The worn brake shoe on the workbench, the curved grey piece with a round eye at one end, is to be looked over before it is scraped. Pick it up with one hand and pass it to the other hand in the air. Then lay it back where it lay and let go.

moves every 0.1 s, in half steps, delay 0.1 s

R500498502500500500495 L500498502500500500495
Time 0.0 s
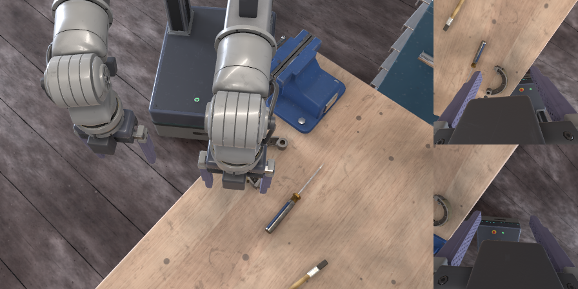C566 R457668319500600500401500512080e455605345 L505668305500600500401500512080e508605330

R502498502498500500500 L502498504498502500500
R506498504496498500500 L507498508496508500500
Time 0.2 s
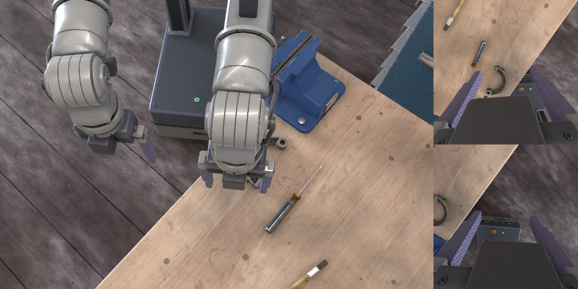C566 R457668319500600500401500512080e456605345 L505668305500600500401500513080e509605330

R512496505492494501500 L513496513490516501500
R519496509488492501500 L517496519486524503495
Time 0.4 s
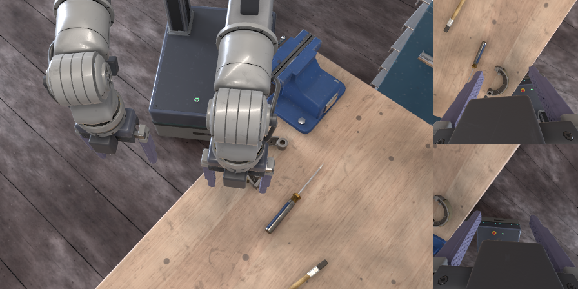C566 R458668320500600498401500511075e457605346 L506668306500600497401500517075e510605333

R527496510484490501495 L522494525482528503500
R533494514482488501500 L524492526480532505495
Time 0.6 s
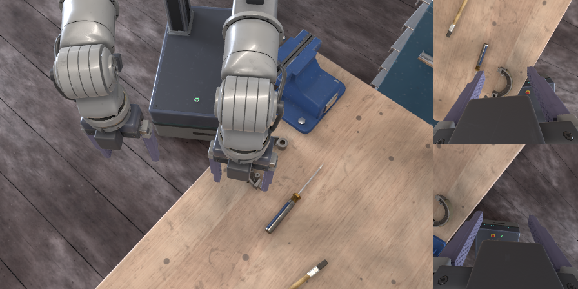C566 R461668320500600493400500508070e458605350 L508668308498600492403500526070e512605338

R539492513478486502495 L526492528480534507500
R539490513476486500500 L526490528480534507495
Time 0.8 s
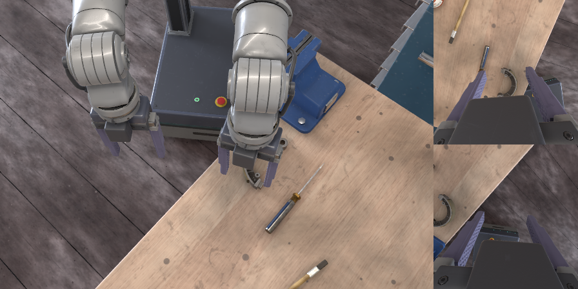C566 R464667321500599486400500503065e462605355 L511667311494599486407500537065e516605345

R541488513476484500495 L524488528483534509500
R541486513478484500500 L524488528483534509495
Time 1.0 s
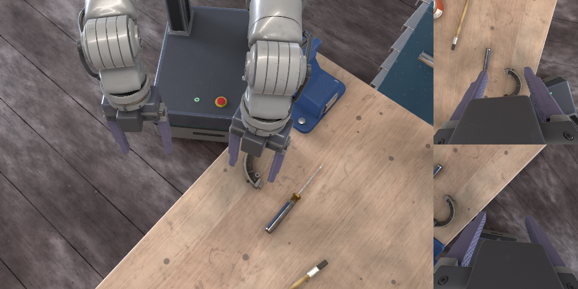C566 R468667323501598478400500498060e464605361 L513667313490598481412500547060e521605350

R541484513478484500495 L524486528483534511500
R543482513478486498500 L524484530483534511495
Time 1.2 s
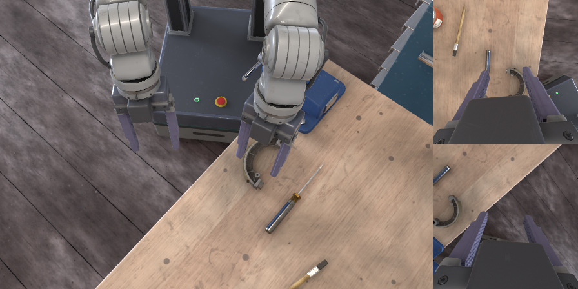C566 R472665324502596472400500493055e467605366 L516666316484596477418500557055e526605355

R541480513476486496500 L522482530483534513500
R543478515476486496500 L522480530483534513495
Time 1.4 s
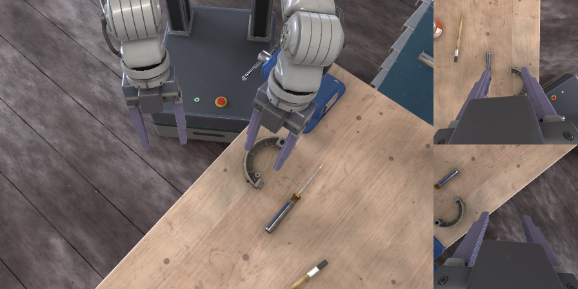C566 R476664325504593464401500488055e469605372 L518664319477594474425500566050e532605360

R543476515478484496500 L522480530485534515500
R543476515478484496500 L522478532487536515500
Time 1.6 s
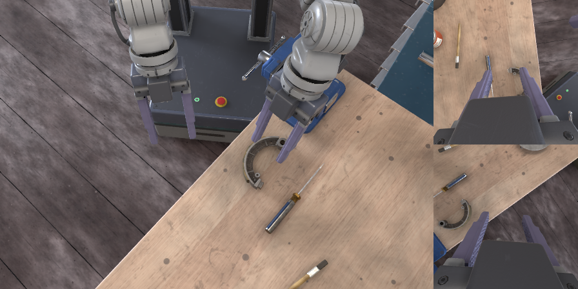C566 R481662326507590457401500483055e471605377 L520662322470591472433500574045e537605364

R541474513478484496500 L522478532487536517500
R543472513478484496500 L520476533487534517500
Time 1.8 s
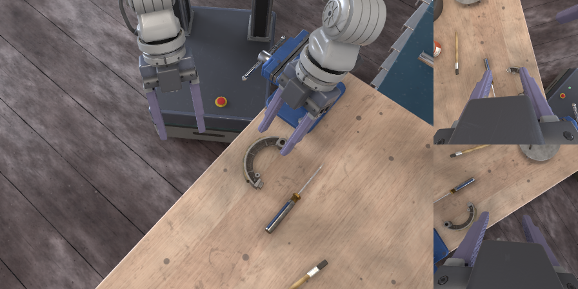C566 R485660327511587451403500478055e472605382 L522660325461588472442500581045e543605367

R541470515477486494500 L520476533489534517500
R543468515477486492500 L520474533491534519500
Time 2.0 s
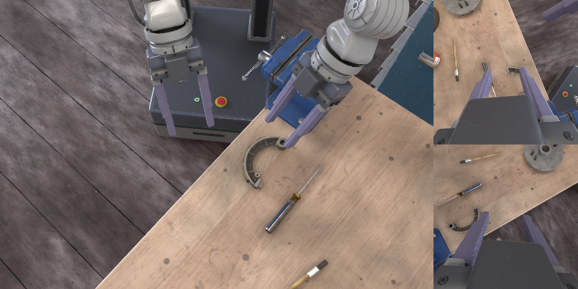C566 R489657329515583446404500473055e473605387 L524658328454584474451500587045e549605369

R543468515477486492500 L522472532491536519500
R543466515477484492500 L523472534493534521500
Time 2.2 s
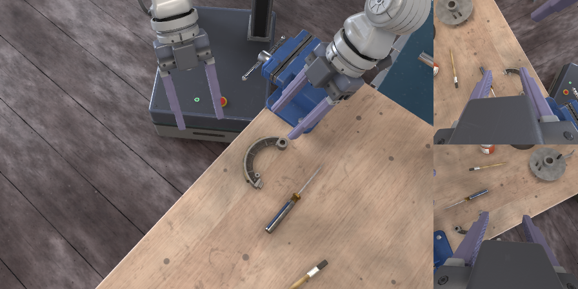C566 R493654330520578441405500469055e474605391 L527656331445581477462500592045e555605369

R543464515477484492500 L523470536493534521500
R543462517477484492500 L521470537495534520500
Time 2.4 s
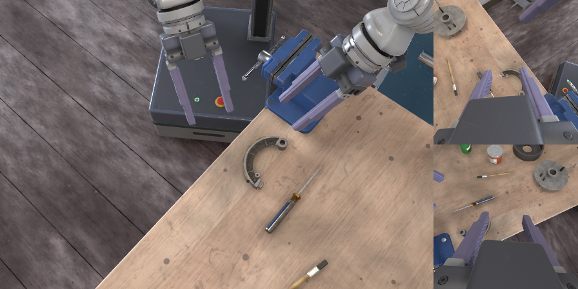C566 R497651331525573436407500463055e474605395 L529653334438576482472500596045e561605369

R543462515479486491500 L523466536495536520500
R541462515479486491500 L523466536497534520500
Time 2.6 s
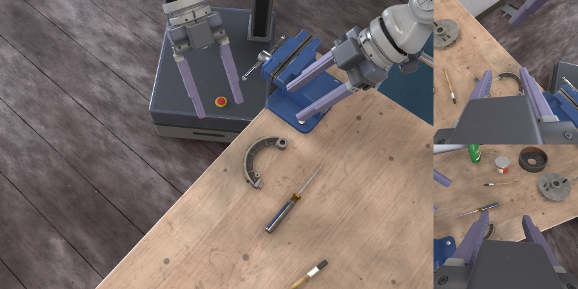C566 R502648333530567433409500459055e475605399 L531650337431572488484500599045e566605369

R539462513481486491500 L523466536499534520500
R533466514483488491500 L521468535499532518500
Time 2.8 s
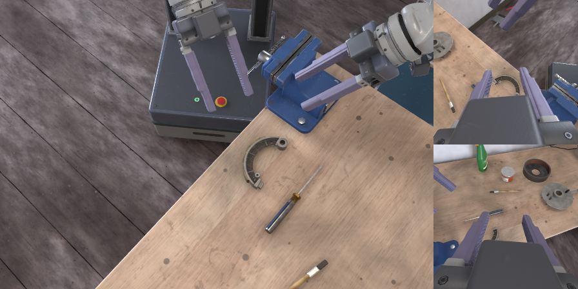C566 R506644334535562430411499455055e476605402 L533647341426567496495500600045e571605367

R525474510489490493500 L518472529501526516500
R517480507492494495500 L514478523501520512500
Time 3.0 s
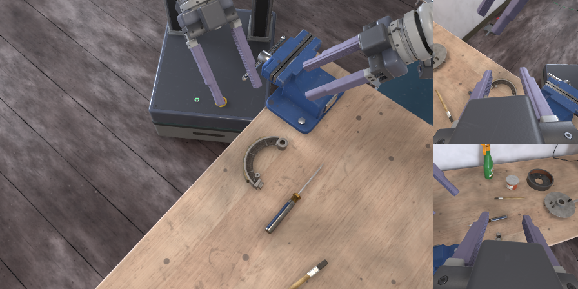C566 R508642335539558429412500452055e476605404 L536645344422562503504500600045e575605365

R510488503496496496500 L507486514500512506500
L502492506500506502500
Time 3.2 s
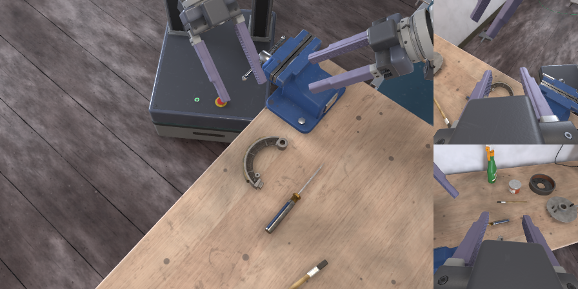C566 R510641336541556428413500451055e476605404 L537643345421560507509500600045e577605364

R500496502
hold
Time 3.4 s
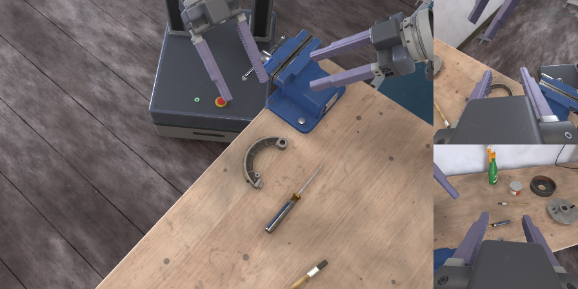C566 R510641336541556428413500450055e476605404 L537643346420560508510500599045e577605364

hold
R498498500
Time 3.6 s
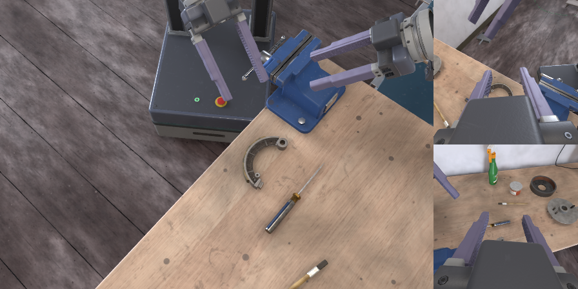C566 R510641336541556428413500450055e476605404 L537643346420560508510500599045e577605364

R498504500 L498502502
R498512500e500514500 L498512502e500514502
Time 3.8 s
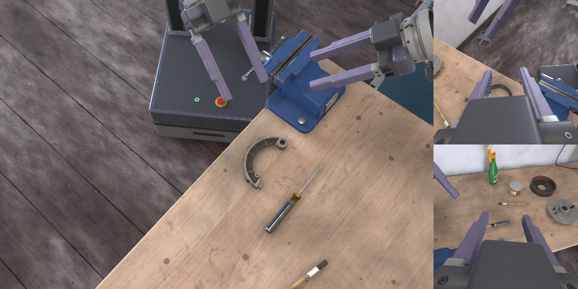C566 R510641336541556428413500450055e476605404 L537643346420560508510500600045e577605364

R498522502e500524500 L498524500e500524500
R498534502e500536502 L498534500e500536500
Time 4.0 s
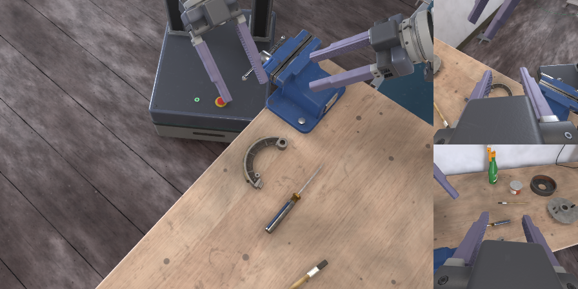C566 R510643336541556428413500450055e476607404 L537645346421560508510500600045e577607364

R498542500e500544500 L498542500e500544500
R498552500e502548498 L498552502e498548500
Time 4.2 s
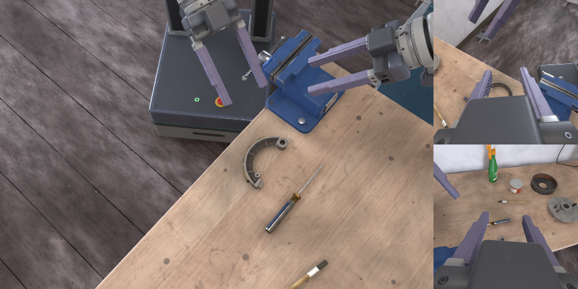C566 R510647336541556428413500450055e476611404 L537649346421560508510500600045e577611364

R498560500e502550496 L500560500e496550500
R498562502e504550496 L498562500e496550500
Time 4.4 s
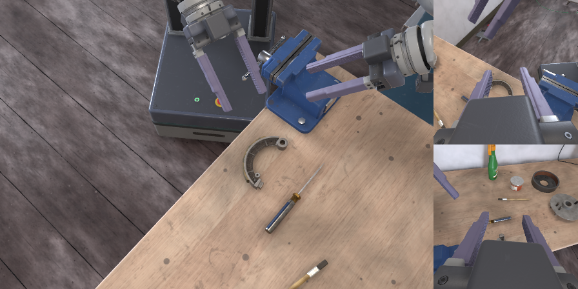C566 R510652336541557429413500450055e476616404 L537655346421561508510500600045e577616364

R498556500e502550498 L498556500e498550500
R498554500e502550500 L498554502e498550502
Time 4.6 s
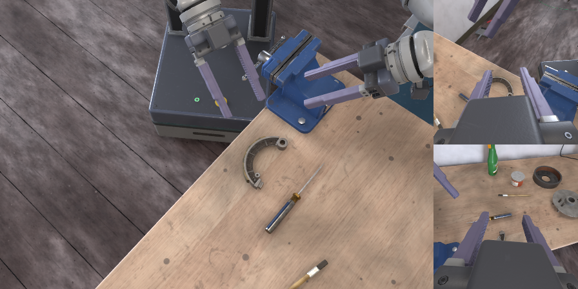C566 R510658336541558429413500450055e476622404 L536660345422562508510500600045e576622364

R498552500e500550500 L500552502e500550500
R498552502e500550500 L500552502e500550500
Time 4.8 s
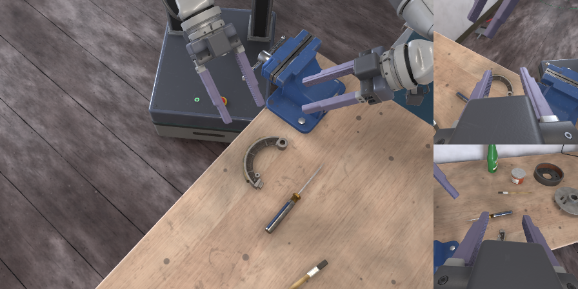C566 R510663336541558429413500450055e476626404 L537665346422562508510500600045e576626364

R500556502e502550500 L498556500e498550500
R500556500e502550498 L498556500e498550500
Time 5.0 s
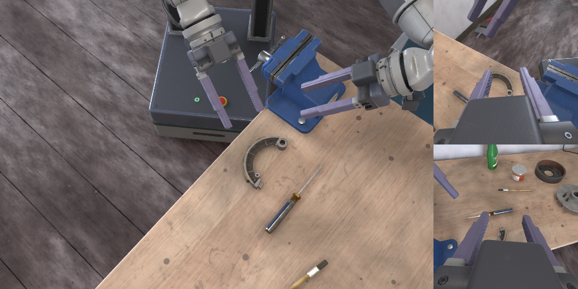C566 R510668336541557429413500450055e476631404 L537670346422562508510500600045e577631364

R500556500e502550498 L498556500e498550500
R498554500e500550500 L500554502e500550500
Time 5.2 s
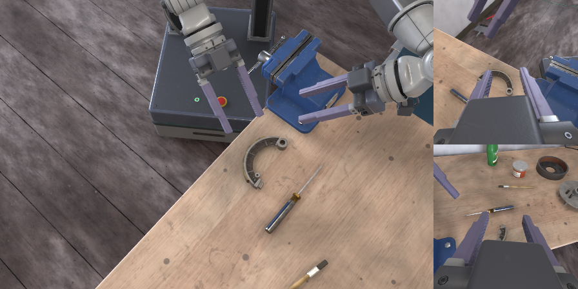C566 R510673336541558429413500450055e476636404 L537675346422562508510500600045e576636364

R498554502e500550500 L500554502e500550500
R498552502e500550500 L498552500e500550500
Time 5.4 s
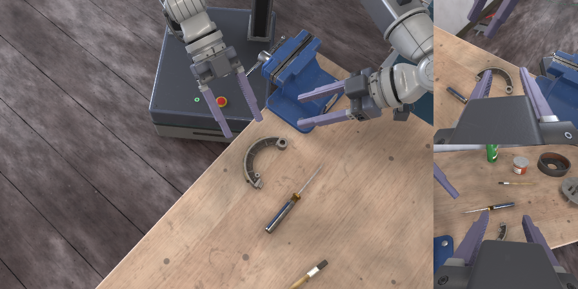C566 R510678336541558429413500450055e476641404 L537680346422562508510500600045e576641364

R498552500e500550500 L498552500e500550500
R498554500e500550500 L498554500e500550500
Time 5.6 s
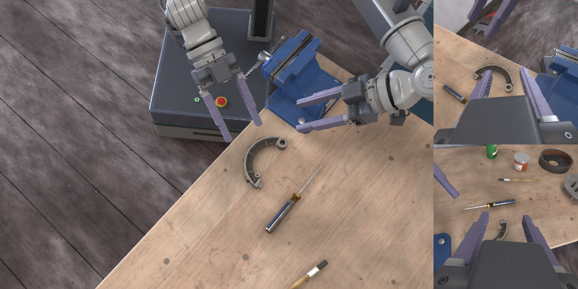C566 R510683336541557429413500450055e476646404 L537685346422561508510500600045e577646364

R498554500e500550498 L500554502e500550500
R498554502e500550500 L498554500e500550500
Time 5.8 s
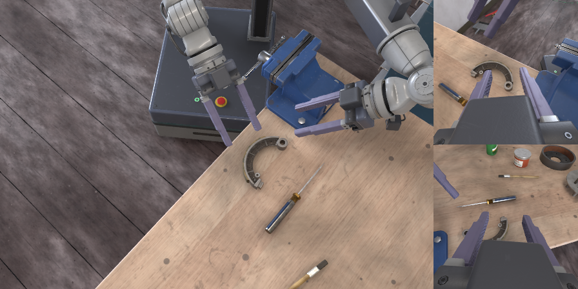C566 R510688336541558429413500450055e476651404 L537690346422562508510500600045e577651364

R498554500e502550500 L498554500e500550500
R500552500e502550500 L498552500e500550500
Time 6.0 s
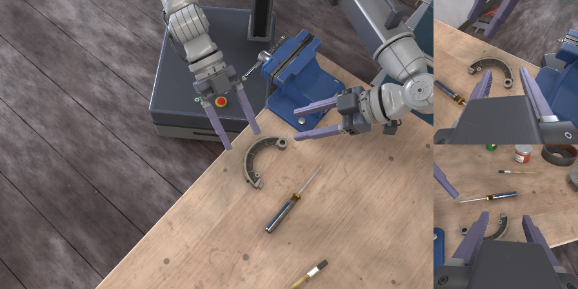C566 R510693336541558429413500450055e476656404 L536695346422562508510500600045e576656364

R500554500e502550500 L500554502e500550500
R500550502e500550502 L500550502e502550500
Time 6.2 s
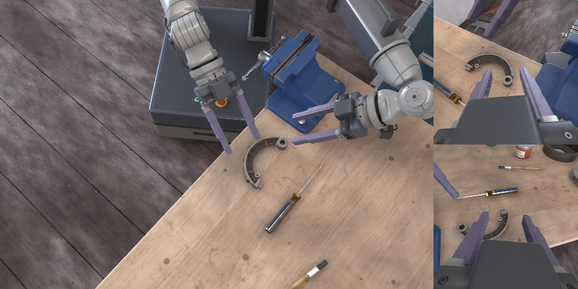C566 R510698336541557429413500450055e476662404 L537700346421561508510500600045e577662364

R498544502e498550504 L500544500e504550500
R498534500e498544504 L498534500e504544500
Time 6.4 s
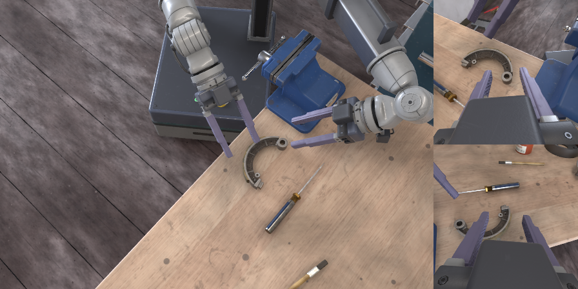C566 R510702336541557429413500450055e476666404 L537705346421561508510500600045e577666364

R498522500e498528502 L498522500e502528500
R498510500e500512500 L498510502e500512500
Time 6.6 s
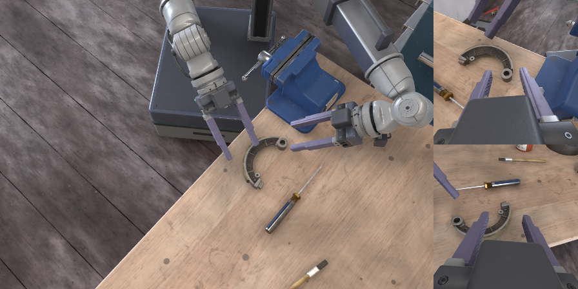C566 R510705336541556428413500450055e476670404 L537708346420560508510500600045e577670364

hold
hold
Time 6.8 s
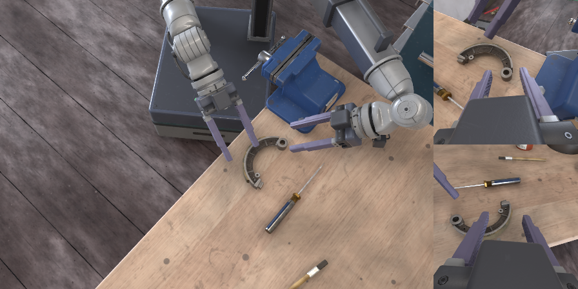C566 R510706336541556428413500450055e476670404 L536708346420560508510500600045e577670364

L500496500
hold
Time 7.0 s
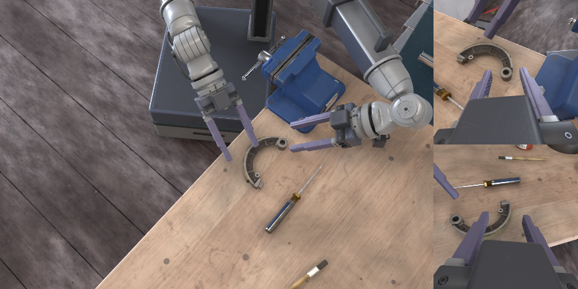C566 R510706336541556428413500450055e476670404 L537708346420560508510500600045e577670364

hold
L494504500500502496500
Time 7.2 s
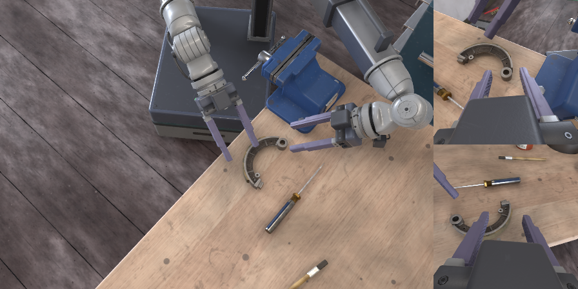C566 R510706336541556428413500450055e476670404 L537708346420560508510500600045e577670364

L486512503499506492500
L476524504499512484500
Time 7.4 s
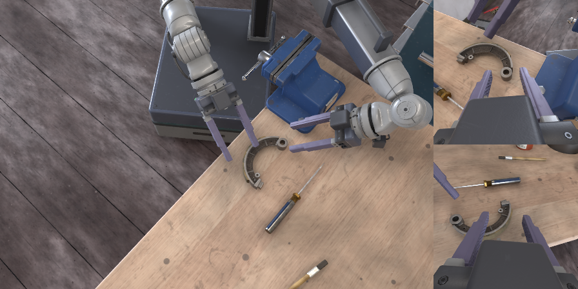C566 R510706336541556428413500450055e476670404 L536709346422562509511500599045e576670364

L470532506496516478500
L470536504496514476500
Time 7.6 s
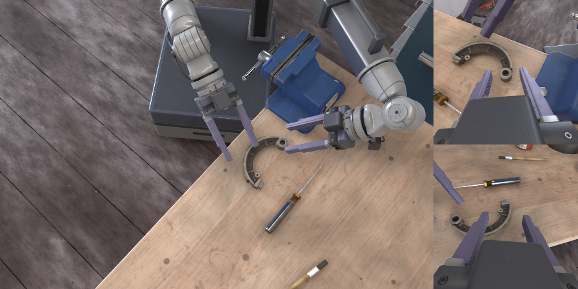C566 R510706336541556428413500450055e476670404 L533712346427567512516500599045e571670362

L476534506496510476494
L484526503497504480500
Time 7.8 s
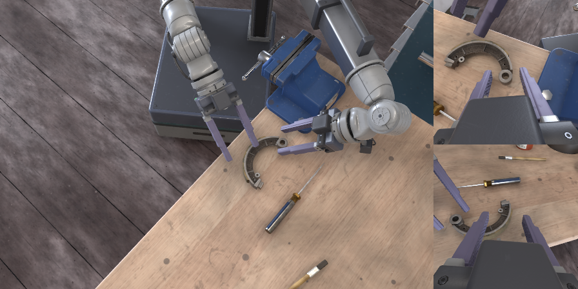C566 R510706336541556428413500450055e476670404 L531716346432572514520500598045e566670362

L490518503497502486500
L494510500497500492500
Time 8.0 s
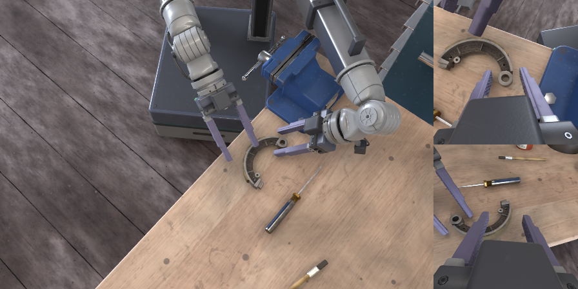C566 R510706336541556428413500450055e476670404 L530718347436576514521500598039e563670362

L498502500498500496494
hold
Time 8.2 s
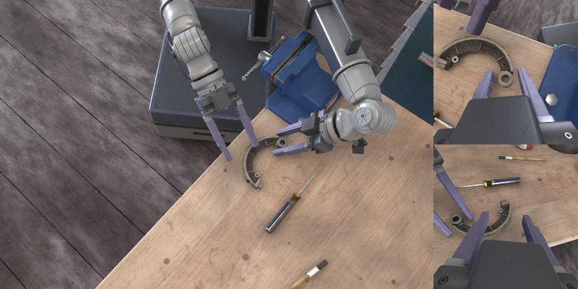C566 R510706336541556428413500450055e476670404 L529719347437577513521500598033e562670363

L500498502500500500494
hold
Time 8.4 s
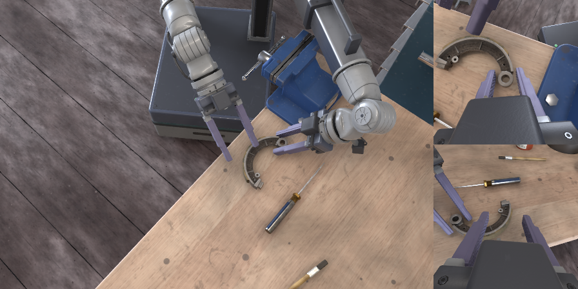C566 R510706336541556428413500450055e476670404 L530719347437577513521500598027e562670363

L498498500500500500494
hold
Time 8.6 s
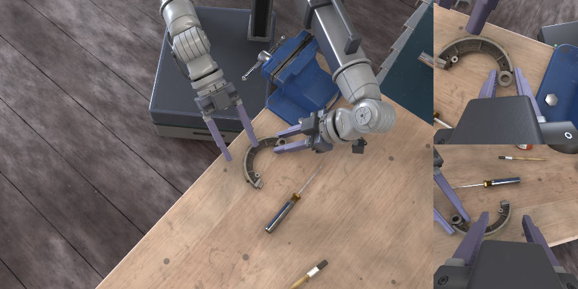C566 R510706336541556428413500450055e476670404 L530719347437577513521500598024e562670363

L498498500500500500494
hold
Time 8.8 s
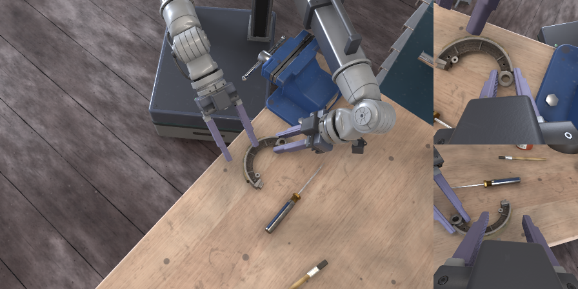C566 R510706336541556428413500450055e476670404 L529719347437577513521500598024e562670363

L500498502500500500494
hold
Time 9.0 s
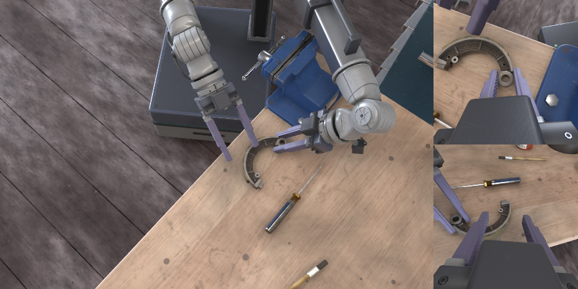C566 R510706336541556428413500450055e476670404 L529719347437577513521500598024e562670363

hold
L498498500
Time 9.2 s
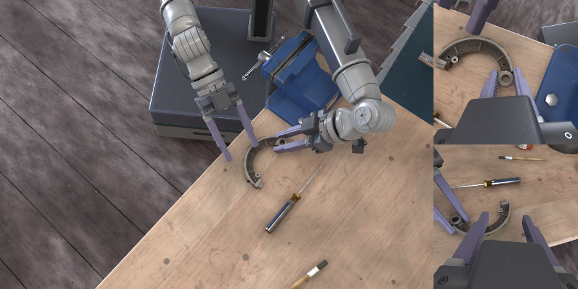C566 R510706336541556428413500450055e476670404 L530719347437577513521500598024e562670363

hold
hold
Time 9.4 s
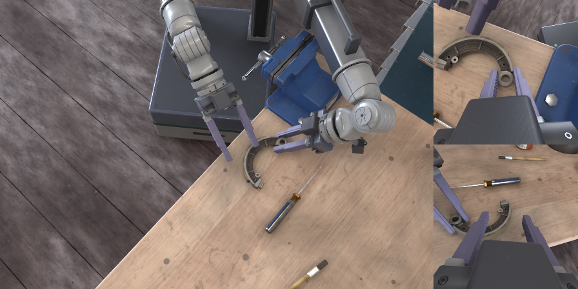C566 R510706336541556428413500450055e476670404 L529719347437577513521500598024e562670363

hold
hold
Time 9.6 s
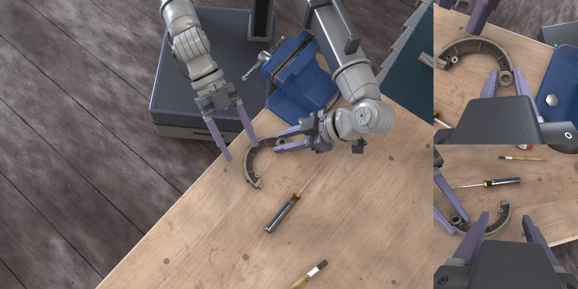C566 R510706336541556428413500450055e476670404 L529719347437577513521500598024e562670363

hold
hold
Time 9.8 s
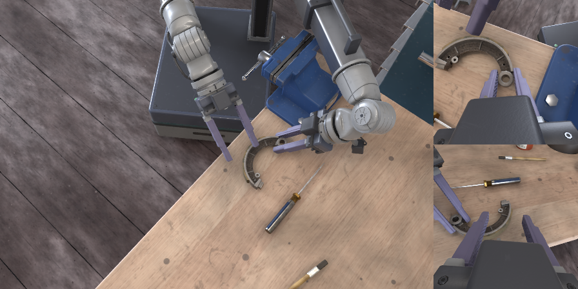C566 R510706336541556428413500450055e476670404 L529719347437577513521500598024e562670363

R500494502 L498494502
R500482502e500486502 L498482502e500486500
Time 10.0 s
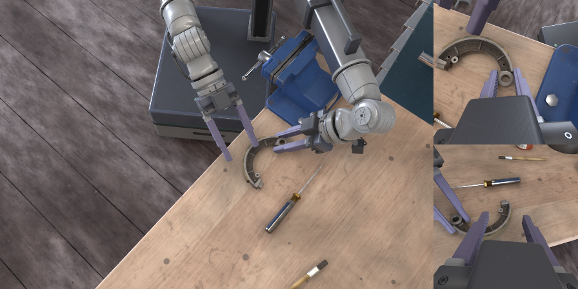C566 R510705336541556428413500450055e476670404 L529718347437577513521500598024e562670363

R500466500e500468500 L498464500e500468500
R498448500e500456502 L498448500e504456498
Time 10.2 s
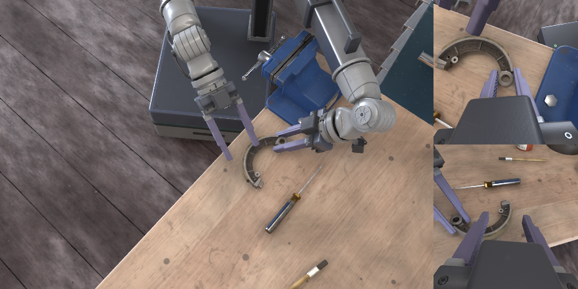C566 R510703336541556428413500450055e476668404 L529716347437577513521500598024e562668363

R498436500e498450504 L498434500e508450497
R498434502e498450506 L500432502e508450497
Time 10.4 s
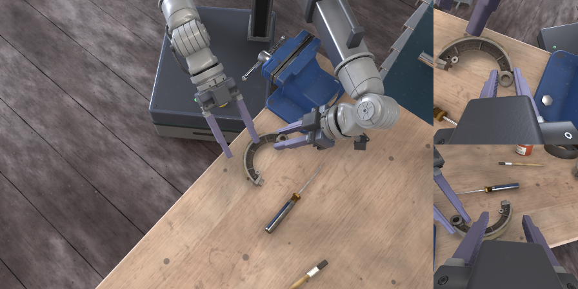C566 R510698336541555428413500450055e476663405 L529711347437576513521500598024e562663363

R500436502e498450504 L500434500e508450497
R500440500e500450502 L500438500e502450498
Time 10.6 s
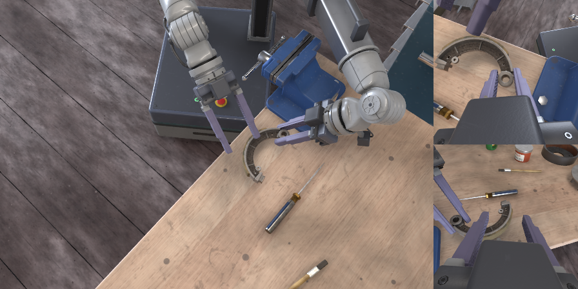C566 R510692336542555427413500450055e476658405 L529705347436576514521500598024e563658362

R500440500e500450500 L498440500e502450498
R498444500e500450500 L498442502e500450500
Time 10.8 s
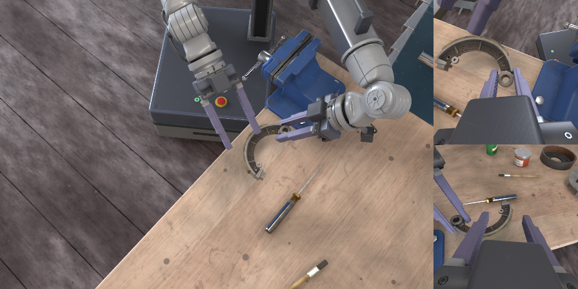C566 R510687336542555427413500450055e476652405 L529700347436576514521500598024e563652362

R498452502e502450498 L498450502e496450500
R498466500e502462496 L500464500e496462500
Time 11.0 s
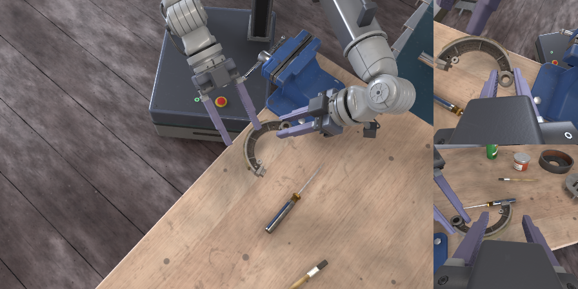C566 R510682336541555428413500450055e476648405 L529695347437576514521500598024e562648363

hold
hold
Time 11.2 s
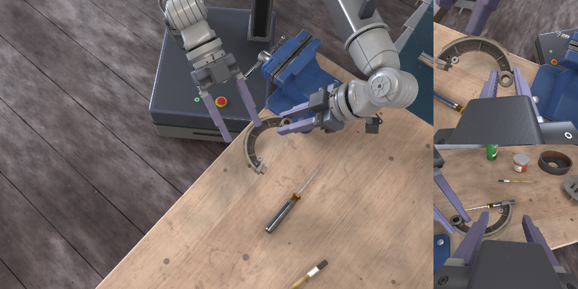C566 R510680336541556428413500450055e476645404 L529693347438577513521500598024e562645363

hold
L498498502
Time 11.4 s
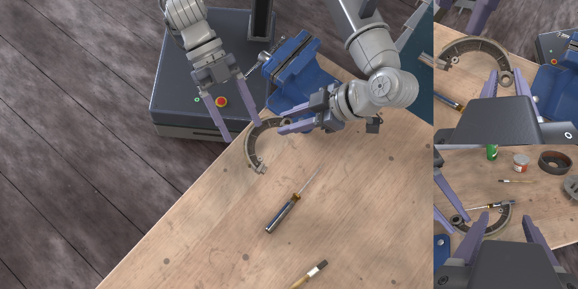C566 R510680335541556428413500450055e476645404 L529693347438577513521500598024e562645362

R498498502
hold
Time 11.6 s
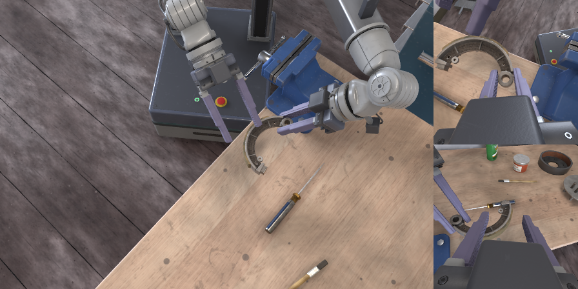C566 R510680336541556428413500450055e476645404 L529693347438577513521500598024e562645363

R504502494500500502500
R509506483502498502500
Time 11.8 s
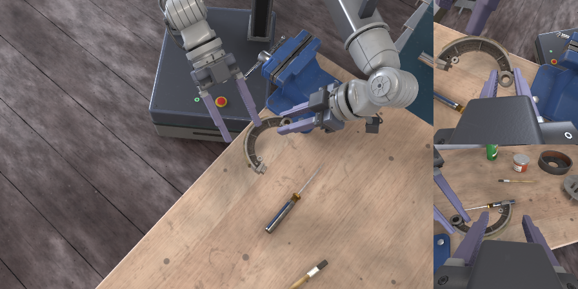C566 R510681335541556428413500450055e476645404 L529693347438577513521500598024e562645363

R518516469508498505500
R521528458515496507500
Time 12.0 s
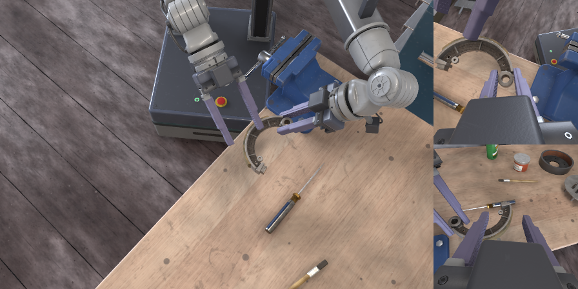C566 R511682333541558430414500450055e478645400 L529693347438577513521500598024e562645363

R523538458519498513500
R518542467523498512500
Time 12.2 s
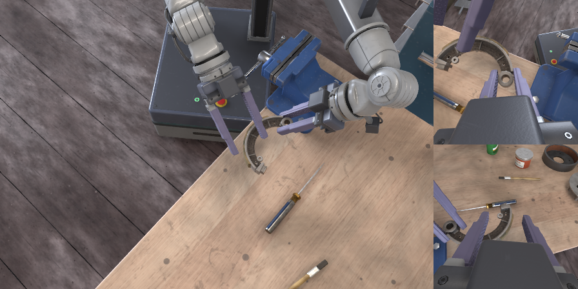C566 R514685328539564434414500449055e481645393 L529694347438577513521500598024e562645363

R513538479521500513500
R507532485519500511494
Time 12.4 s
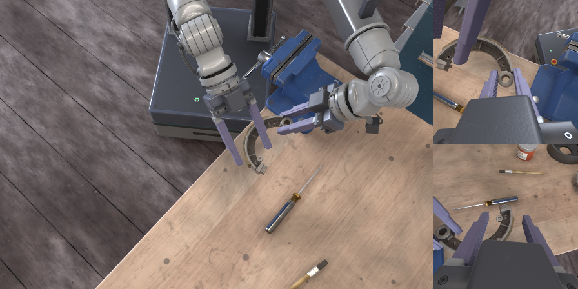C566 R515689326537571439414500449055e484645387 L529694347438577513521500598024e562645363

R505524492515500509500
R504516496511500507500
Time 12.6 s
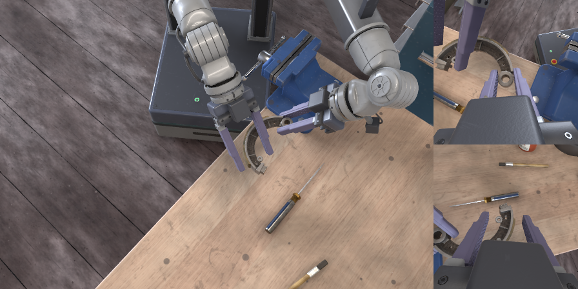C566 R516692325534575443414500449055e486645384 L529694347438577513521500598024e562645363

R502508498
hold
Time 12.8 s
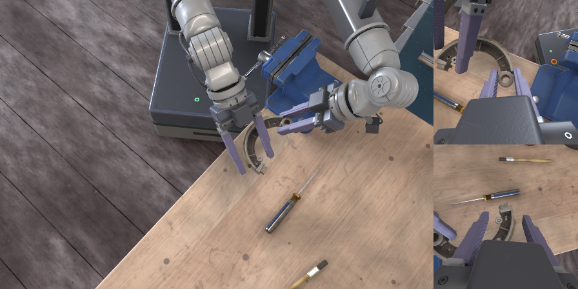C566 R516693324533577445414500449055e487645382 L529694347438577513521500598024e562645363

hold
hold
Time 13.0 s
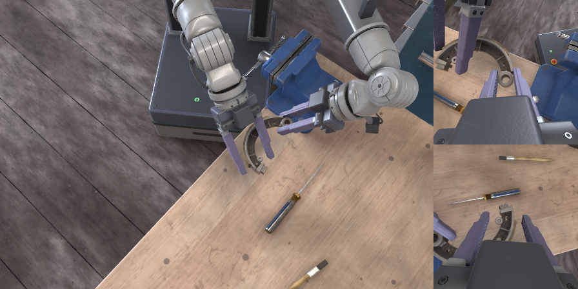C566 R516693324533577445414499449049e487645382 L529694347438577513521500598024e562645363

R498498502500500500494
hold
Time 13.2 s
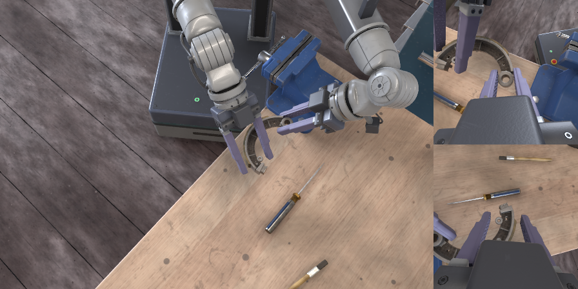C566 R516693324533577445414499449043e487645382 L529694347438577513521500598024e562645363

R498498502500500500494
R498498500
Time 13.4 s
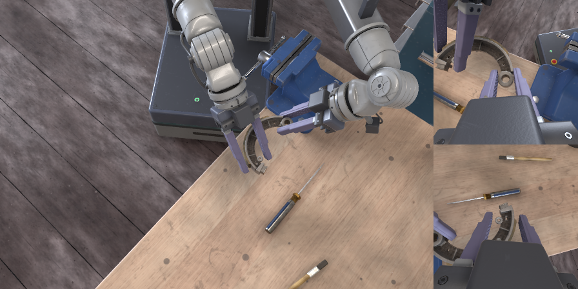C566 R516693324532577445414499449037e487645382 L529694347438577513521500598024e562645363

R498498500500500500494
hold
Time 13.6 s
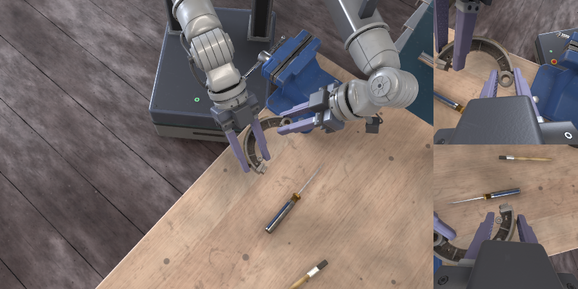C566 R516693324533577445414500449033e487645382 L529693347438577513521500598024e562645363

R498498500500500500494
hold
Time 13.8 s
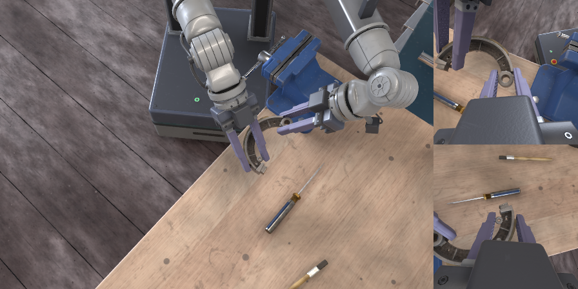C566 R516694324533577445414500449032e487645382 L529693347438577513521500598024e562645363

R498498500500500500494
hold
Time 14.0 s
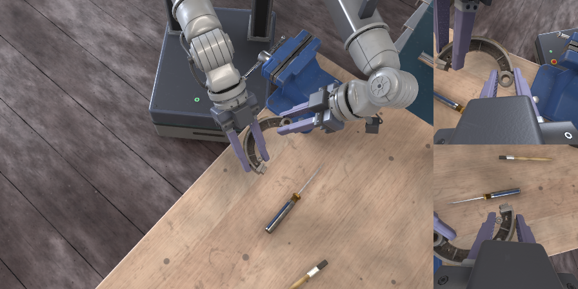C566 R516694324533577445414500448032e487645382 L529693347438577513521500598024e562645363

hold
L500498502500500500517
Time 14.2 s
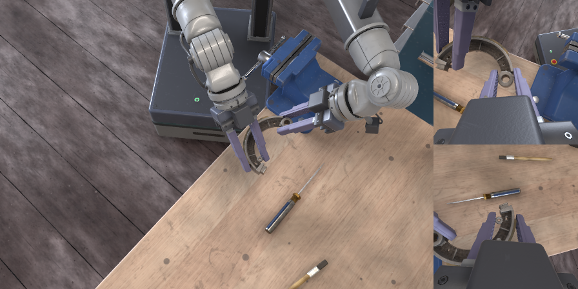C566 R516694324533577445414500448032e487645382 L529693347438577513521500598024e562645363

hold
hold
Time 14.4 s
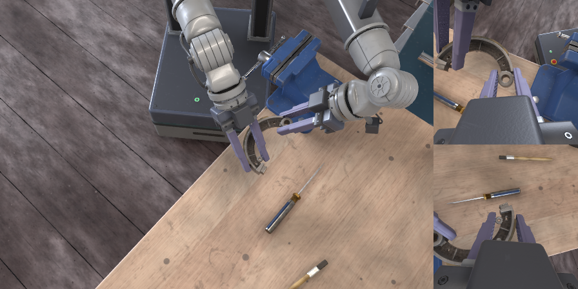C566 R516694324533577445414500448032e487645382 L529693347438577514521500598024e562645363

hold
hold
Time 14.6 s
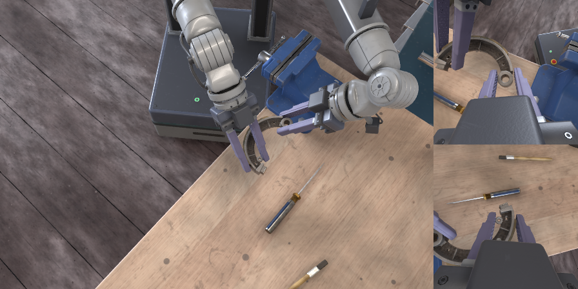C566 R516694324532577445414500449032e487645382 L529693347438577514521500598035e562645363

R500498502 L498498500
L500494500500500504500
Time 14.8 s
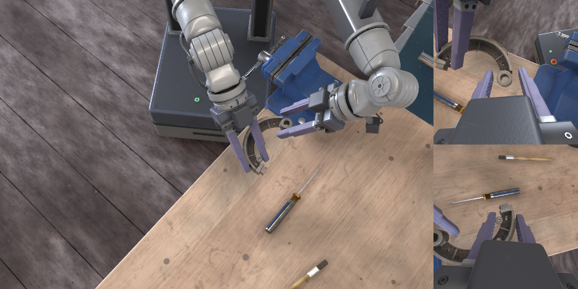C566 R516694324532577445414499449032e487645382 L529693347438577514521500598041e562645363

L502488500501500508500
L508478499501498514500
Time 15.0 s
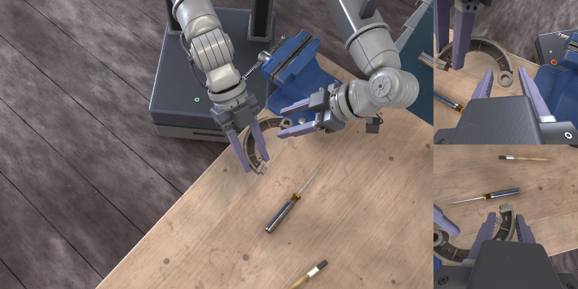C566 R516694324532577445414499449032e487645382 L530693347436576514521500598041e563645362

L516464497504494522500
L534456494504488528500
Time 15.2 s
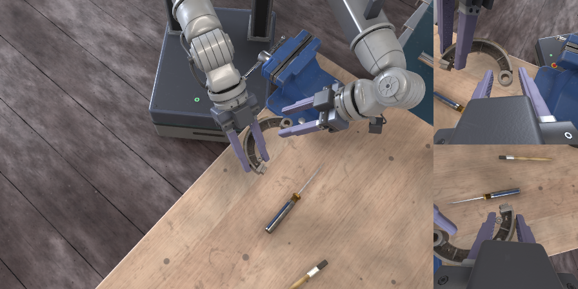C566 R516694324532577445414500449032e487645382 L531690346431571513519500598041e567645362

L559456486504482526500
L581464480503478520539
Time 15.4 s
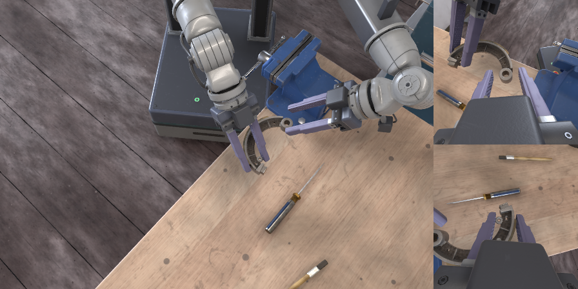C566 R516694324532577445414500448032e487645382 L536686345424565510514501599041e574645362

L594476475503478514500
L589486478500480506500
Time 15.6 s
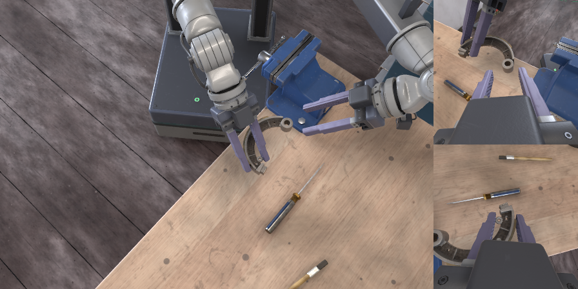C566 R516694324532577445414500449032e487645382 L545683343421561505506500600046e584645363

L567494483500486502500
L541498489500492500500
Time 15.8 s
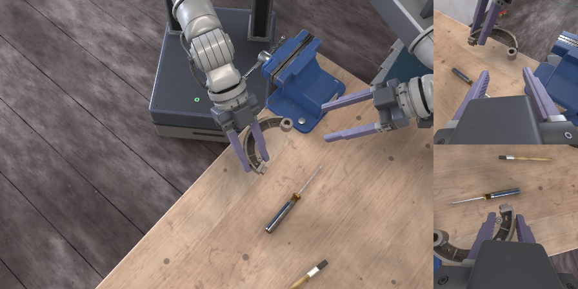C566 R516694324532577445414499449032e487645382 L552683341420560501501500600064e591645363

hold
L504498500
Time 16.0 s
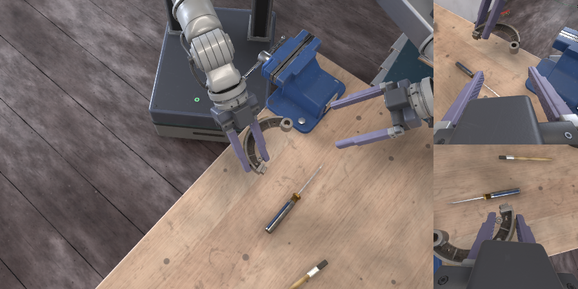C566 R516694324532577445414499449032e487645382 L555683340420560500500500600080e593645363

hold
hold
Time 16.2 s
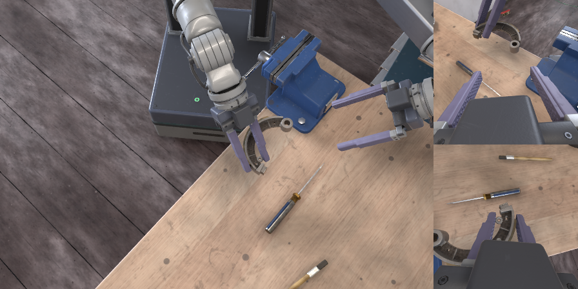C566 R516694324532577445414499449032e487645382 L555683340420560500500500600080e593645363

hold
R498504502e498508502 L498506500e500508500
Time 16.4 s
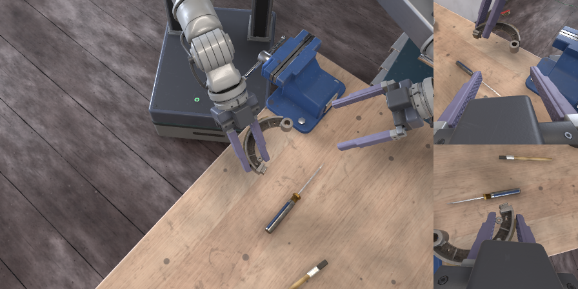C566 R516694324532577445414499449032e487645382 L555683340420560500500500600080e593645363

R498518502e498522502 L498518500e500522500
R498536502e500536498 L498536500e498536500
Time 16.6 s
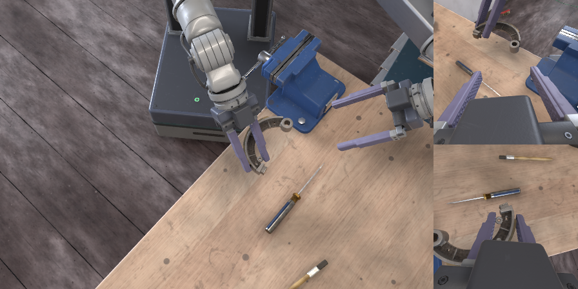C566 R516695324533577445414499449032e487646382 L555684340420560500500500600080e593646363

R498552500e502546496 L498552502e496546502
R498560500e502550494 L498560502e494550502
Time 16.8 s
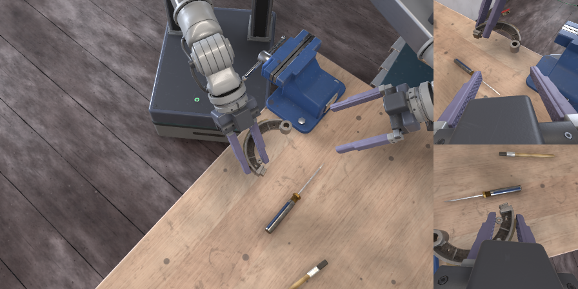C566 R516699324532577445414499449032e487651382 L555689340420560500500500600080e593651363

R498558500e502552494 L498558502e496552502
R498558502498500498500e502550496 L498556500e498550500
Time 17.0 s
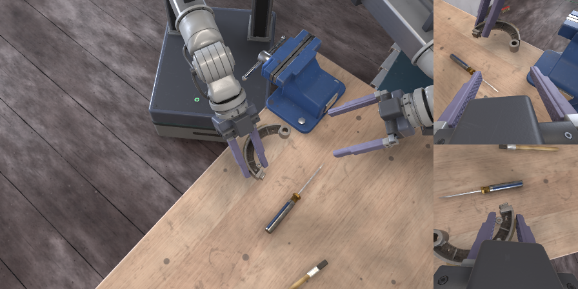C566 R516705324532578446414500449032e487656382 L555695340421561500500500600080e593656363

R498556502e500550498 L498554500e498550500
R498556502e500550498 L498554500e500550500
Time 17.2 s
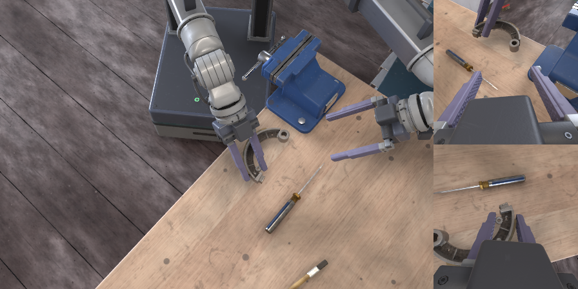C566 R516710324532578446414500449032e487661382 L555700340421561500500500600080e592661363

R500552500e500550500 L498550502e500550502
R500542500e496550504 L500540502e506550502
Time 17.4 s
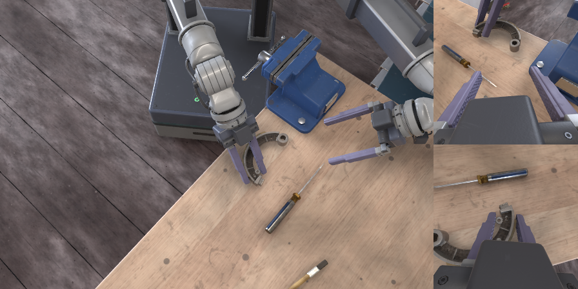C566 R516715324532578446414500449032e487666382 L554705340421561500500500600080e592666363

R498526502e496534506 L500524502e506534502
hold
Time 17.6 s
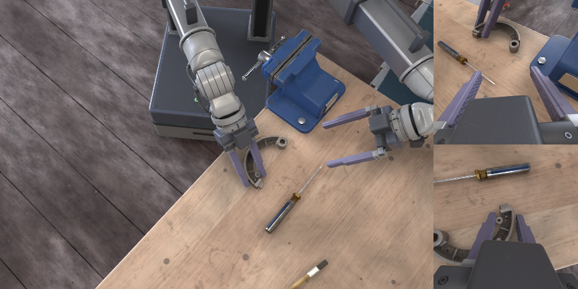C566 R516718324533577445414500449032e487670382 L555708340420560500500500600080e593670363

hold
hold
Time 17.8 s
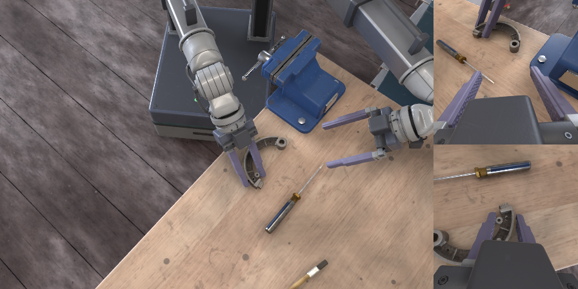C566 R516718324533577445414500449032e487670383 L555708340420560500500500600080e593670363

hold
R500500500500500500517
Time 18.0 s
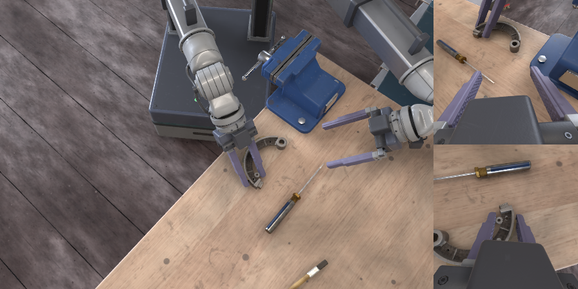C566 R516718324533577445414499448032e487670383 L555708340420560500500500600080e593670363

hold
hold
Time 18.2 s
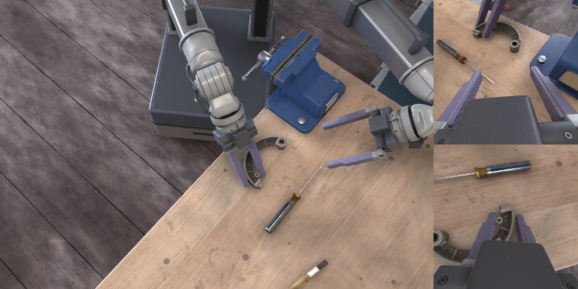C566 R516718324533577445414499448032e487670382 L555708340420560500500500600080e593670363

hold
hold
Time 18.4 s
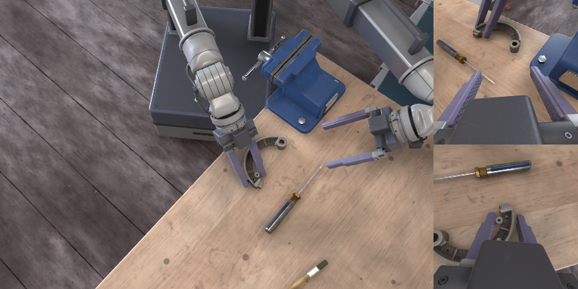C566 R516719324533577445414499448044e487670382 L555708340420560500500500600080e593670363

R498498500
R498496500
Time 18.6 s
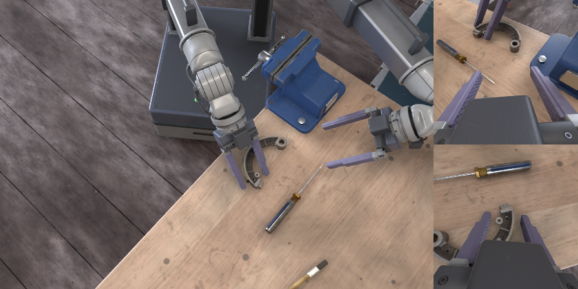C566 R516719324533577445414499448049e487670382 L555708340420560500500500600080e593670363

R496490502496500496500
R494482506491500493500
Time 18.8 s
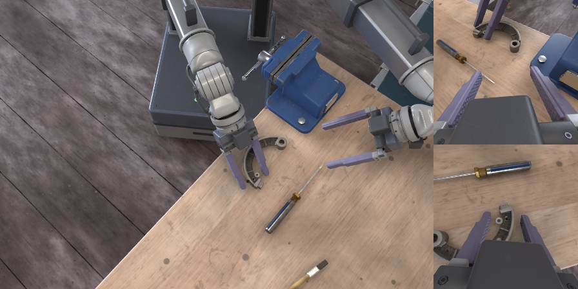C566 R516718324533576444414500448049e487670383 L555708340420560500500500600080e593670363

R491470515483500489500
R483460517479500487500
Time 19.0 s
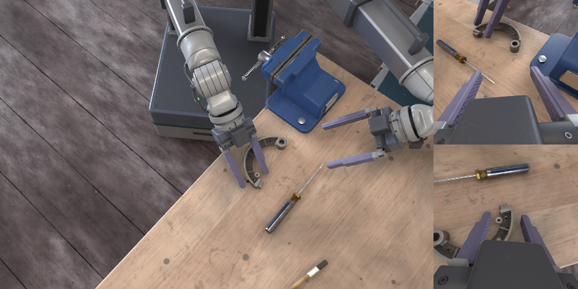C566 R515716325535573441414500448049e485670386 L555708340420560500500500600080e593670363

R457456519477500486500
R429460515481502487500
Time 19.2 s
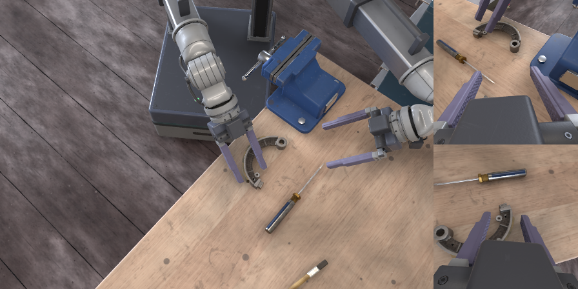C566 R513712327539566436414500448049e480670391 L555708340420560500500500600080e593670363

R404472507487502491500
R394484500492502497531
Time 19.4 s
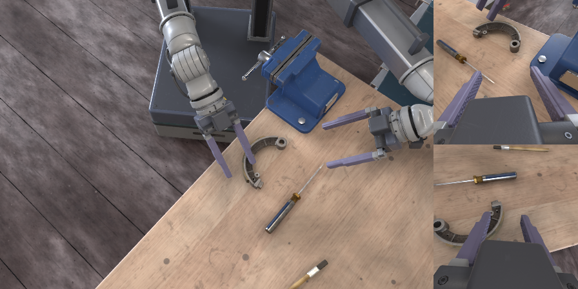C566 R504709328540562432414501449049e472670395 L555708340420560500500500600080e593670363

R393492496496502498500 L498498500
R406496497
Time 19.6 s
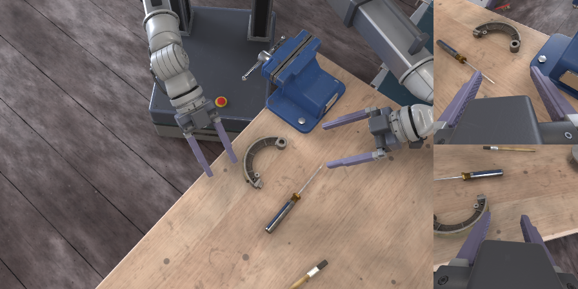C566 R494708328540561431414500449054e464670395 L555708340420560500500500600080e593670363

R428496497
R450498498
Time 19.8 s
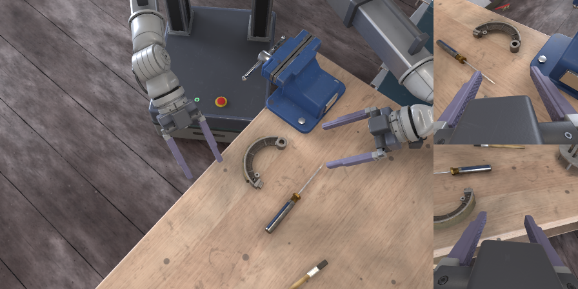C566 R486708327540560431414500450072e457670395 L555708340420560500500500600080e593670363

R474498498
hold
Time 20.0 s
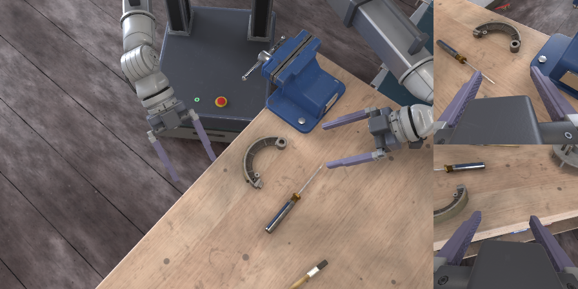C566 R483708327540560431414500450080e455670395 L554708340420560500500500600080e593670363

R498498500
hold
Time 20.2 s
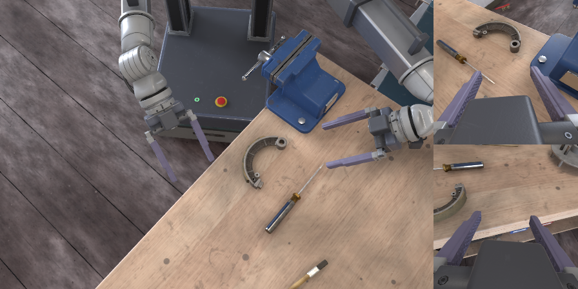C566 R483708327540560431414500450080e455670395 L554708340420560500500500600080e593670363

hold
hold
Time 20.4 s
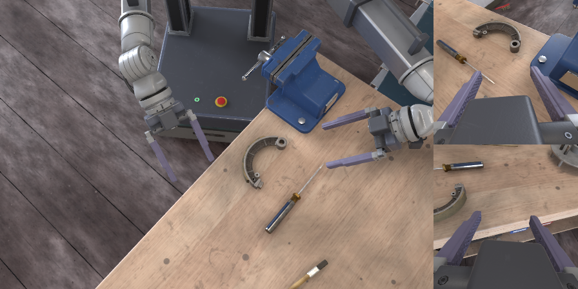C566 R483708327540560431413500450080e455670395 L554708340420560500500500600080e593670363

hold
R498498502
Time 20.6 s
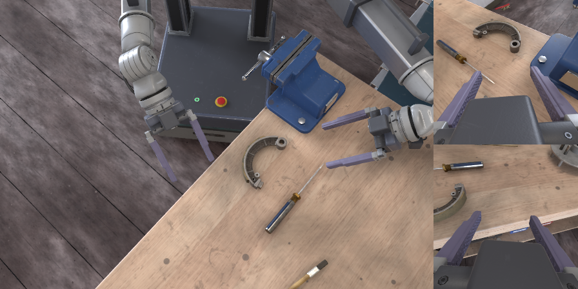C566 R483708327540560431413500450080e455670395 L554708340420560500500500600080e593670363

hold
hold
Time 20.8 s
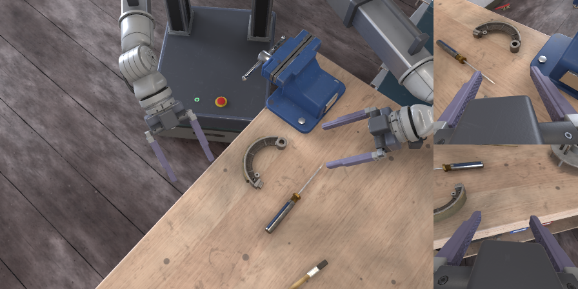C566 R483708327540560431413500450080e455670395 L554708340420560500500500600080e593670363

hold
hold
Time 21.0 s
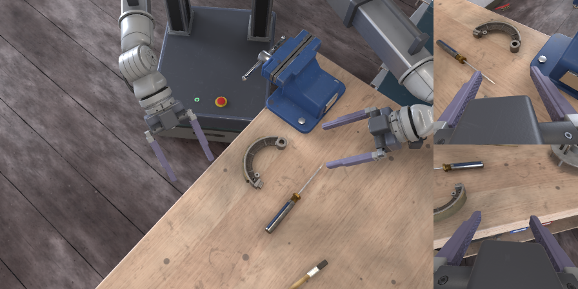C566 R483708327540560431413500450080e455670395 L555708340420560500500500600080e593670363

hold
hold
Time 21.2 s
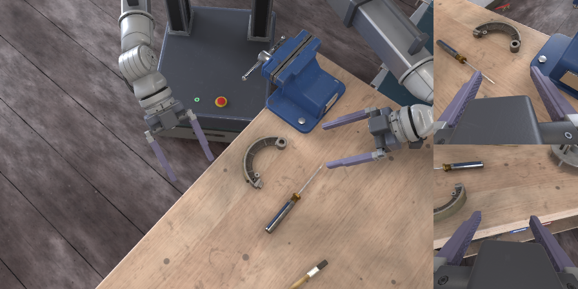C566 R483708327540560431413500450080e455670395 L555708340420560500500500600080e593670363

hold
hold
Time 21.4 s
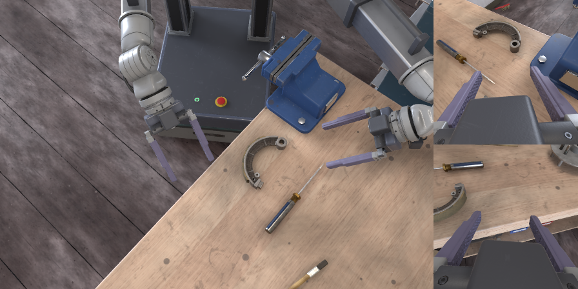C566 R483708327540560431413500450080e455670395 L555708340420560500500500600080e593670363

hold
hold
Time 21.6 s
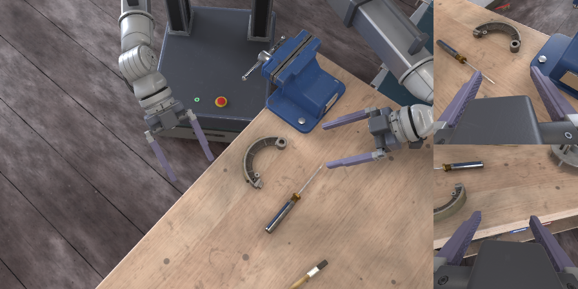C566 R483708327540560431413500450080e455670395 L555708340420560500500500600080e593670363

hold
hold
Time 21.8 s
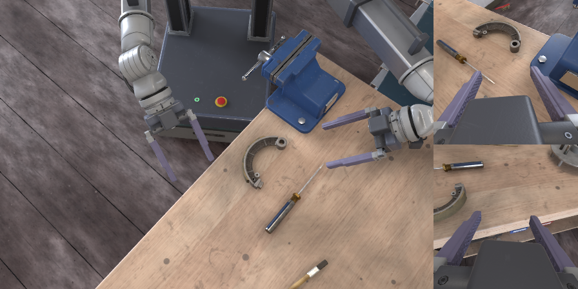C566 R483708327540560431413500450080e455670395 L555708340420560500500500600080e593670363

hold
hold
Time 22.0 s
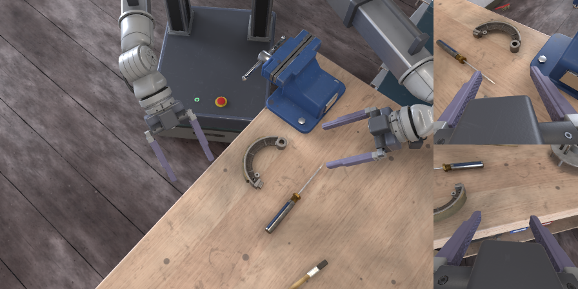C566 R483708327540560431413500450080e455670395 L555708340420560500500500600080e593670363

hold
hold
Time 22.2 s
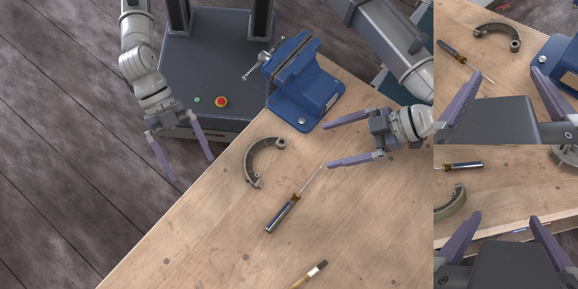C566 R483708327540560431413500450080e455670395 L555708340420560500500500600080e593670363

done
